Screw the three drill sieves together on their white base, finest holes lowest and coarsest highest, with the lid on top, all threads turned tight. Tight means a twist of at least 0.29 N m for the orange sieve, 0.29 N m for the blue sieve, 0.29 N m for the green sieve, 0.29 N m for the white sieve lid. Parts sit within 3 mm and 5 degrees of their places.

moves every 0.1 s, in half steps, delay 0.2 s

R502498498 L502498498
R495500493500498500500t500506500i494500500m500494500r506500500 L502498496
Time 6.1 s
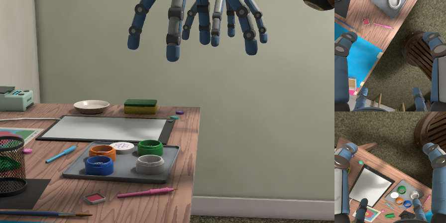C515 R540544629500600500470500405195t500390679i609500679m500609679r391500679e636487667 L510532496500600500531500595195t500610679i610500679m500390679r390500679e586507550

R486504483500494500500t500512500i489500500m500489500r511500500 Le508486503
R468512469500488500500t500511500i489500500m500489500r511500500 L499500492e510472503
R449520456500482500500t500508500i489500500m500489500r511500500 L499500492e510474503
R435526443500480500500t500506500i489500500m500489500r511500500 L499500490e506480501
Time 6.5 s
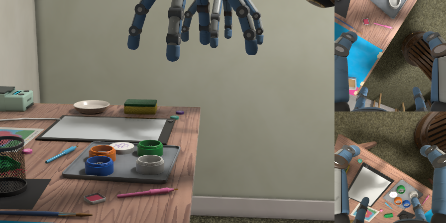C515 R537545627500600500473500404181t500400679i601500679m500601679r399500679e634487666 L510532496500600500531500595195t500610679i610500679m500390679r390500679e587505551

R428528438500482500500t500505500i489500500m500489500r511500500 L499498490e504478500
R428528438500482502500t500506500i489500500m500489500r511500500 L501498490e506474499
R428528438500480502500t500507500i489500500m500489500r511500500 L501498492e506476499
R428528438502480502500t500508500i489500500m500489500r511500500 L501498492e506476499
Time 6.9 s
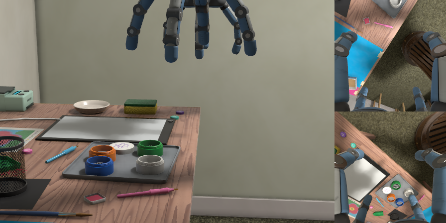C515 R522551615501600500487500401159t500408679i587500679m500587679r413500679e617490662 L510532495501600500531500595195t500610679i610500679m500390679r390500679e588499551

R428530436502480502500t500508500i489500500m500489500r511500500 L501498490e506476499
R426530436500480502500t500509500i489500500m500489500r511500500 L499498488e502476498
R426528438500482502500t500509500i489500500m500489500r511500500 L499498490e500478496
R426528438500482504500t500509500i488500500m500488500r512500500 L499500490e502476496
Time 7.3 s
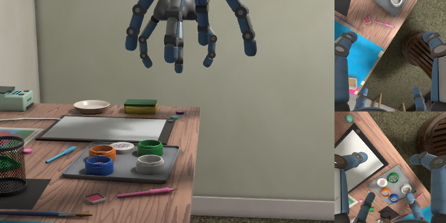C515 R505558602501600500503500400136t500418679i574500679m500574679r426500679e598494653 L509532493500600500531500595195t500610679i610500679m500390679r390500679e590493551

R428528438500480504500t500509500i488500500m500488500r512500500 L501500490e502476496
R428530438500480502500t500510500i488500500m500488500r512500500 L501498490e502476496
R428530438500482502500t500511500i489500500m500489500r511500500 L499498490e502476496
R428532438500482504500t500512500i494500500m500494500r506500500 L499498490e499474494
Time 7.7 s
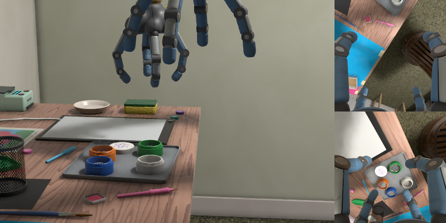C515 R488565588501600500518500402110t500430679i560500679m500560679r440500679e581498640 L509532491500600500531500595195t500610679i610500679m500390679r390500679e591487550

R429536440500480504500t500512500i496500500m500496500r504500500 L501498490e499476494
R433544441500480502500t500504499i493500498m500493498r507500498 L501498492e499478494
R438552447500482502500t500513496i478500493m500478493r522500493 L499498492e497476492
R451560457500482504500t500504500i501500500m500501500r499500500 L499498490e495484494
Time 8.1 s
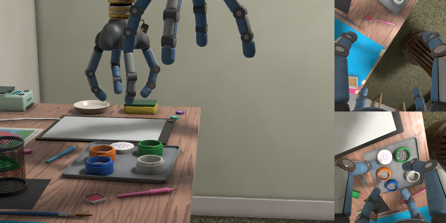C515 R471573575501600500533499406087t500444679i551500679m500551679r449500679e566503624 L508532490500600500531500595195t500610679i610500679m500390679r390500679e592481549

R469566471500480504500t500509498i494500498m500494498r506500498 L501498490e492496497
R485554488500482504500t500498502i511500503m500511503r489500503 L501500494e490500497
R496536496500488502500 L502500496e490502497
R502518500500494502500i508500502m500508502r492500502
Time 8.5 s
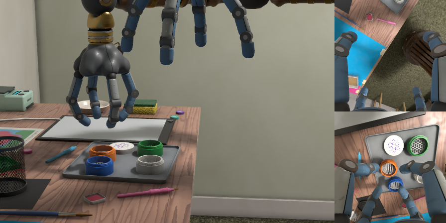C515 R462587567501600500547500412070t500453677i542500677m500542677r458500677e557510610 L508532488500600500531500595195t500610679i610500679m500390679r390500679e592477548

R502506498
hold
hold
hold
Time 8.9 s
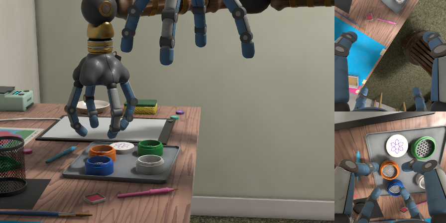C515 R461591567500600500550500414081t500450679i550500679m500550679r450500679e557513609 L508532488500600500531500595195t500610679i610500679m500390679r390500679e592476548

hold
L502498496
R504496498 L504498496
L504498496
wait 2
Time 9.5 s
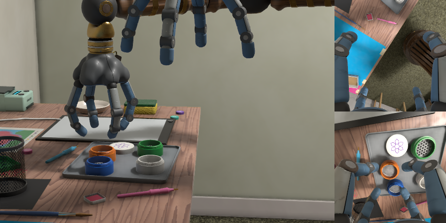C515 R461591567500600500550500414081t500450679i550500679m500550679r450500679e557513610 L508532488500600500531500595195t500610679i610500679m500390679r390500679e592476548

R501508494500496500500
R501522492500494500500
R501536492500494500500
R501544494500494500500
R502546496
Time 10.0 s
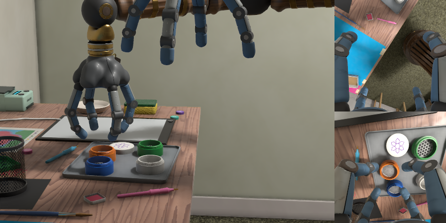C515 R461593566500600500552500415081t500450679i550500679m500550679r450500679e556515609 L508532488500600500531500595195t500610679i610500679m500390679r390500679e592476548

R502538498e494518487
R502526498
R502514498
R502506498
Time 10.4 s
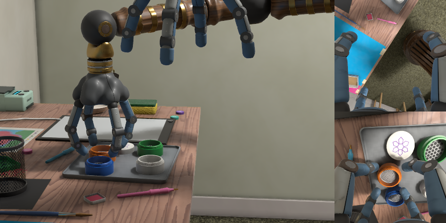C515 R461603566500600500555500416081t500450679i550500679m500550679r449500679e556520607 L508532488500600500531500595195t500610679i610500679m500390679r390500679e592476548

hold
hold
R500498500500496500500t500503500i498500500m500498500r502500500
R500498502500494500500t500509500i492500500m500492500r508500500
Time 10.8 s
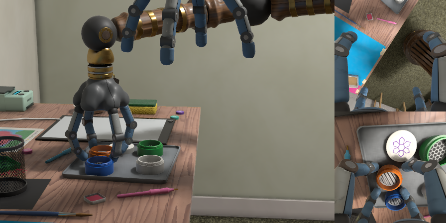C515 R461606566500600500555500416081t500450679i550500679m500550679r449500679e556521607 L508532488500600500531500595195t500610679i610500679m500390679r390500679e592476548

R500498502t500513500i489500500m500489500r511500500
Rt500511500i489500500m500488500r512500500
R502496498i495500500m500495500r505500500
R502492498t500502499i499500500m500498499r501500500
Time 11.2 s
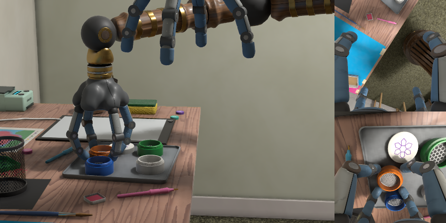C515 R461606566500600500557500418066t500458679i544500679m500544679r456500679e556521607 L508532488500600500531500595195t500610679i610500679m500390679r390500679e592476548

R502482498t500513494i483500493m500482492r517500493
R506468495500496500500t500524488i468500484m500466483r532500484
R522454485500478500500t500529485i461500478m500459478r539500478
R543446473500456500500t500530484i459500477m500457476r541499477
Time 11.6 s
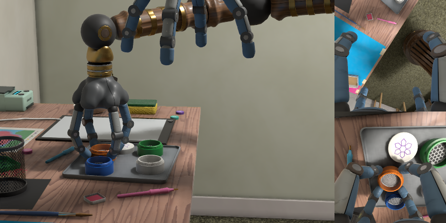C515 R461604566500600500557500418060t500462679i540500679m500541679r460500679e556520607 L508532488500600500531500595195t500610679i610500679m500390679r390500679e592476548

R560456463500432500500t500531483i458500475m499455474r543499475e514474531
R570472458500410500500t500532483i457500475e516480530
R573486453500402500500e515496526
R573494453500400498500e515500522
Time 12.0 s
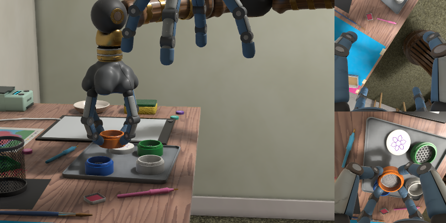C515 R469594561500600500580500440057t500463678i539500678m501540678r461501678e559514614 L508532488500600500531500595195t500610679i610500679m500390679r390500679e592477548

R568500458500400498500e508500513
R558500463500404498500e507500511
R541500473500422498500e502502504
R526500483500446498500
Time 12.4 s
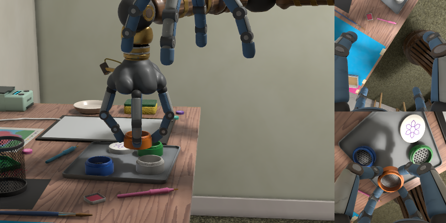C515 R484592552499600500599501513057t500463678i539500678m501540678r461501678e563513620 L508532488500600500531500595195t500610679i610500679m500390679r390500679e592476548

R511498491500472498500
hold
R502498498
hold
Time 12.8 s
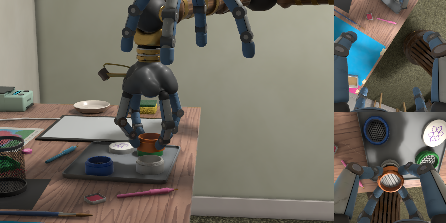C515 R490593548500600500584500554057t500463678i539500678m501540678r461501678e564512621 L508532488500600500531500595195t500610679i610500679m500390679r390500679e592476548

R502500498
R502508496
R500518496
R500524498
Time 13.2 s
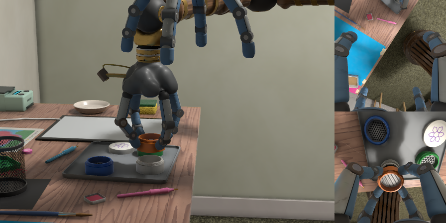C515 R490593548500600500584500554057t500463678i539500678m501540678r461501678e564513621 L508532488500600500531500595195t500610679i610500679m500390679r390500679e592476548

R502522498
R502518498
R502514498
R502510498
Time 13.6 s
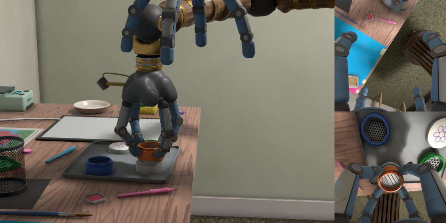C515 R490598548500600500584500554057t500463678i539500678m501540678r461501678e563516621 L508532488500600500531500595195t500610679i610500679m500390679r390500679e592476548

R502506498i457501475m498455474
R502504498
hold
hold
R502508498500510500500e498502496
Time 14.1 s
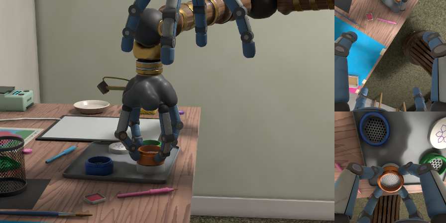C515 R490600548500600500584500554057t500463678i539500678m500540678r461501678e563517621 L508532488500600500531500595195t500610679i610500679m500390679r390500679e592476548

R502512498500522500500e500504498
R502512498500536500500e502512500
R502514498500550500500e502516500
R502514498500570500500e502516500
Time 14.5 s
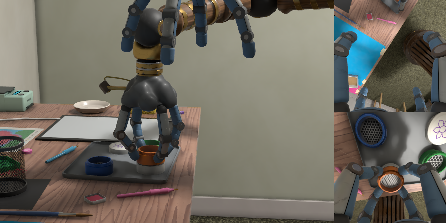C515 R490600548500600500590500544057t500463678i539500678m500540678r461501678e563517620 L508532488500600500531500595195t500610679i610500679m500390679r390500679e592476548

R502514498500586500500t500532482i457500474m500455474r543499474e500518496
R502514498500592500500e500518496
R502514500500592500500e502516500
R502512500500592500500e502516500
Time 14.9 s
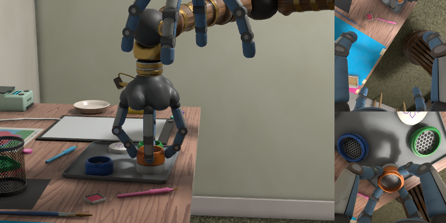C515 R490600548500600500599500490057t500464678i539500678m501540678r462501677e564518621 L508532488500600500531500595195t500610679i610500679m500390679r390500679e592476548

R502512498500594500500e500518496
R504514498500594500500e504528500
R504512498500592500500e504536498
R504512498500592500500e504532498
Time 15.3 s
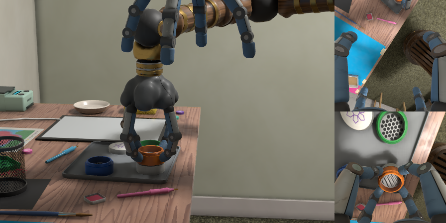C515 R490600548500600500568500427057t500464678i539500678m502540678r462501677e564520621 L508532488500600500531500595195t500610679i610500679m500390679r390500679e592476548

R504512498500594500500e502526496
R504512498500594500500e502524496
R502512498500592500500e502522496
R502512498500592500500e502520496
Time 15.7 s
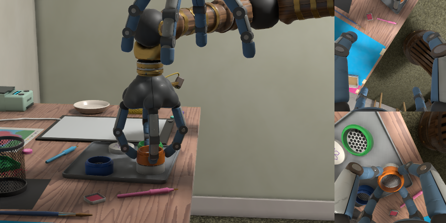C515 R490600548500600500504500400057t500464678i539500678m501540678r462501677e565525621 L508532488500600500531500595195t500610679i610500679m500390679r390500679e592476548

R504512498500592500500e502522496
R502512498500592500500e502522496
R502512498502594500500e501522494
R502512496502594500500e501524492
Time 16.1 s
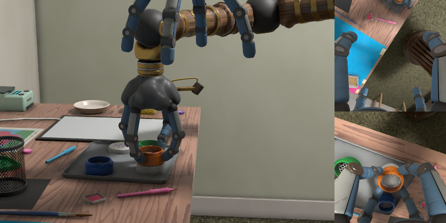C515 R491601548500600500438500421057t500464678i539500678m501540678r462501677e565528621 L508532488500600500531500595195t500610679i610500679m500390679r390500679e592476548

R502512498500592500500e501524494
R502512498500592500500e501524494
R502512498500594500500e501526492
R502512498500594500500e501524492
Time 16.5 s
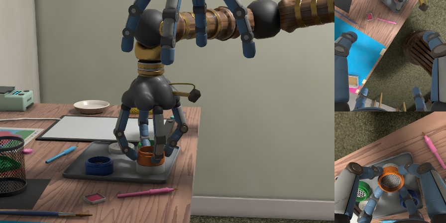C515 R491601548500600500402500481057t500464678i539500678m501540678r462501677e566531620 L508532488500600500531500595195t500610679i610500679m500390679r390500679e592477548

R502512498502592500500e501526490
R502512498502594500500e501528488
R502512498500596500500e503530490
R502512498500596500500e503528490
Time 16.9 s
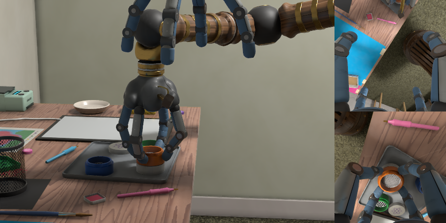C515 R491601548499600500409499542057t500464678i539500678m501540678r462501677e566535619 L508532488500600500531500595195t500610679i610500679m500390679r390500679e592477548

R502512498500596498500e501526488
R502512498500596498500e503530488
R502512498500598500500e503530488
R502512498500598500500
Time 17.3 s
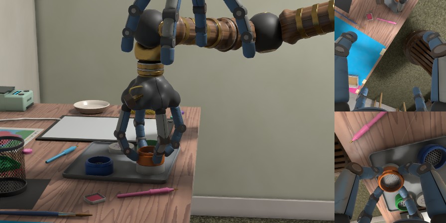C515 R491601548500600500470500595057t500464678i539500678m501540678r462501677e567540618 L508532488500600500531500595195t500610679i610500679m500390679r390500679e592476548

R502512498500588498500
R502512500500572498500e503524488
R502512500500548500500
R502512498500522500500
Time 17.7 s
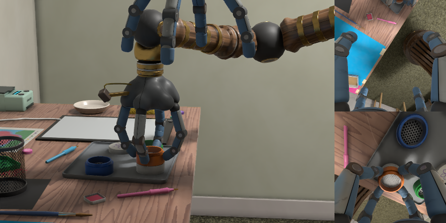C515 R490601548500600500538500593057t500464678i539500678m501540678r462501677e568546616 L508532488500600500531500595195t500610679i610500679m500390679r390500679e592476548

hold
hold
R502506498500498498500t500526487i464500481m499463481r535499481
R504500498500496498500t500510496i485500495m500485495r515500495
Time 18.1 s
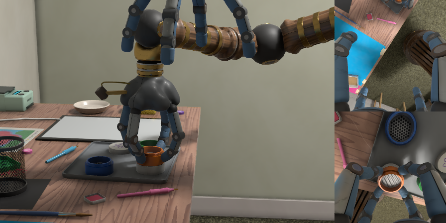C515 R490601548499600500551500586057t500464678i539500678m501540678r462501677e568547615 L508532488500600500531500595195t500610679i610500679m500390679r390500679e592476548

R504498498t500499500i500500501m501500500r500501500
R504496498500498500500t500499500i501500500m500501500r499500500
R502496500500496500500t500499500i501500500m500501500r499500500
R502498502500492500500t500499499i501500499m500501499r499500499
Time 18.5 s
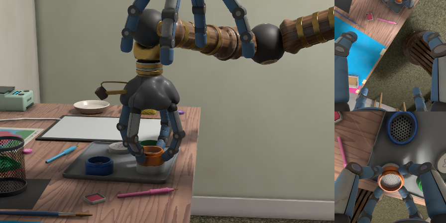C515 R490600548500600500550500587061t500461679i541500679m501542678r460501678e568547615 L508532488500600500531500595195t500610679i610500679m500390679r390500679e592476548

R502498500500478500500t500494500i504500500m500504500r496500500
R502498498500458500500t500490500i508500500m499508500r492499500
R502498498500432500500t500492501m499506501e495478507
R502498498500412500500t500497500i503500500m499502500
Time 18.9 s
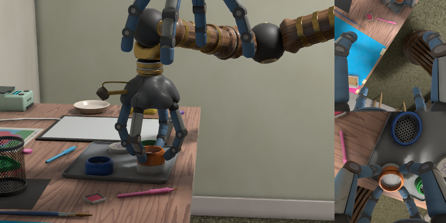C515 R490600548500600500537500593068t500457678i544500678m501545678r457501678e568547615 L508532488500600500531500595195t500610679i610500679m500390679r390500679e592476548

R500498500500406500500e495472509
R502500498500406500500r500500501
R502498498498408500500m500499500
R502498498498408500500e496482504
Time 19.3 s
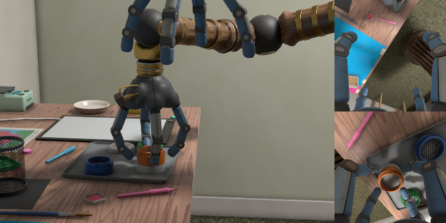C515 R490600548500600501472499596077t500452679i549500678m500549678r451500678e567541617 L508532488500600500531500595195t500610679i610500679m500390679r390500679e592476548

R500498498500408500500t500499500
R502498498500410500500e494480501
R502498496500410500500
R502498498500408500500e494478501
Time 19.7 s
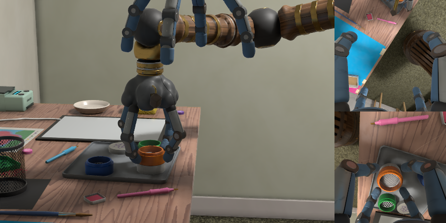C515 R491600548500600500416500554077t500452679i548500678m500549678r451500679e566537619 L508532488500600500531500595195t500610679i610500679m500390679r390500679e592476548

R502500498500408500500
R500498500500408500500
R502498498500408500500e496484500
R502498496500408500500
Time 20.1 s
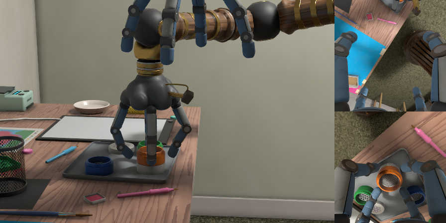C515 R490600548500600500401500485077t500451679i548500678m500548678r451500679e566532620 L508532488500600500531500595195t500610679i610500679m500390679r390500679e592476548

R502498498500408500500e496486498
R502498498500408500500
R502498498500416500500e496486498
R502498498500434500500
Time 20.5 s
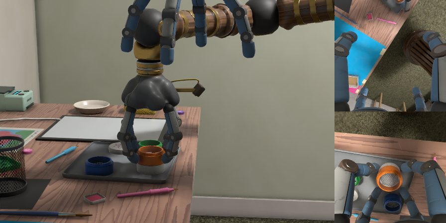C515 R490600548500600500436500423077t500451679i548500678m500548678r451500679e565529620 L508532488500600500531500595195t500610679i610500679m500390679r390500679e592476548

R500498498500456500500
R502500498500478500500
hold
R502498498
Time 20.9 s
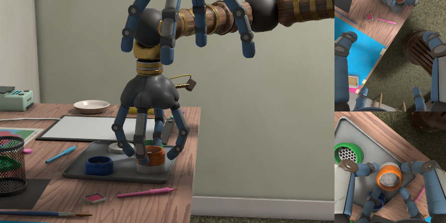C515 R490600548500600500475500403077t500451679i548500678m500548678r451500679e565526621 L508532488500600500531500595195t500610679i610500679m500390679r390500679e592477548

hold
Rt500504500i496500500m500496500r505500499
R502498502500504500500t500509500i491500500m500491500r511500499
R504498502500506500500t500511500i489500500m500489500r512500500
Rt500501500i498500500m500498500r502500500
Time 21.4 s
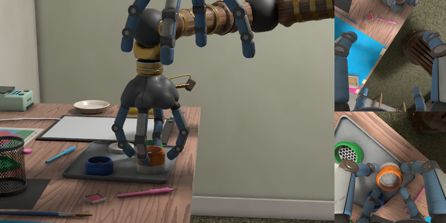C515 R490600548500600500476500403073t500453679i546500679m500547678r454500679e565527621 L508532488500600500531500595195t500610679i610500679m500390679r390500679e592476548

R502498500500502500500t500510496i485500494m500485494r515500494
R500500500502506500500t500522489i468500484m500468484r532499483
R500502498502512500500t500531484i456500475m500457475r544500474
R502510498500518500500m500459476
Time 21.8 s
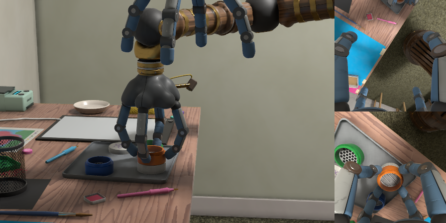C515 R491600549500600500473500404060t500460678i540500678m500540678r461500678e565527621 L508532488500600500531500595195t500610679i610500679m500390679r390500679e592476548

R502518498500526502500i458500476e502512498
R502528500500534502500r542500476e502514498
R502536500500540500500
R502538500500544498500
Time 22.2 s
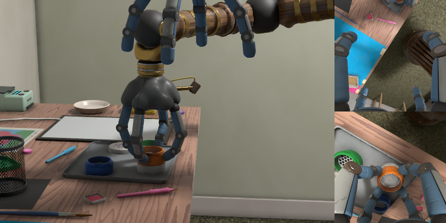C515 R491601549499600500457500410057t500461677i539500677m500539677r462500677e565528621 L508532488500600500531500595195t500610679i610500679m500390679r390500679e592476548

R500538500500554498500
R502540500500574498500e503534494
R502540500500590500500e506534495
R502540500500596500500e505538493
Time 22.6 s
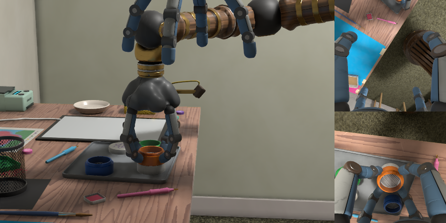C515 R491601549500600500426500433057t500461677i539500677m500538676r462500677e566530620 L508532488500600500531500595195t500610679i610500679m500390679r390500679e591477548

R502540500500598498500e505540491
R502540500500598498500e507544491
R502540500502596500500e507542491
R502540498502596500500e507540491
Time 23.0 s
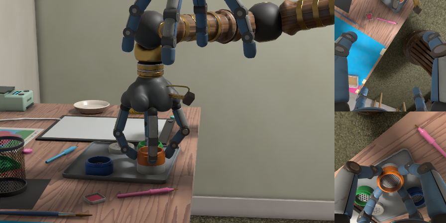C515 R491601549500600500400500501057t500461677i539500677m500538676r462500677e566534620 L508532488500600500531500595195t500610679i610500679m500390679r390500679e591477548

R502540500500590500500e509538495
R502540500500570500500
R502540500502546500500
R502540498502522500500
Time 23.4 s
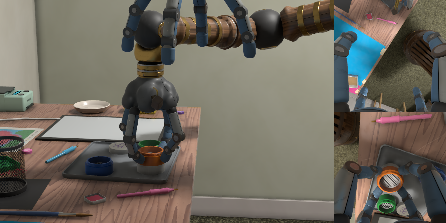C515 R491602549500600499423500564057t500461677i539500677m500538676r462500677e567538619 L508532488500600500531500595195t500610679i610500679m500390679r390500679e591477547

hold
hold
R502540500502542500500
R502540500502584498500e509538489
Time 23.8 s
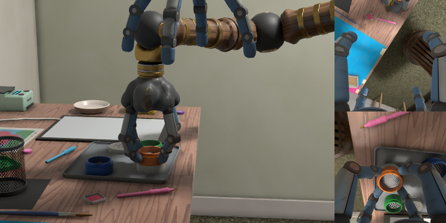C515 R491602549500600500433500575057t500461677i539500677m500538676r462500677e567540618 L508532488500600500531500595195t500610679i610500679m500390679r390500679e591477548

R502540500500598498500e509540489
R502540498502596500500e509542487
R502540498502566500500e507534489
R504540500502528498500
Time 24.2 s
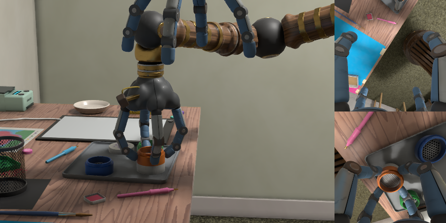C515 R491602549499600499486501599057t500461677i539498677m502538676r462501676e568544617 L508532488500600500531500595195t500610679i610500679m500390679r390500679e591477548

R504540500502508498500
hold
R502538500t500525488i463502481m497465482r535498482
R502524500502500496500t500511496i483501494m499484494r516499494
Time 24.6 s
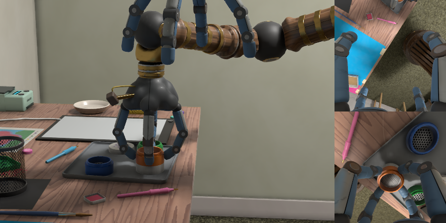C515 R490602548499600499505501600057t500461677i540498677m503538676r463502676e568546617 L508532488500600500531500595195t500610679i610500679m500390679r390500679e591477547

R502506498t500499500i500500501m501500500r501500500
R502500498502500498500t500499500i500499500m501501500r499501500
R502496498t500499500i501499500m501501500r499501500
R502494498500498500500t500499500i501500500m501501500r499501500
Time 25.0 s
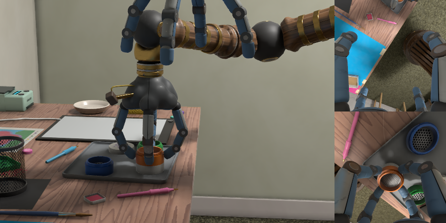C515 R490601549500600500504500600061t500459677i541498677m503540677r461502677e568546616 L508532488500600500531500595195t500610679i610500679m500390679r390500679e591477547

R502496496500494500500t500496500i504500500m500503500r496500500
R502494496500478500500t500491501i507501501m498508501r491499501
R502488498500458500500i507502501m497508502r491498501e494480503
R500480498500436500500r493498501e493470505
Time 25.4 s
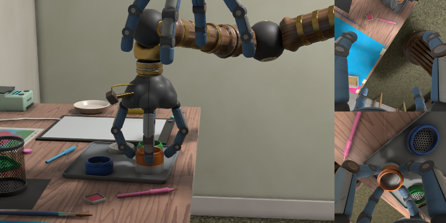C515 R490600548500600500499500600067t500456677i545498678m503543677r458502677e568545616 L508532488500600500531500595195t500610679i610500679m500390679r390500679e592476548

R500474498500418500500m499503501r496499501e491466505
R494472497500412500500e488464501
R483474496500410500500m499501500e485464494
R477478497500410500500m499501500e481454490
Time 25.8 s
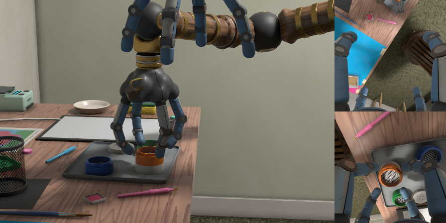C515 R490596548500600500448500586080t500449678i550500679m501550679r450500678e567539618 L508532488500600500531500595195t500610679i610500679m500390679r390500679e592476548

R473484497500414500500e481454488
R471488495500416500500e482468482
R471494493500416500500e483480478
R469498495500414502500e483482478
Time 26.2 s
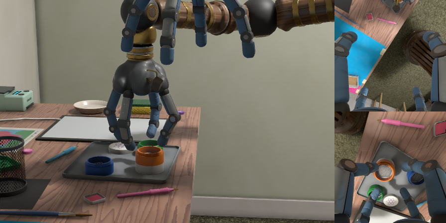C515 R484592548500600500406500533081t500449678i550500679m500551679r449500679e563529617 L508532488500600500531500595195t500610679i610500679m500390679r390500679e592476548

R469498495500414502500e483484476
R469496495500416500500e483488472
R471498495500416500500e483486472
R471500493500416502500e485488474
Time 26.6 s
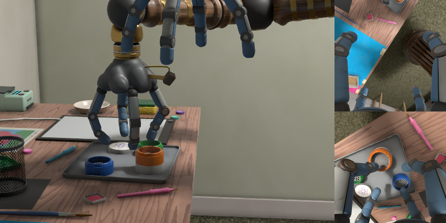C515 R477591548500600500405500468081t500449678i550500679m500551679r449500679e559525612 L508532488500600500531500595195t500610679i610500679m500390679r390500679e592476548

R469500495500416502500e485488472
R469500495500416502500
R471498495500416502500
R473498495500418500500
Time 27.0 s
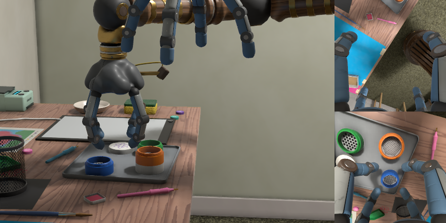C515 R470591547500600500445500417081t500449678i550500679m500551679r449500679e556521607 L508532488500600500531500595195t500610679i610500679m500390679r390500679e592476548

R475498497500418502500e484490470
R477500495500416502500e489486473
R483498496500426502500
R490498497500442502500
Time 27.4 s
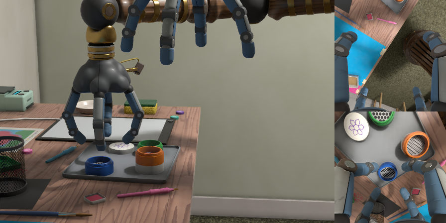C515 R463591546501600500507500400081t500449678i550500679m500551679r449500679e553520601 L508532488500600500531500595195t500610679i610500679m500390679r390500679e592476548

R496498498500466502500
hold
hold
hold
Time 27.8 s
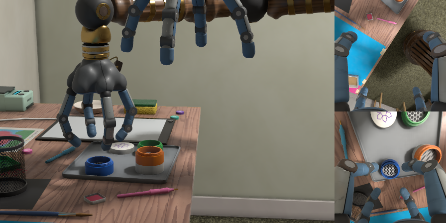C515 R461591546500600500542500409081t500449678i550500679m500551679r449500679e552518598 L508532488500600500531500595195t500610679i610500679m500390679r390500679e592476548

hold
R502510498
R502524498
R502536498
R502544498
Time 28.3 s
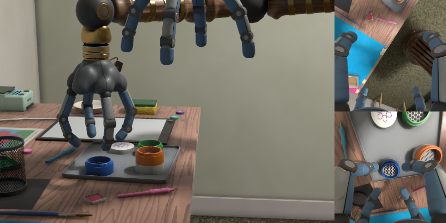C515 R461592546500600500542500409081t500449678i550500679m500551679r449500679e552519598 L508532488500600500531500595195t500610679i610500679m500390679r390500679e592476548

R502546498
R502540498e499516488
R502526500e499512490
R502514500e497508490
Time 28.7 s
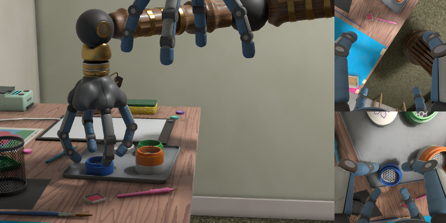C515 R461602546500600500542500409081t500449678i550500679m500551679r449500679e552525597 L508532488500600500531500595195t500610679i610500679m500390679r390500679e592477548

Re497508490
R502500498
hold
hold
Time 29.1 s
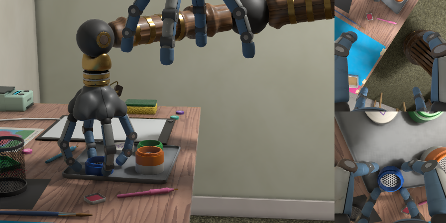C515 R461606546500600500542500409081t500449678i550500679m500551679r449500679e552526596 L508532488500600500531500595195t500610679i610500679m500390679r390500679e592476548

R502498498500498500500t500501500i498500500m500498500r502500500
R502498498500496500500t500507500i492500500m500493500r508500500
R502498498502496500500t500511500i489500500m500489500r511500500
Rt500511500i489500500m500489500r511500500
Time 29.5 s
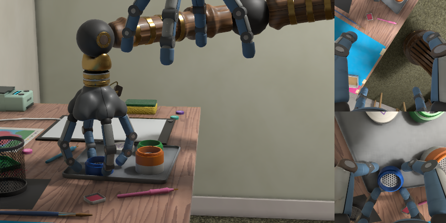C515 R461606546500600500542500409081t500449678i550500679m500550678r450500679e552526596 L508532488500600500531500595195t500610679i610500679m500390679r390500679e592476548

R502496500t500501500i499500500m500499500r501500500
R502492500t500507497i487500495m500487495r513500495
R502482498t500520491i469500485m500470485r530500485
R504470498500496500500t500531484i456500474m500457475r544500474
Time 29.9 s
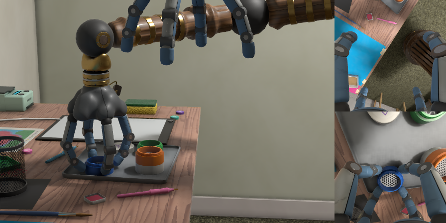C515 R461606546500600500544500410063t500459678i541500679m500541679r459500679e552526596 L508532488500600500531500595195t500610679i610500679m500390679r390500679e592476548

R514450500500476500500
R528432501500452500500e505466528
R547436503500426500500e513466543
R563452505500402500500t500528485e520474554
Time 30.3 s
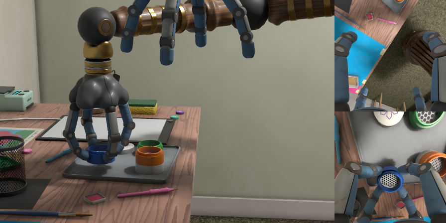C515 R463597546500600500556500417057t500462677i538500677m500539677r461500677e553523598 L508532488500600500531500595195t500610679i610500679m500390679r390500679e592476548

R575470506500392498500e524488556
R581484507500392498500e529494557
R575492506500392498500e526498547
R563498503500396498500e525502539
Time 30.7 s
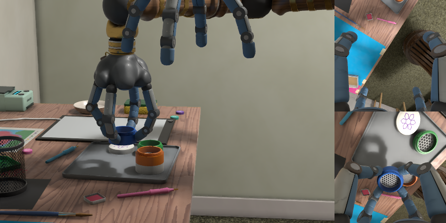C515 R477588547499600501597501477057t500462677i538500677m500539677r461500677e558517611 L508532488500600500531500595195t500610679i610500679m500390679r390500679e592476548

R544500501500416496500e515502522
R528500501500440496500e507500511
R514500498500468498500e505504506
hold
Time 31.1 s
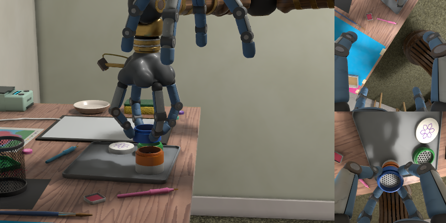C515 R489588548499600500589500546057t500462677i538500677m500539677r461500677e563516621 L508532488500600500531500595195t500610679i610500679m500390679r390500679e592476548

hold
hold
R500508498
R500518498
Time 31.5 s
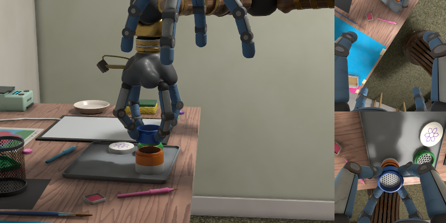C515 R490588548500600500584500554057t500462677i538500677m500539677r461500677e564516622 L508532488500600500531500595195t500610679i610500679m500390679r390500679e592476548

R500522498
R502520498
R504518496
R502514496
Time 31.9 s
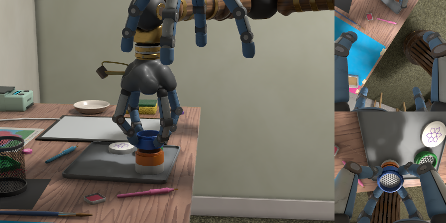C515 R490592549500600500585500553057t500462677i538500677m500539677r461500677e564518621 L508532488500600500531500595195t500610679i610500679m500390679r390500679e592476548

R500508498
R502506498
hold
hold
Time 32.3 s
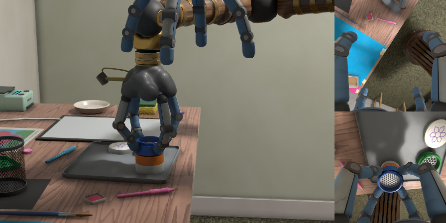C515 R490595548500600500585500553057t500462677i538500677m500539677r461500677e564520621 L508532488500600500531500595195t500610679i610500679m500390679r390500679e592476548

hold
R502506498500510500500
R502512498500522500500
R502512500500536500500e498506496
R502514500500550500500
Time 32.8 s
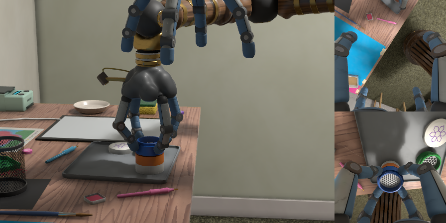C515 R490595548500600500586500551057t500462677i538500677m500539677r461500677e564521621 L508532488500600500531500595195t500610679i610500679m500390679r390500679e592476548

R502514500500568498500e499532492
R502514500500586498500
R504514500502592500500
R504514500502592500500
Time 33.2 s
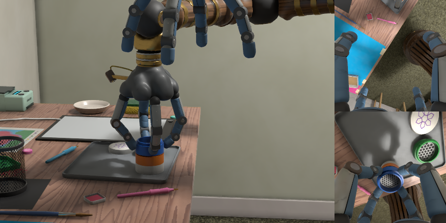C515 R490595548500600500599500515057t500462677i538500677m500539677r461501677e565523621 L508532488500600500531500595195t500610679i610500679m500390679r390500679e592477548

R504514500500594498500e502520496
R502512500500594498500e502518496
R504514500500592500500e502522496
R504514500500592500500e502522496
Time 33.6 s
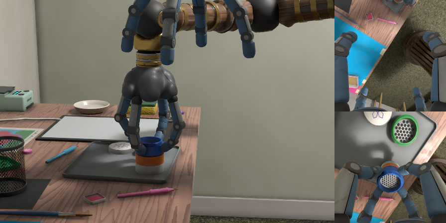C515 R490595549500600500585500447057t500462677i538500677m500539677r461500677e565527621 L508532488500600500531500595195t500610679i610500679m500390679r390500679e592476548

R504512500500594498500
R504514500500594498500
R504514500502592498500e501524492
R504512500502592498500e501522492
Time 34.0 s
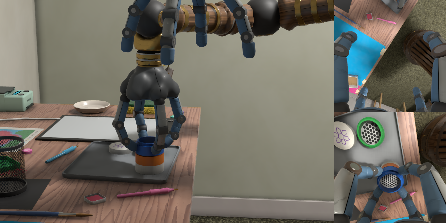C515 R490595549499600500529500404057t500462677i538500677m500539677r461501677e566530620 L508532488500600500531500595195t500610679i610500679m500390679r390500679e592477548

R504512498500594500500e503526494
R504512498500594500500e503526494
R504514500500592498500e503528492
R504512498500592498500e503530490
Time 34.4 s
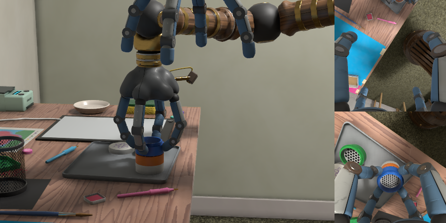C515 R490596549499600500459500409057t500462677i538500677m500539677r461501677e566534620 L508532488500600500531500595195t500610679i610500679m500390679r390500679e592476548

R504512498502594500500e503528490
R504514498502596500500e503530488
R504512498500598498500e505532487
R504512498500598498500e505532487
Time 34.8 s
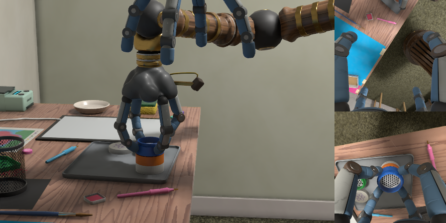C515 R490596549499600500410500457057t500462677i538500677m500539677r461501677e567539618 L508532488500600500531500595195t500610679i610500679m500390679r390500679e592476548

R504512498500598500500e505532487
R504512498500598500500e505532487
R504512498500596500500e502532484
R504512498500596498500e504534481
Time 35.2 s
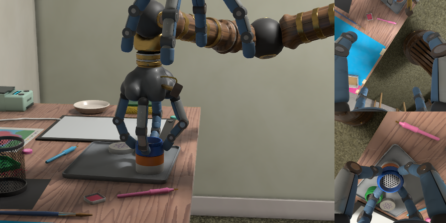C515 R490596548500600500405500531057t500462677i538500677m500539677r462501677e567544616 L508532488500600500531500595195t500610679i610500679m500390679r390500679e592476548

R502512498500598498500e504534479
R502512498502598500500e504532479
R504512496502596500500e504534479
R502512498500596500500e506534479
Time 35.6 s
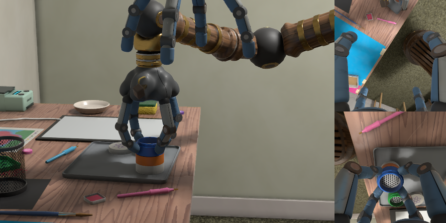C515 R490596548500600500451500587057t500462677i538500677m500539677r462501677e568550613 L508532488500600500531500595195t500610679i610500679m500390679r390500679e592476548

R502512498500596500500e505534477
R502512498500584498500e502520486
R502512498500566500500e501512492
R502512498502540500500e501508494
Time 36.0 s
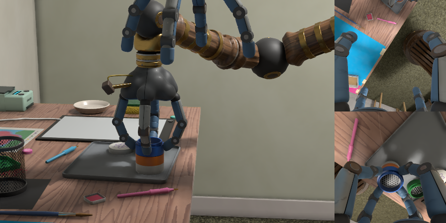C515 R490596548499600500522500597057t500462677i538500677m500539677r461501677e569557609 L508532488500600500531500595195t500610679i610500679m500390679r390500679e592476548

hold
R502512498500504500500
hold
Rt500525487i462500479m500462479r539499479
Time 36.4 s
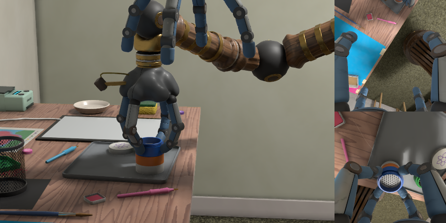C515 R490596548500600500552500585057t500462677i538500677m500539677r461501677e569558608 L508532488500600500531500595195t500610679i610500679m500390679r390500679e592476548

R502508498500498498500t500512496i481500493m500481493r519500493
R502502498500496498500t500499500i499500500m500500501r501500500
R502498498i501500500m500501500r499500500
R502498498500498500500t500499500i501500500m501501500
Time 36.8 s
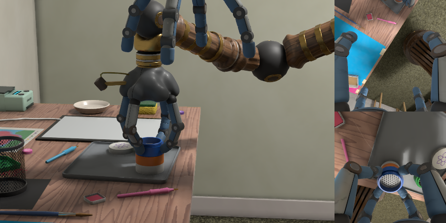C515 R490596548500600500552500585057t500462677i538500677m499539677r461500677e569558608 L508532488500600500531500595195t500610679i610500679m500390679r390500679e592477548

Rt500499499i501500499m501501499r499500499
R504496500500496500500t500497500i503500500m501503500r497500500
R504496500500480500500t500493500i507499500m501506500r493500500e496476515
R502496498500460502500t500493501i507500501m500506501r494500501e491448531
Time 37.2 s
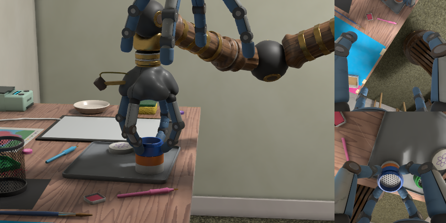C515 R490595548500600500550500586063t500459677i541500678m499542678r459500678e569557608 L508532488500600500531500595195t500610679i610500679m500390679r390500679e592476548

R500496498500436502500t500496501i505500501e488434536
R502498498500416500500t500498501r498500501
R502498500500408498500e493466513
R502498498498406498500
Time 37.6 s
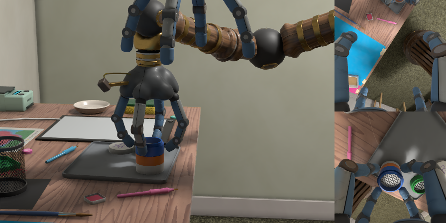C515 R490595548499600500522500598075t500452678i548500678m500547678r452500678e567548614 L508532488500600500531500595195t500610679i610500679m500390679r390500679e592476548

R500496500498406500500e497474510
R502498498500406500500
R502498498500406500500e494476505
R502500496500406500500
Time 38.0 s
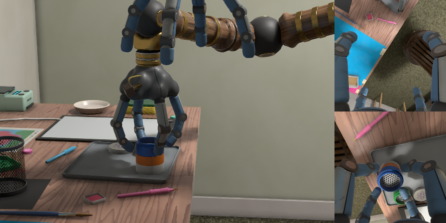C515 R490595548500600500451500587077t500451678i548500678m500548678r452500679e567541617 L508532488500600500531500595195t500610679i610500679m500390679r390500679e592476548

R500498500500406500500e496480504
R500498498500406500500
R502498498500406500500e496478504
R502498498500406500500
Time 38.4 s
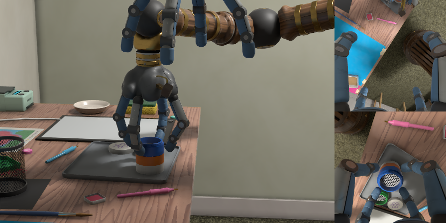C515 R490595549500600500405500532077t500451678i548500678m500548678r452500679e566536618 L508532488500600500531500595195t500610679i610500679m500390679r390500679e592476548

R502498498500406500500
R502498498500406500500e496480502
R502498498500406500500e492462503
R502498498500406500500
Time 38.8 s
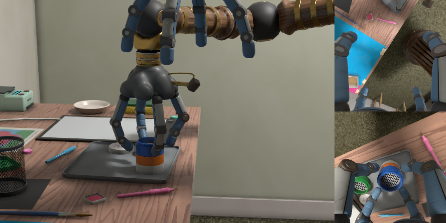C515 R490595549500600500408500460077t500451678i548500678m500548678r452500679e566532620 L508532488500600500531500595195t500610679i610500679m500390679r390500679e592476548

R502498498500408500500e496484498
R502498498500412500500
R500496498500426500500
R502500498500444500500e496492496
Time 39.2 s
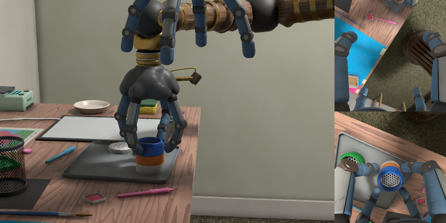C515 R490595549500600500459500409077t500451678i548500679m500548678r452500679e565526621 L508532488500600500531500595195t500610679i610500679m500390679r390500679e592476548

R502500496500470500500
R502498498
hold
hold
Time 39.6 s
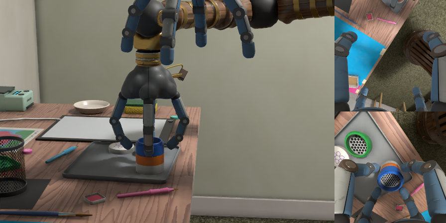C515 R490595549500600500501500400077t500451678i548500679m500548678r452500679e565524621 L508532488500600500531500595195t500610679i610500679m500390679r390500679e592476548

R502498498500502500500t500502500i498500500m500498500r503500500
R502498498500504500500t500507500i492500500m500493500r508500500
R502498500500504500500t500511500i489500500m500489500r512500500
Rt500511500i490500500m500490500r510500500
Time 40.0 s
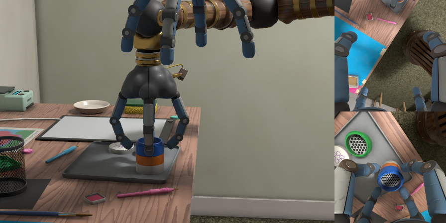C515 R490595549500600500500500400075t500453678i547500679m500547678r453500679e565524621 L508532488500600500531500595195t500610679i610500679m500390679r390500679e592476548

R502498498500506500500t500506498i490500497m500490497r511500496
R502502498502510500500t500515492i474500487m500474487r527500486
R502510498502516500500t500526485i459500476m500459476r541500475
R504516498500524500500t500528484i458501474m500458475r542500474
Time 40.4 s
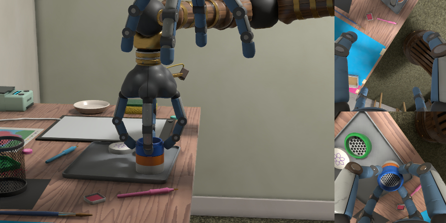C515 R490595549500600500495500400060t500461679i540500679m500540679r461500679e565524621 L508532488500600500531500595195t500610679i610500679m500390679r390500679e592476548

R504526498500532500500t500528485
R504534498500538500500i458502476r541500476
R504536498500544500500i459501476e502524496
R504538498500552498500e502522496
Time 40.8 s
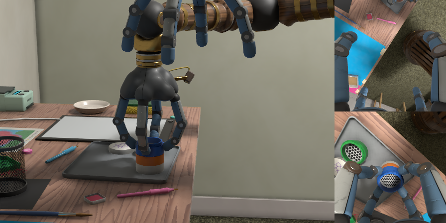C515 R490596549500600500475500403057t500462676i539499677m500538677r462500677e565526621 L508532488500600500531500595195t500610679i610500679m500390679r390500679e592476548

R504538498500568498500e504528496
R504540498500584498500e503534494
R506540497500592498500
R506540497500596498500
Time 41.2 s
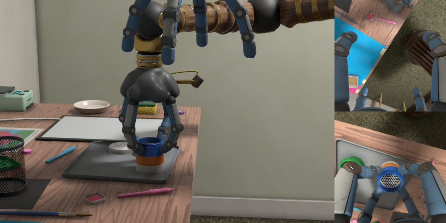C515 R490596549499600500434499425057t500462676i539499676m501538676r462500677e565528621 L508532488500600500531500595195t500610679i610500679m500390679r390500679e591477548

R504540498500596498500e505540491
R504540496500596498500e505536491
R504540496500596498500e505538491
R504538496500596498500e505538491
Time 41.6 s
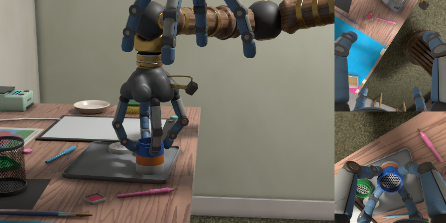C515 R490596549499600500401499488057t500462676i539499676m501538676r462501677e566532620 L508532488500600500531500595195t500610679i610500679m500390679r390500679e591477548

R504538496500598498500e507544489
R504540498502598498500e507544487
R504538498502596500500e507540489
R504538498500596500500e509542491
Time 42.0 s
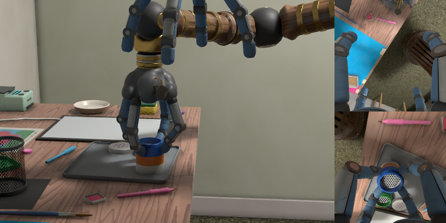C515 R490596549500600500419500559057t500462676i539499676m501538676r462501676e566537619 L508532488500600500531500595195t500610679i610500679m500390679r390500679e591477548

R502538498500596498500e509544487
R502538498502584498500e506540485
R504538498502568498500e507534489
R504538500502542498500
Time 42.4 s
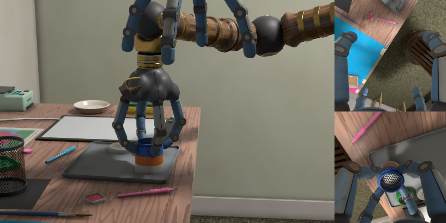C515 R490596548499600499477500597056t500462676i540496676m505538676r464503676e567542617 L508532488500600500531500595195t500610679i610500679m500390679r390500679e591477547

R504538502502518498500
hold
hold
R502520500502500496500t500518492i470503487m496472488r526498488
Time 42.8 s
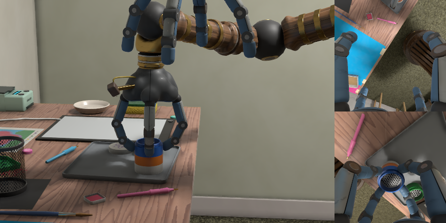C515 R490597548498600499501501600056t500462676i541495676m506538676r465504675e568545616 L508532488500600500531500595195t500610679i610500679m500390679r390500679e591477547

R502504498502498496500t500504498i492501498m499493498r507500498
R502500496t500499500i500499500m501500500r500501500
R500498496502500498500t500499500i501500500m501501500r499501500
R500496498502498498500t500499500i501500500m500501500r499501499
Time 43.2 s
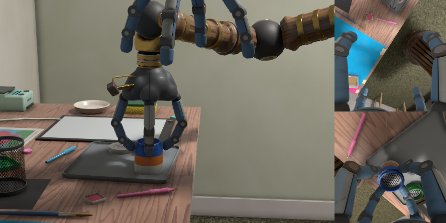C515 R490596548499600500499500600059t500460676i542496677m506539676r463503676e567545616 L508532488500600500531500595195t500610679i610500679m500390679r390500679e591477547

R498496498500494500500t500499500i501500500m500501500r499500500
R500492496500476500500t500494500i505501500m498507500r491499500
R502488498500454500500t500491502i507503501m495510502r489498502e494478503
R502478500500432500500t500493502i506504501r490498502e493466507
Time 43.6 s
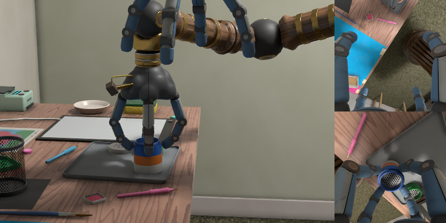C515 R489595548500600500495500600063t500458677i545495677m506541677r461503676e567544616 L508532488500600500531500595195t500610679i610500679m500390679r390500679e592476548

R500470502500416500500i503503501r494498502e493464509
R501470508500410500500m498502501e495466511
R500472518500410500500t500499500e500466516
R501478524500412500500e503450524
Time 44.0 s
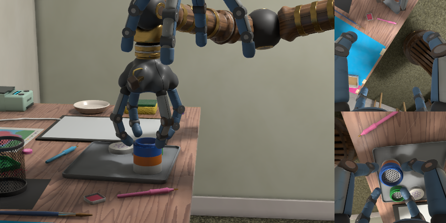C515 R489590549500600500442500582081t500450678i551499678m501550679r450501678e566537617 L508532488500600500531500595195t500610679i610500679m500390679r390500679e592476548

R501486526500414500500e504412534
R501490530500416500500e506412532
R500492534500416498500e511456523
R500496532500416498500e512488517
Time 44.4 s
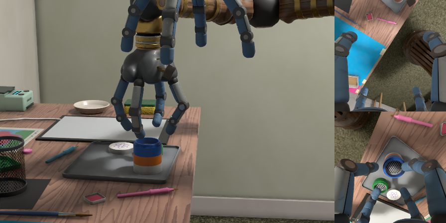C515 R489586555499600501404499527082t500449678i551500679m500551679r450501679e566524623 L508532488500600500531500595195t500610679i610500679m500390679r390500679e592476548

R500500532500416500500e512498515
R501500530500416500500e512498515
R501502530500416500500e512498515
R501504530500416500500e510496513
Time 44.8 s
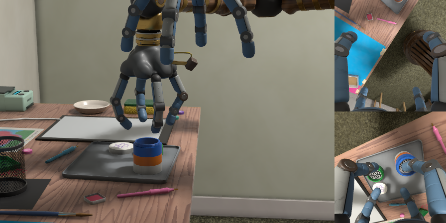C515 R489586563500600500408500462082t500449678i551500679m500551679r450501679e569517628 L508532488500600500531500595195t500610679i610500679m500390679r390500679e592476548

R502504532500416500500e509500511
R502508532500414500500e509500511
R501510528500414500500
R501512526502414502500
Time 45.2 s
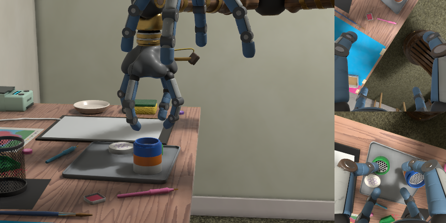C515 R489587570500600499450500413082t500449678i551500679m500551679r450501679e573516632 L508532488500600500531500595195t500610679i610500679m500390679r390500679e592476548

R501512524502414502500e507502507
R500512518500418500500e504502504
R501508512500432500500e502504502
R501504506500450500500e500502500
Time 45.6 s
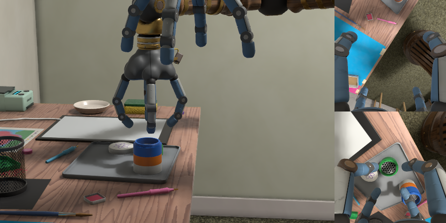C515 R489590576500600500515500401082t500449678i551500679m500551679r450501679e575517635 L508532488500600500531500595195t500610679i610500679m500390679r390500679e592476548

R502500502500476500500
R502498498500494502500
R502498498
hold
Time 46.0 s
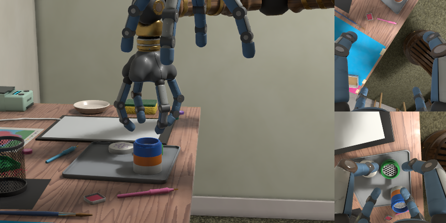C515 R489591578500600500545500411082t500449678i551500679m500551679r450501679e576517636 L508532488500600500531500595195t500610679i610500679m500390679r390500679e592476548

R500502498
R500512498
R502524498
R502536498
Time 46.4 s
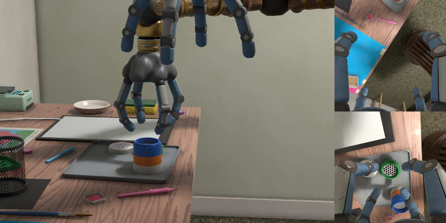C515 R489592578500600500545500411082t500449678i551500679m500551679r450501679e576517636 L508532488500600500531500595195t500610679i610500679m500390679r390500679e592476548

R502544498
R502544498e495524491
R502536498e495516493
R502524498
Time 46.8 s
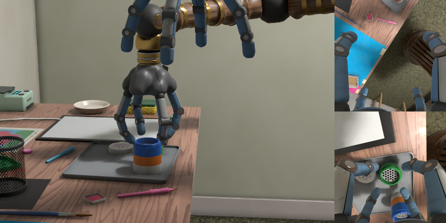C515 R489601578500600500545500410082t500449678i551500679m500551679r450501679e576522636 L508532488500600500531500595195t500610679i610500679m500390679r390500679e592476548

R502514498
hold
hold
R502498498502498500500m500498499r501499500
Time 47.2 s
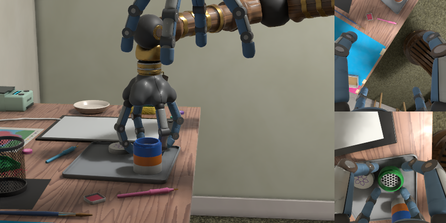C515 R489606578500600500545500411082t500449678i551500679m500551679r450501679e576524635 L508532488500600500531500595195t500610679i610500679m500390679r390500679e592476548

R502498498502496500500t500506500i494500500m500492499r506499500
Rt500511500i489500500m500488500r511500500
Rt500511500i489500500m500489500r512500500
R502496498m500494500r507500500
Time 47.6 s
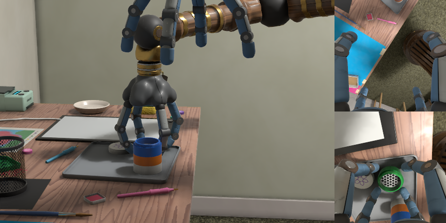C515 R489606578500600500546500411074t500453679i548500679m500547679r453500679e576524635 L508532488500600500531500595195t500610679i610500679m500390679r390500679e592476548

R502492498t500508497i488500495m500487495r512500495
R502480498t500520490i471500486m500470485r529500485
R502466496500496500500t500530484i457500475m500456474r543500474
R501442488500476500500t500530484i458501475m499457474r543500474
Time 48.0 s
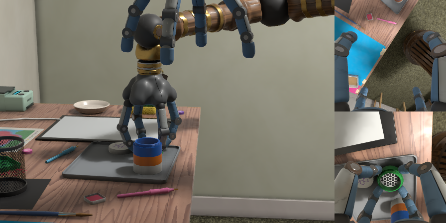C515 R489605578500600500546500411060t500460678i540499678m500540679r460500678e576524635 L508532488500600500531500595195t500610679i610500679m500390679r390500679e592476548

R501422478500454500500r542500476e487454493
R501420458500426500500e480450484
R503432439500404498500e470464469
R501454423500396498500e465482460
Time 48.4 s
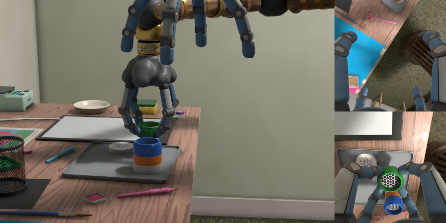C515 R489591575499600500568501426058t500461677i539499677m501539678r461500677e575517635 L508532488500600500531500595195t500610679i610500679m500390679r390500679e592476548

R498472416500396500500e463490454
R503490419500398500500e465498454
R502494429500402500500e474496463
R502498449498418500500e481500472
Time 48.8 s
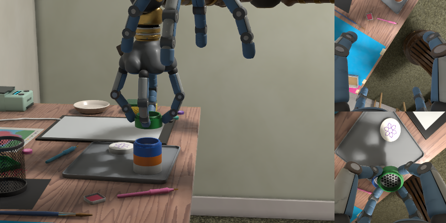C515 R489582558500600500600500497058t500462677i539499677m501539678r461500677e568511628 L508532488500600500531500595195t500610679i610500679m500390679r390500679e592476548

R502500468498440500500e488506481
R500496486500468502500
R503500494500490500500
R502498498
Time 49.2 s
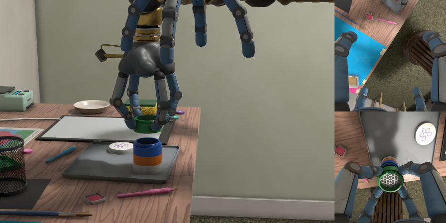C515 R489582548500600500586500551058t500462677i539499677m501539678r461500677e564510621 L508532488500600500531500595195t500610679i610500679m500390679r390500679e592476548

hold
R502500498
R502508498
R502518498i458502476r542499476
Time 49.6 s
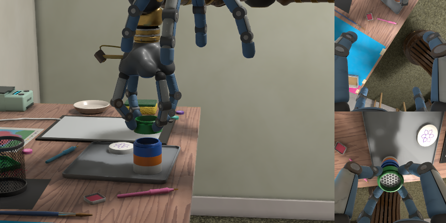C515 R489582548500600500585500553058t500462677i539499677m501539678r461500677e563510621 L508532488500600500531500595195t500610679i610500679m500390679r390500679e592476548

R502522496
R502522496
R502518498
R502512498
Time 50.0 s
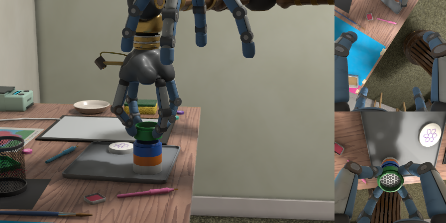C515 R489587548501600500585500552058t500461677i539500677m500539678r461500677e563512621 L508532488500600500531500595195t500610679i610500679m500390679r390500679e592476548

R502508498
R502508498
hold
hold
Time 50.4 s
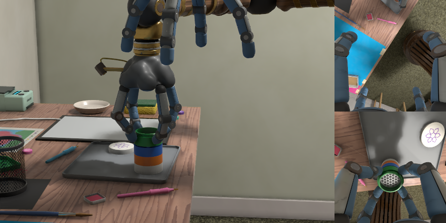C515 R489589548500600500585500552058t500462677i539500677m500540678r461500677e563515621 L508532488500600500531500595195t500610679i610500679m500390679r390500679e592476548

hold
R502508498500508500500
R502512500500520500500e498506496
R502514500500536500500e498506496
R502514500500552500500e498510496
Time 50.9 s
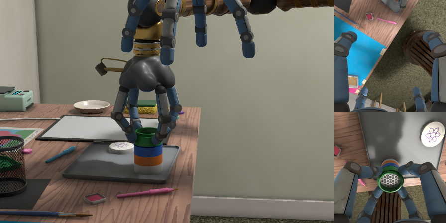C515 R489590548500600500586500550058t500462677i539500677m500540678r461500677e563515621 L508532488500600500531500595195t500610679i610500679m500390679r390500679e592476548

R502514500500570500500e498514496
R502514500500584498500e500514498
R502514500500592498500e497516494
R504514500502594500500e497516494
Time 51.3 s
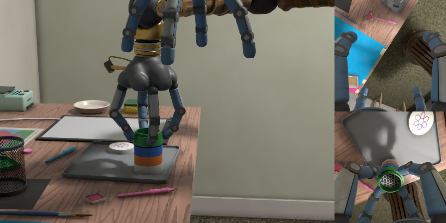C515 R489590548499600500599501514058t500462677i539500677m500540677r461500677e564515621 L508532488500600500531500595195t500610679i610500679m500390679r390500679e592477548

R504514500502592500500e502516500
R502514500500592500500e500516498
R502514500500592498500e497516494
R502514500500592498500e500518496
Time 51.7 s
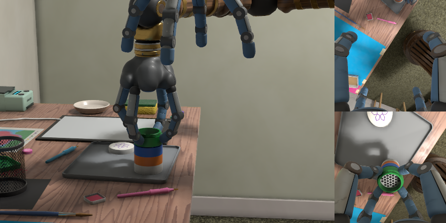C515 R489590548499600500584501446058t500462677i539500677m500539677r461500677e564516621 L508532488500600500531500595195t500610679i610500679m500390679r390500679e592477548

R504514500500594500500e502518500
R504514500502594500500e500518496
R504514500502592498500e500516496
R504514500500592498500e500518496
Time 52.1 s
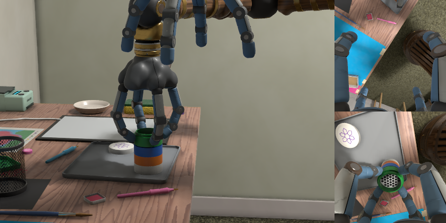C515 R489590548499600500528500404058t500462677i539500677m500540677r461500677e564518621 L508532488500600500531500595195t500610679i610500679m500390679r390500679e592476548

R504514500500592500500e500520496
R504514500500592500500e500520496
R504514500500594498500e500518496
R504514500500594498500e500518496
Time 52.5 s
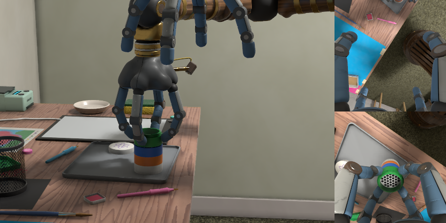C515 R489590548499600500459500409058t500462677i539500677m500540677r461500677e564520621 L508532488500600500531500595195t500610679i610500679m500390679r390500679e592476548

R504514500502592500500e499522494
R504514500502592500500e499520494
R504514498500592498500e499518494
R504514498500592498500e502522496
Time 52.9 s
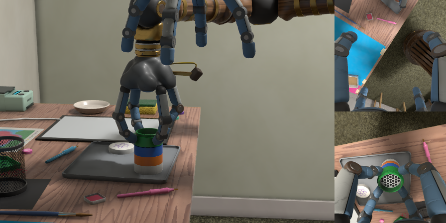C515 R489590548499600500409500458058t500462677i539500677m500540677r461501677e564522621 L508532488500600500531500595195t500610679i610500679m500390679r390500679e592477548

R504514500500594500500e502520498
R504514498500594500500
R502514498500592498500
R502514498502592498500e499524490
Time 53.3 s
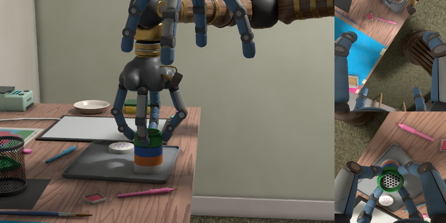C515 R489590548499600500404499528058t500462677i539499677m501540677r461501677e565525621 L508532488500600500531500595195t500610679i610500679m500390679r390500679e592477548

R504514498502592500500e499520492
R504514498500592500500e502520496
R502514500500594500500e501522494
R502514500500594498500e501526492
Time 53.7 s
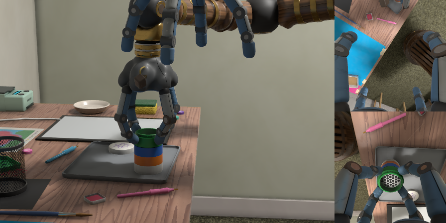C515 R489590548500600500445500584058t500462677i539499677m501539677r461501677e565528620 L508532488500600500531500595195t500610679i610500679m500390679r390500679e592476548

R502514498500592498500e501526492
R502514498502588500500e501524492
R502514498502574500500e501522492
R502512500500556500500e501520494
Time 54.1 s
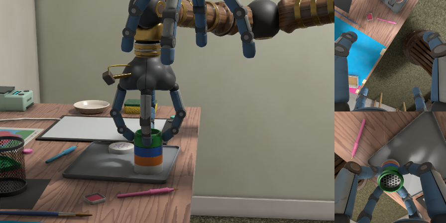C515 R489590548500600499514501599058t500462677i539499677m501539677r461500677e565532619 L508532488500600500531500595195t500610679i610500679m500390679r390500679e592477548

R502512500500530500500
hold
hold
R502506498502498498500t500520491i469500486m500468485r531500485
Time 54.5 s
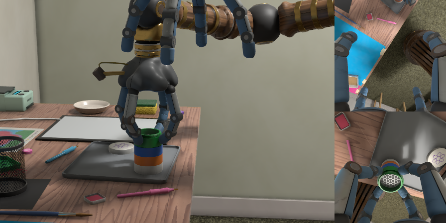C515 R489590548499600500553501585058t500462677i539499677m501539677r461500677e565534618 L508532488500600500531500595195t500610679i610500679m500390679r390500679e592477548

R502500498502496498500t500506498i490500497m500490497r510500497
R502498498500496500500t500499500i500500501m500500501r500500501
R502498498t500499500i501500500m500501500r499500500
R502498500500498500500t500499499i501500499m500501499r499500499
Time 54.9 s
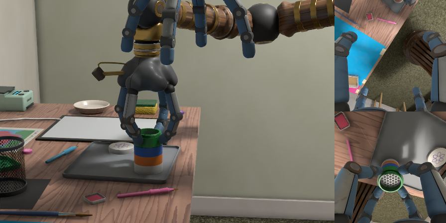C515 R489590548500600500552500585058t500461677i539499677m501540678r461500678e565534618 L508532488500600500531500595195t500610679i610500679m500390679r390500679e592477548

R502498498500492500500t500498499i502500499m500501499r499500499
R502498498500474500500t500495500i505500500m500505500r495500500
R502498498500454500500t500494501i506500500m500506500r493500500e496480502
R502498498500432500500i505500501m500505501r495500501e493442511
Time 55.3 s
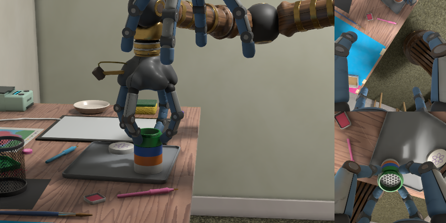C515 R489590548500600500549500587064t500458677i542499678m500543678r458500678e565534618 L508532488500600500531500595195t500610679i610500679m500390679r390500679e592476548

R500496498500416500500e493440509
R502496500500412500500t500499501r499500501
R502500498500410500500e498486500
R502500498498410500500
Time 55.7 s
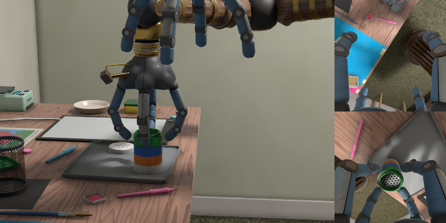C515 R489589548500600500501500600076t500453678i548499678m500548679r452500679e564524620 L508532488500600500531500595195t500610679i610500679m500390679r390500679e592476548

R500498498498410500500e500490502
R502498498500410500500
R502498498500410500500
R502498496500410500500e498490498
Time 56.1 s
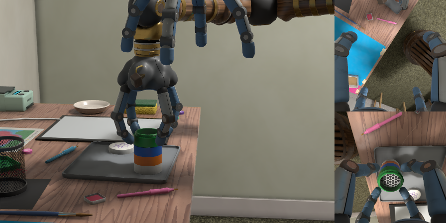C515 R489590548500600500436500577077t500452679i548499679m500548679r452500679e564522621 L508532488500600500531500595195t500610679i610500679m500390679r390500679e592476548

R502498498500410500500
R502498498500410500500
R502500498500410500500e495494494
R500498498500410500500
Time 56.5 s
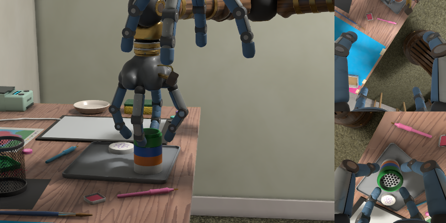C515 R489589548500600500401500517077t500452679i548499679m500548679r452500679e564519621 L508532488500600500531500595195t500610679i610500679m500390679r390500679e592477548

R502498498500410500500e495492494
R502500496500410500500
R502498498500410502500
R502498498500410502500e498494498
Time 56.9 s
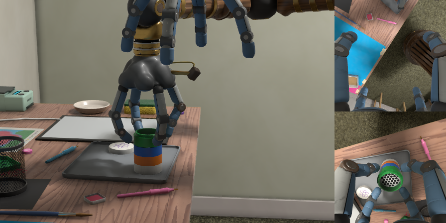C515 R489590548500600500414500449077t500452679i548499679m500548679r452500679e564518621 L508532488500600500531500595195t500610679i610500679m500390679r390500679e592476548

R502498498500410500500
R502498498500420500500
R502498498500436500500e498498496
R502498498502460500500
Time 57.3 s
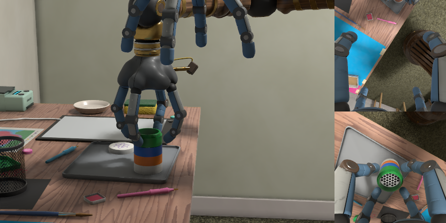C515 R489590548500600500468500405077t500452679i548499679m500548679r452500679e564517621 L508532488500600500531500595195t500610679i610500679m500390679r390500679e592476548

R502498498502484500500
hold
hold
R500498500500504502500t500504500i497501500m500496500r504500500
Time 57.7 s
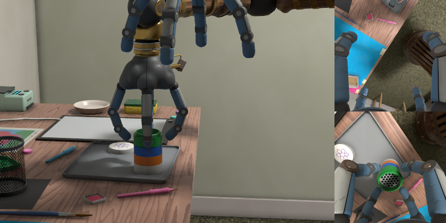C515 R489590548500600500500500400077t500452679i548499679m500548679r452500679e563516621 L508532488500600500531500595195t500610679i610500679m500390679r390500679e592476548

R500498500500506502500t500509500i492501500m500491500r509500500
R502498498500504500500t500512500i489500500m500488500r512500500
Rt500505500i490500500m500495500r506500500
R502500498500504500500t500500499i499500500m500500499r501500499
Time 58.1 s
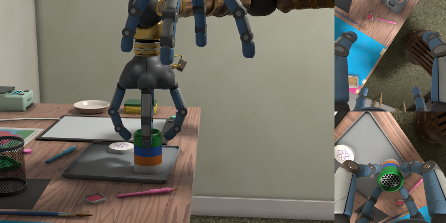C515 R489590549500600500498500400069t500456679i545500679m500545679r455500679e564516621 L508532488500600500531500595195t500610679i610500679m500390679r390500679e592476548

R502502498500510500500t500513494i484500493m500481492r518500492
R502508498500518500500t500525489i469500484m500465483r534500483
R502516498500524500500t500533483i456500474m500454473r546500473
R504526500500530500500e500514498
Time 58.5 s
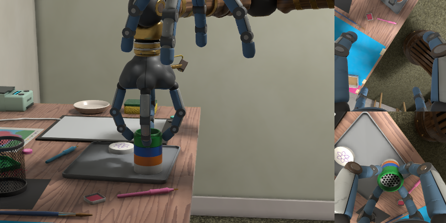C515 R489590549500600500494500400061t500461678i540500679m500541679r460500679e564516621 L508532488500600500531500595195t500610679i610500679m500390679r390500679e592476548

R504534500500538500500t500532483e502518500
R504536500500544498500e500524496
R504538500500552498500e500524496
R504540500500570498500e502528498
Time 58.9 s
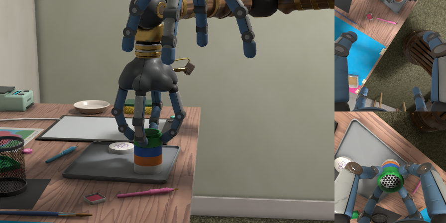C515 R489591549499600500471500404057t500463678i539501677m500540678r461500678e564517621 L508532488500600500531500595195t500610679i610500679m500390679r390500679e592476548

R504540500500586498500e502528498
R504540500500592498500
R502540500500592498500e501548492
R502540500500592498500
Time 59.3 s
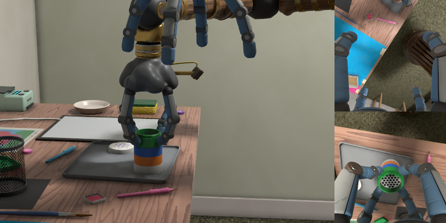C515 R489591549499600500427499432057t500463677i539501677m500540677r461501677e564518621 L508532488500600500531500595195t500610679i610500679m500390679r390500679e591477548

R502540500500592498500
R502540500500592498500e504536496
R502540500502592498500e504532496
R504540500502592498500e504532496
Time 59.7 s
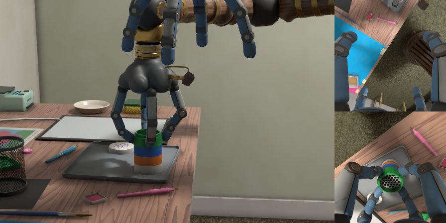C515 R489591548499600500400499495057t500463677i539501677m500540677r461501677e564524620 L508532488500600500531500595195t500610679i610500679m500390679r390500679e591477548

R504540502500592500500e506532499
R502540502500592500500e506536497
R502540502500594498500e506538495
R502540502502596498500e505538493
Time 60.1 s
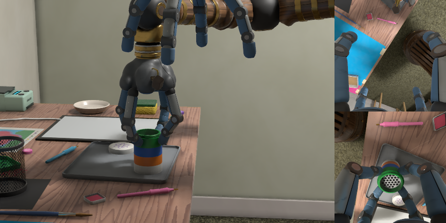C515 R489591548499600500421500561057t500463677i539500677m501540677r462501677e565526620 L508532488500600500531500595195t500610679i610500679m500390679r390500679e591477547

R502540502502590498500e505536493
R502540502502576498500e506532495
R504540502502554498500
R506540499502526498500
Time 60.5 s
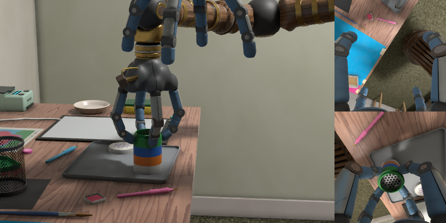C515 R489591548499600499478500598057t500462678i540498677m504539677r463502677e565531619 L508532488500600500531500595195t500610679i610500679m500390679r390500679e591477547

hold
R504540502
R504540502502504496500
R504532500t500520492i471502488m497471488r527498488
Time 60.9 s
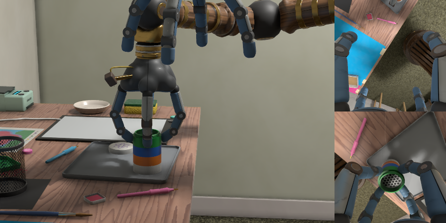C515 R489591548498600499501501600057t500462677i541497677m506539677r464503676e565532619 L508532488500600500531500595195t500610679i610500679m500390679r390500679e591477547

R502516500502500496500t500503499i494500499m499494499r505500499
R500504498t500499500i500500501m500500501r499500500
R500500498502500498500t500499500i501500500m500501500
R500498498t500499499m501501499r499501499
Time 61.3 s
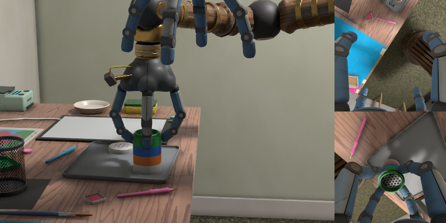C515 R489591548499600500501500600059t500461678i542497678m505540678r463503677e565532619 L508532488500600500531500595195t500610679i610500679m500390679r390500679e591477547

R500498498500498500500t500498499i502500499m501502499r499501499
R500494498500488500500t500492500i507501500m499507500r492499501
R500488498500468500500t500490501i510502501m496510501r489498502e496484498
R500482500500446500500i507502501m496507501r491497502e496474502
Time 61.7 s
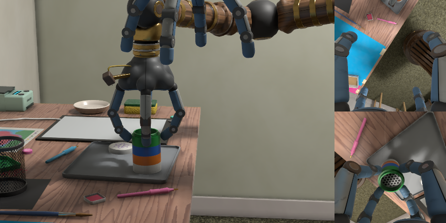C515 R488590548500600500500500600064t500459677i544497678m505543677r460503677e565531619 L508532488500600500531500595195t500610679i610500679m500390679r390500679e592476548

R498472504500426500500i502501501m497503501e494472501
R495464509500416500500i499501500e496466504
R492470517500416500500m499500500e497448508
R487480528500418500500m499500500r499500500e501452512
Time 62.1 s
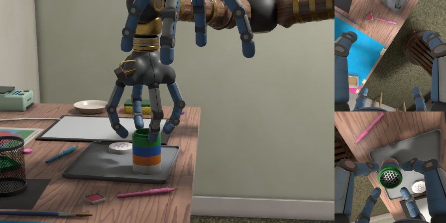C515 R488586549500600500461500592082t500449678i552499679m502551678r450501679e564526619 L508532488500600500531500595195t500610679i610500679m500390679r390500679e592476548

R484484532500418500500e503470510
R482490534500418500500e503486506
R482494536500418500500e503490506
R482498536500418500500e502494504
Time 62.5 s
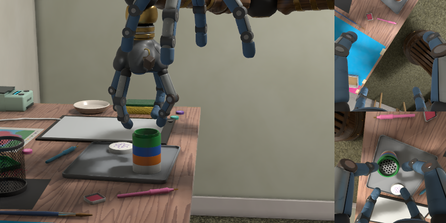C515 R485581555500600500413500549082t500449678i551500679m500551679r449500679e564516622 L508532488500600500531500595195t500610679i610500679m500390679r390500679e592477548

R482500534500418500500e502502502
R484500532500418500500e500498500
R484506534500418502500e500498502
R484506534500418502500e500498502
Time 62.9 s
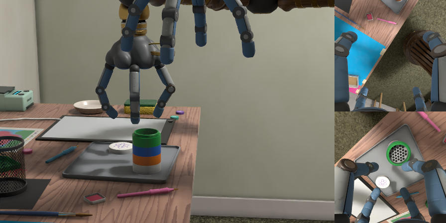C515 R481580564500600500401500487082t500449678i551500679m500551679r449500679e566515624 L508532488500600500531500595195t500610679i610500679m500390679r390500679e592476548

R484510534502418502500e498502498
R484514532502418502500e498508496
R485516530500418500500e498506496
R485520530500420500500e497520494
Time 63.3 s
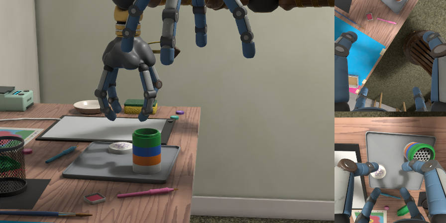C515 R477582572500600500428500430082t500449678i551500679m500551679r449500679e566514625 L508532488500600500531500595195t500610679i610500679m500390679r390500679e592477547

R487524528500420502500
R489526523500418502500
R490524521502416502500
R492524517502416502500e495506493
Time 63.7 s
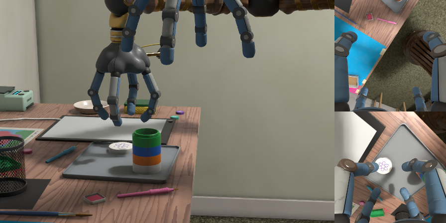C515 R473587579500600499483499401082t500449678i551500679m500551679r449500679e567517625 L508532488500600500531500595195t500610679i610500679m500390679r390500679e592476547

R493518511500426502500e493500493
R497510506500440502500
R500506502500464500500
R502500500
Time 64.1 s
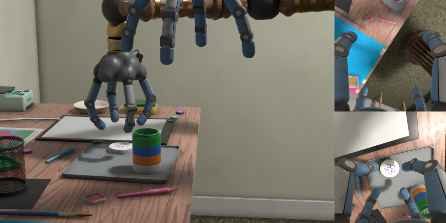C515 R471592583500600500544500410082t500449678i551500679m500551679r449500679e567519625 L508532488500600500531500595195t500610679i610500679m500390679r390500679e592476548

hold
hold
R502508496t500501500i499500500m500499500r501500500
R501518494t500502500i496500499m500496499r504500499
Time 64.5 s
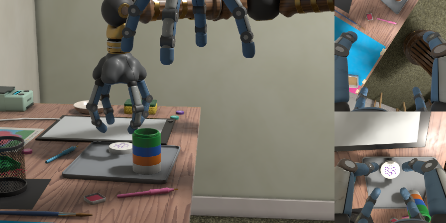C515 R471593584500600500558499419082t500449678i551500679m500551679r449500679e567519625 L508532488500600500531500595195t500610679i610500679m500390679r390500679e592476548

R501530494t500509498i487500496m500487496r514500496
R501538494t500501500i498500500m500498500r503500500
R501540494t500507499i490500498m500490498r510500498
R502534496t500496501i506500502m500506502r493500502
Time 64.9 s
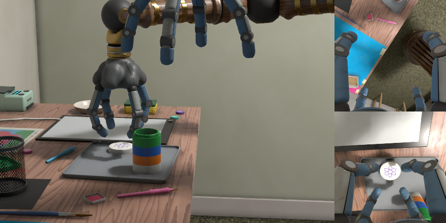C515 R471598584500600500558499418074t500452678i546500677m500546677r454500677e567522624 L508532488500600500531500595195t500610679i610500679m500390679r390500679e592476548

R502522498e497508492
R502512498
R502504496i503500501
R504504496
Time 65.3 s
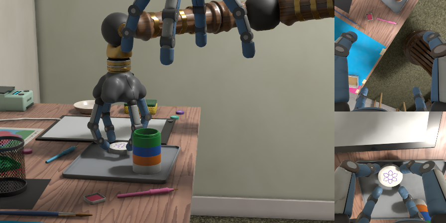C515 R471606583500600500558499418073t500452678i546500678m500546678r454500678e567525623 L508532488500600500531500595195t500610679i610500679m500390679r390500679e592476548

R502506498
R502508498
hold
R502500498
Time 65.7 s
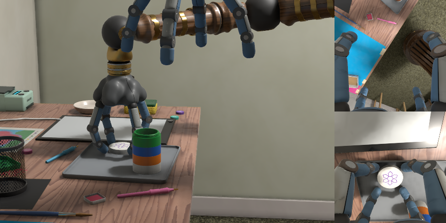C515 R471607583500600500558500418078t500451678i549500679m500548678r451500679e567526623 L508532488500600500531500595195t500610679i610500679m500390679r390500679e592476548

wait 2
R502502498500498500500t500504500i495500500m500495500r505500500
R502504498500496500500t500510500i489500500m500490500r510500500
R502504498500496502500t500511500i488500500m500489500r511500500
Rt500504500i497500500m500498500r503500500
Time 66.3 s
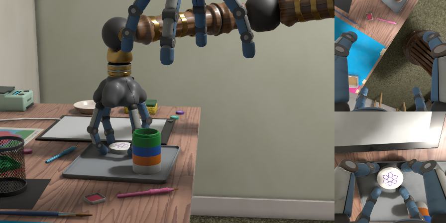C515 R471608583500600500558500419076t500452678i548500679m500548678r452500679e567526623 L508532488500600500531500595195t500610679i610500679m500390679r390500679e592476548

R500504498500500500500t500500499i497499499m500498499r501500499
R500504496t500503498i493499497m500494497r505500497
Rt500505497i490499496m500491496r508500496
R502498498
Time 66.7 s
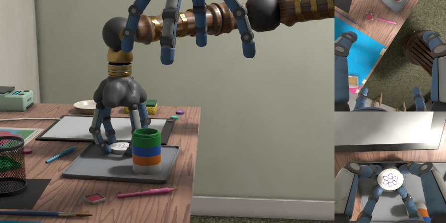C515 R471608583500600500560500420063t500459679i542501679m500541679r459500678e567526623 L508532488500600500531500595195t500610679i610500679m500390679r390500679e592476548

R502484498t500505498r506500498
R502466498500496500500i491499497m501494498
R503434494500484500500
R507412487500466500500e498456504
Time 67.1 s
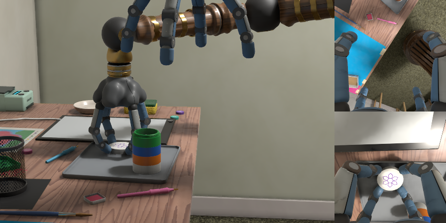C515 R470607583500600500560500420061t500459677i541501678m500539677r461500677e567526623 L508532488500600500531500595195t500610679i610500679m500390679r390500679e592476548

R515408474500446500500e494446503
R523416457500432500500
R533434438500426500500
R540452425500424498500
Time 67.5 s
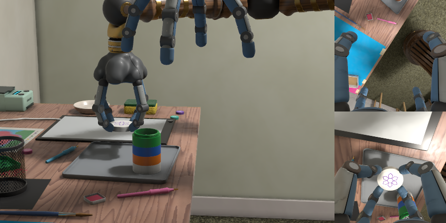C515 R472590580500600500578501438061t500459678i541500678m500539677r460500677e567517625 L508532488500600500531500595195t500610679i610500679m500390679r390500679e592476548

R545472418500424498500i491498497e490486487
R545484414500426498500e490488485
R541492421500426498500e488498481
R536498431500428498500e488502481
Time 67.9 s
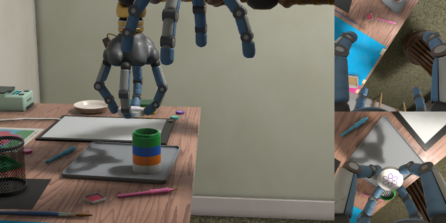C515 R480579565499600500600501492061t500459678i541500678m500539677r460500677e566511625 L508532488500600500531500595195t500610679i610500679m500390679r390500679e592477547

R525500453500442500500
R515500472498458500500
R508498485498478498500
hold
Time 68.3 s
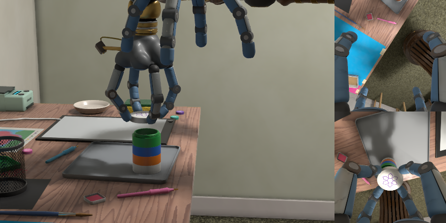C515 R487579550499600501590500544061t500458678i541500678m500539677r460500677e564510621 L508532488500600500531500595195t500610679i610500679m500390679r390500679e592477547

hold
Ri491498497m501494498r505499499
R502500498
R502508500
R502518500
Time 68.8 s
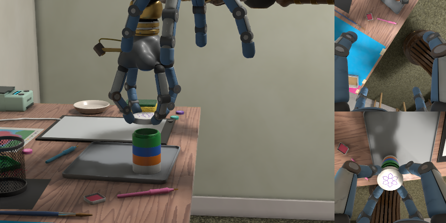C515 R488579549500600500585500552061t500458678i541500678m500539677r460500677e563511621 L508532488500600500531500595195t500610679i610500679m500390679r390500679e592477547

R502522500
R502522498
R502518498
R502514498
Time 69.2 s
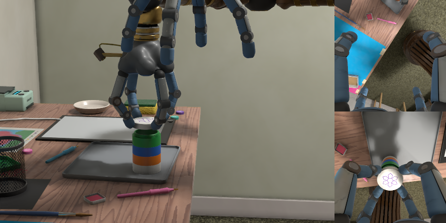C515 R488582549500600500585500552061t500458678i541500678m500539677r460500678e563513621 L508532488500600500531500595195t500610679i610500679m500390679r390500679e592477547

R502510498
R502506498
R502502498
hold
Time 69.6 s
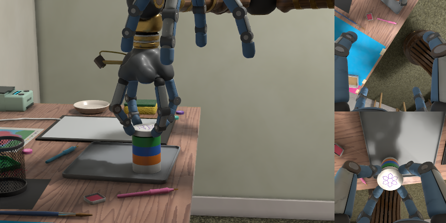C515 R488586549500600500585500552061t500458678i541499678m500539677r460500678e564515621 L508532488500600500531500595195t500610679i610500679m500390679r390500679e592477547

hold
R502508498500510500500t500513495i480498492m501483494r517499493
R502512498500522500500t500524489i466498482m501468484r532499484
R502512500500534500500t500529485i459499476m501461478r539499478e498506496
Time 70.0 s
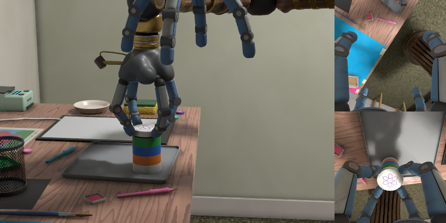C515 R488586549500600500586500551061t500459678i541499678m500539677r460500677e564515621 L508532488500600500531500595195t500610679i610500679m500390679r390500679e592477547

R502512498502550500500t500529485e500504498
R502510498502570500500m500463479e497512494
R502510498500586500500i460500478e500512498
R502510498500592500500m500462479e500512498
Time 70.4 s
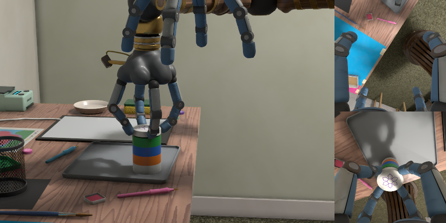C515 R489587549499600500598501521058t500460677i540499676m501538676r462500676e564516621 L508532488500600500531500595195t500610679i610500679m500390679r390500679e592477547

R502510498500592498500e497514494
R500510498500592498500e500514496
R502510500500592500500e495514493
R502510500502592500500r537497480e497514494
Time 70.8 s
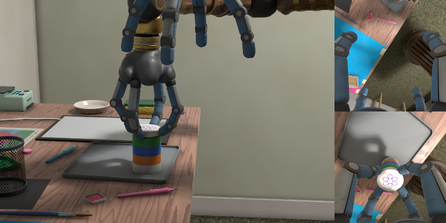C515 R488587549500600500588500453058t500460676i540499676m501538676r462500676e564517621 L508532488500600500531500595195t500610679i610500679m500390679r390500679e592477547

R502510500500594498500e497514494
R500510500500594498500e500516496
R500510500500592500500e497516494
R502510500500592500500e497516494
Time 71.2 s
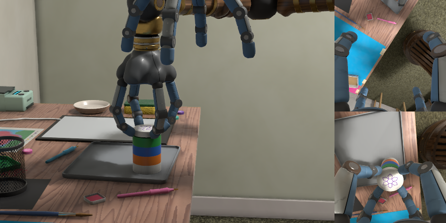C515 R488587549500600500536500407058t500460676i540499676m501538676r462500676e564518621 L508532488500600500531500595195t500610679i610500679m500390679r390500679e592477547

R502510500500592500500e500518496
R502510500500592500500e497516494
R502510500500594500500e497516494
R502510500500594500500e500518496
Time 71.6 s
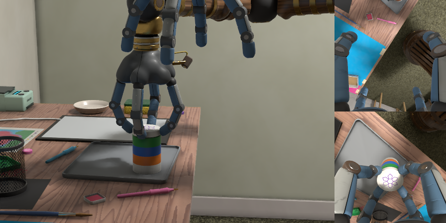C515 R488587549499600500467500406058t500460676i540499676m501538676r462500676e564521621 L508532488500600500531500595195t500610679i610500679m500390679r390500679e592477547

R502510500500592498500e502518498
R502510500500592498500e499520494
R502510500500592500500i459501478m499462480r537497480e500516496
R502510500502592500500
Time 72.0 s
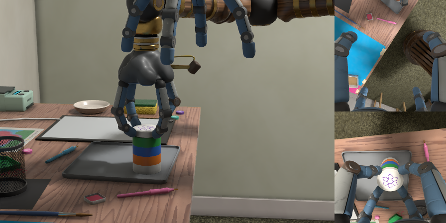C515 R488587549500600500413500451058t500460676i540499676m501538676r462500676e564523620 L508532488500600500531500595195t500610679i610500679m500390679r390500679e592477547

R504510500502594500500
R504510500500594500500e502520498
R502510500500592500500e502516498
R504510500500592500500e502520496
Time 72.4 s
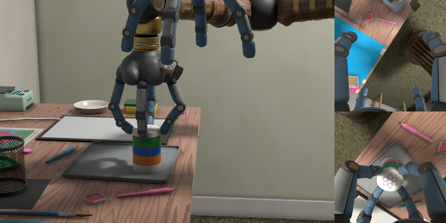C515 R488587549500600500402500520058t500460676i539499676m500538676r462500676e564526620 L508532488500600500531500595195t500610679i610500679m500390679r390500679e592477547

R504510500500594500500e502522496
R504510500500594500500e502522496
R504510500502592498500e499524490
R504510498502592498500e499522490
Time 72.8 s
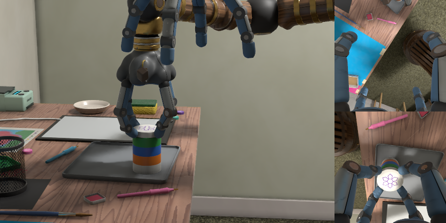C515 R488587549499600500439500579058t500460676i539499676m500538676r462499676e564528620 L508532488500600500531500595195t500610679i610500679m500390679r390500679e592477547

R504510498500592500500e501522494
R504510498500592500500e501522494
R504510498502590500500
R502508498502574500500
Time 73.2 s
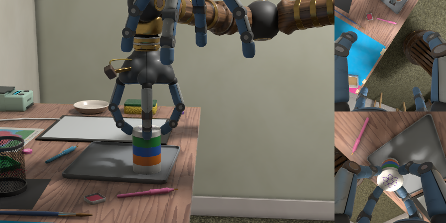C515 R488587549500600500505501600058t500460676i539499676m500538676r462499676e565532619 L508532488500600500531500595195t500610679i610500679m500390679r390500679e592477547

R502510498500554498500
R504510498500530498500
hold
hold
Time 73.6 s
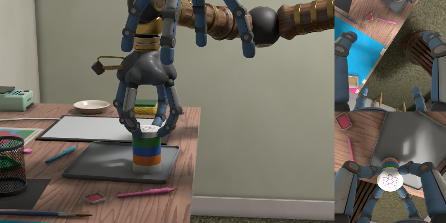C515 R489587549500600500552500585058t500460676i539499676m500538676r462499676e565536617 L508532488500600500531500595195t500610679i610500679m500390679r390500679e592477547

R502504498502498500500t500521491i470500486m500472487r528498487
R502500498500496500500t500506498i491500497m500491497r509499497
R502498498500496500500t500499500i500500501m501500500r499500500e498492500
R500498498t500499500i501500500m500501500
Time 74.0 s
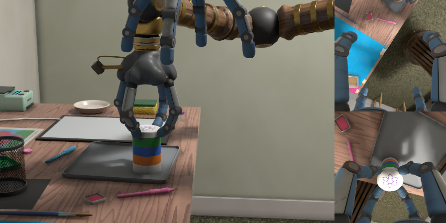C515 R489587549500600500553500585058t500460677i540500677m500538677r461499677e565536617 L508532488500600500531500595195t500610679i610500679m500390679r390500679e592477547

R500498498500498500500t500499500i501500500m500501500r499500500
R502498498500492500500t500498500i502500500m500502500r499500500
R502496498500474500500t500495500i506500500m500507500r494500500
R500496498500454500500t500493501i508500501m500510501r491500501e496484500
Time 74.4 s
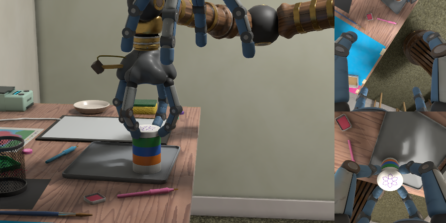C515 R488587549500600500551500586063t500457677i542500677m500541677r459499677e565535618 L508532488500600500531500595195t500610679i610500679m500390679r390500679e592477547

R500498496500430500500m500508501e493436513
R502498496500412500500t500497501e490398515
R502494500500408500500m500502501r498501501e493420509
R502494500500410500500
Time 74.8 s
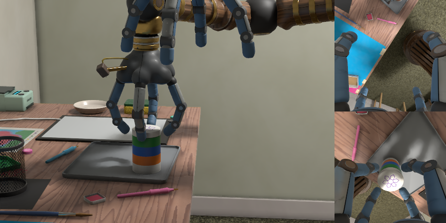C515 R488587549500600500509500600079t500450678i549500678m500549678r451499678e564528619 L508532488500600500531500595195t500610679i610500679m500390679r390500679e592477547

R502498500498410500500e500492502
R502498498498410500500
R502496498500410500500e495494494
R502498498500410500500
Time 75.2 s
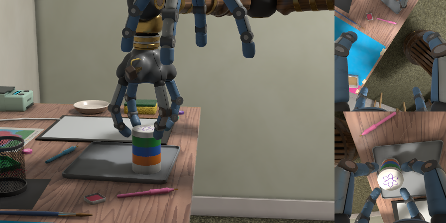C515 R488586549500600500442500582081t500450678i550500678m500551679r449500679e564517621 L508532488500600500531500595195t500610679i610500679m500390679r390500679e592477547

R502498498500410500500e495496494
R502500498500410500500
R502498498500410500500e495494494
R502498498500410500500
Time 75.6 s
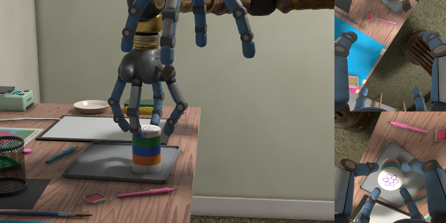C515 R488586549500600500403500524081t500450678i550500678m500551679r449500679e564516621 L508532488500600500531500595195t500610679i610500679m500390679r390500679e592477547

R500498496500410500500
R500498496500410500500e495500493
R502498498500410500500
R502498498500410502500e500494500
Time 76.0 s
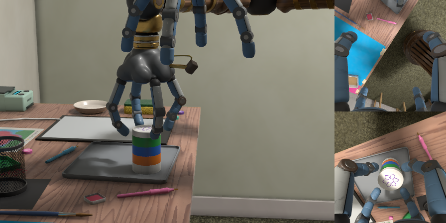C515 R488586549500600500410500456081t500450678i550500678m500551679r449500679e564515621 L508532488500600500531500595195t500610679i610500679m500390679r390500679e592477547

R502500498500410502500
R502498498502410500500
R502498498502422500500e495500493
R502498498500438500500
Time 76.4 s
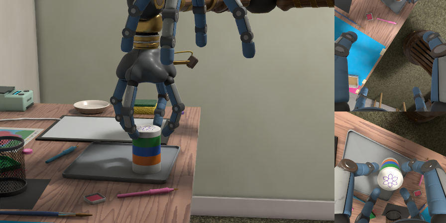C515 R488586549500600500461500408081t500450678i550500678m500551679r449500679e564514621 L508532488500600500531500595195t500610679i610500679m500390679r390500679e592477547

R502498498500462500500
hold
hold
R500498498500504500500m500499500r501500500
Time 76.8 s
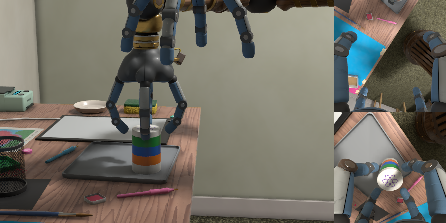C515 R488586549500600500500500400081t500450678i550500678m500551679r449500679e563514621 L508532488500600500531500595195t500610679i610500679m500390679r390500679e592477547

Rt500506500i495500500m500493500r506500500
R500498496500504500500t500511500i489500500m500488500r512500500
Rt500511500m500488500r512500500e498496496
R502498498500506502500t500509500i490500500m500494500r510500500
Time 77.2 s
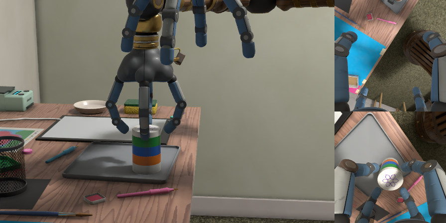C515 R488586549500600500498500400074t500453678i548500678m500547679r452500679e563514621 L508532488500600500531500595195t500610679i610500679m500390679r390500679e592477547

R502500500500510502500t500507497i489500496m500488495r511500495
R502508500500516500500t500518491i472500487m500471486r527500486
R504516498500524500500t500529484i458500475m500456474r541499475
R504524498500532500500t500529484r541499475
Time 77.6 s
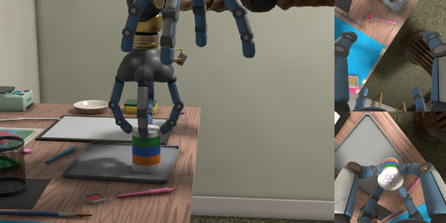C515 R488586549500600500491500400059t500461678i540500678m500540679r461501678e564513621 L508532488500600500531500595195t500610679i610500679m500390679r390500679e592477547

R504532500502536498500e497516494
R504534500502544498500r541500476e497516494
R504534500500554498500e502522500
R504536500500570498500e502524500
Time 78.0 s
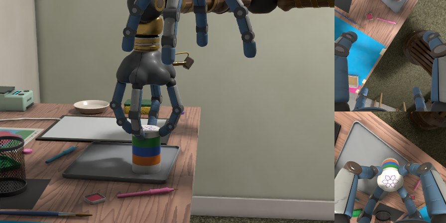C515 R488587549499600500466500406057t500462677i539500677m499539677r462500677e563514621 L508532488500600500531500595195t500610679i610500679m500390679r390500679e592477547

R504536500500584498500e497526494
R506536499500590498500e497528494
R506536499500592498500e497528494
R504536500502592498500e502526498
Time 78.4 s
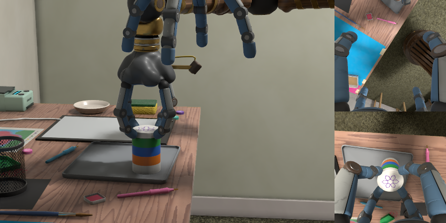C515 R488587549499600500421499439057t500462676i539500676m500539677r462500677e564515621 L508532488500600500531500595195t500610679i610500679m500390679r390500679e592477547

R504536500500592498500e500526496
R504536498500592498500e500524496
R504536500500592498500
R504536500500592498500
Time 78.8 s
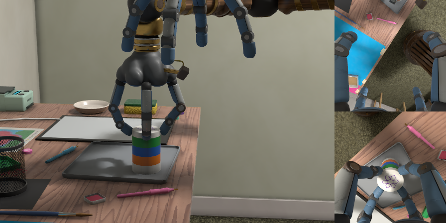C515 R488587549499600500400499505057t500462676i539500677m500539677r462501676e564517621 L508532488500600500531500595195t500610679i610500679m500390679r390500679e591477547

R504536500500592498500e500524496
R504536498502592498500
R504536498502592498500
R504536500500592498500e504530500
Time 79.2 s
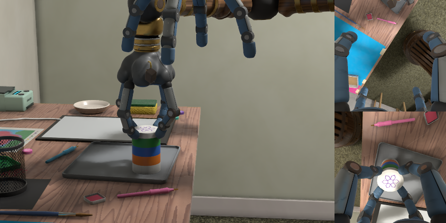C515 R488587549499600500422499562057t500462676i539499677m500539677r462501676e564519621 L508532488500600500531500595195t500610679i610500679m500390679r390500679e591477547

R504536500500588498500e504526500
R504536500500574498500e499526494
R504536500502554498500e499524494
R504536500502528496500e499520494
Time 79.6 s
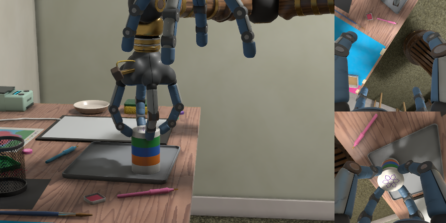C515 R488587549499600500485500599057t500461676i540497677m504538677r464503675e564521621 L508532488500600500531500595195t500610679i610500679m500390679r390500679e591477547

Rr538497479
hold
hold
R504518500t500519492i471503487m497471487r526498488
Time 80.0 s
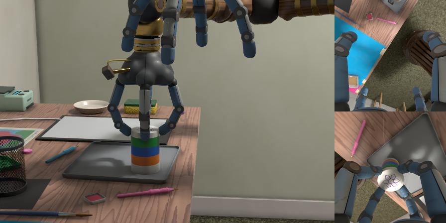C515 R488588549499600500502500600057t500461676i541496677m505538676r464503675e564522621 L508532488500600500531500595195t500610679i610500679m500390679r390500679e591477547

R502504498502500496500t500505498i492501498m499493498r507500498
R500500498502498498500t500499500i500500501m500500501r500501500
R500498498t500499500i501500500m500501500r499501500
R500498496500498498500t500499500i501500500m501501500r499500500
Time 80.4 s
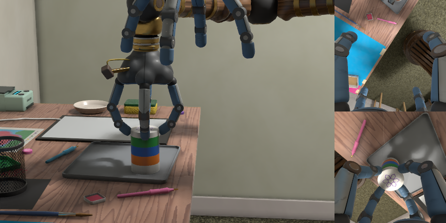C515 R488587549500600500501500600059t500460677i542496677m504539677r463503676e564522620 L508532488500600500531500595195t500610679i610500679m500390679r390500679e592477547

R500496496500494498500t500498499i501500499m501501499r499500499
R500486496500490500500t500492500i507501500m499509500r491499500
R502470498500482500500t500487502i512502501m497515501r486498502
R504446500500472500500t500490502i510503501m496512501r487498502e496470498
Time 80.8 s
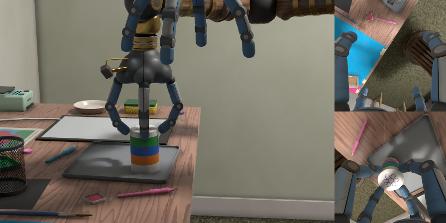C515 R487586549500600500498500600064t500457677i544496677m505542677r461503676e563521620 L508532488500600500531500595195t500610679i610500679m500390679r390500679e592477547

R504426504500464500500i505502501m497506501r492498502e498458502
R512418519500462500500r496499501e508458515
R520422538500462500500e517462528
R526438547500462500500i500501500e522472536
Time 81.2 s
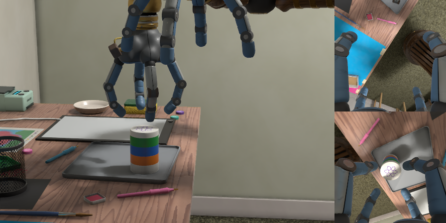C515 R488573550500600500475500597088t500446678i554499679m501554678r447500678e563515620 L508532488500600500531500595195t500610679i610500679m500390679r390500679e592477547

R526454547500462500500t500499500e526482535
R520470536500470498500e519486524
R512484521500480498500
R507494505502490500500
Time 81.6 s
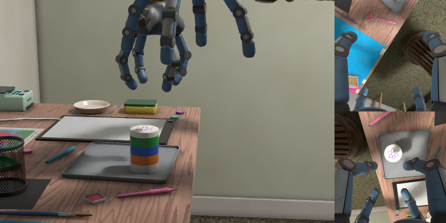C515 R493561559499600500450500587089t500446679i555500679m501554679r446500679e569507629 L508532488500600500531500595195t500610679i610500679m500390679r390500679e592477547

hold
hold
hold
hold
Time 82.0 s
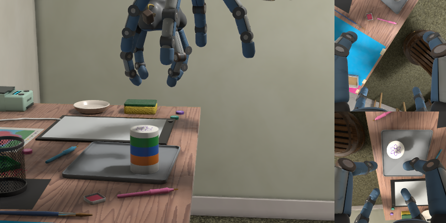C515 R494559562500600500442500582089t500445679i555500679m501554679r446500679e571506631 L508532488500600500531500595195t500610679i610500679m500390679r390500679e592477547

hold
hold
hold
hold
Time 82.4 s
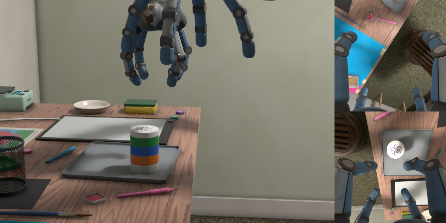C515 R494559562500600500442500582089t500445679i555500679m501554679r446500679e571506631 L508532488500600500531500595195t500610679i610500679m500390679r390500679e592477547

R502500498
hold
hold
hold
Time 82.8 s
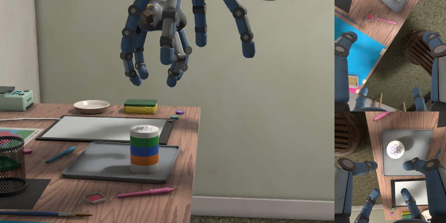C515 R494559562500600500442500582089t500445679i555500679m501554679r446500679e571506631 L508532488500600500531500595195t500610679i610500679m500390679r390500679e592477547

done
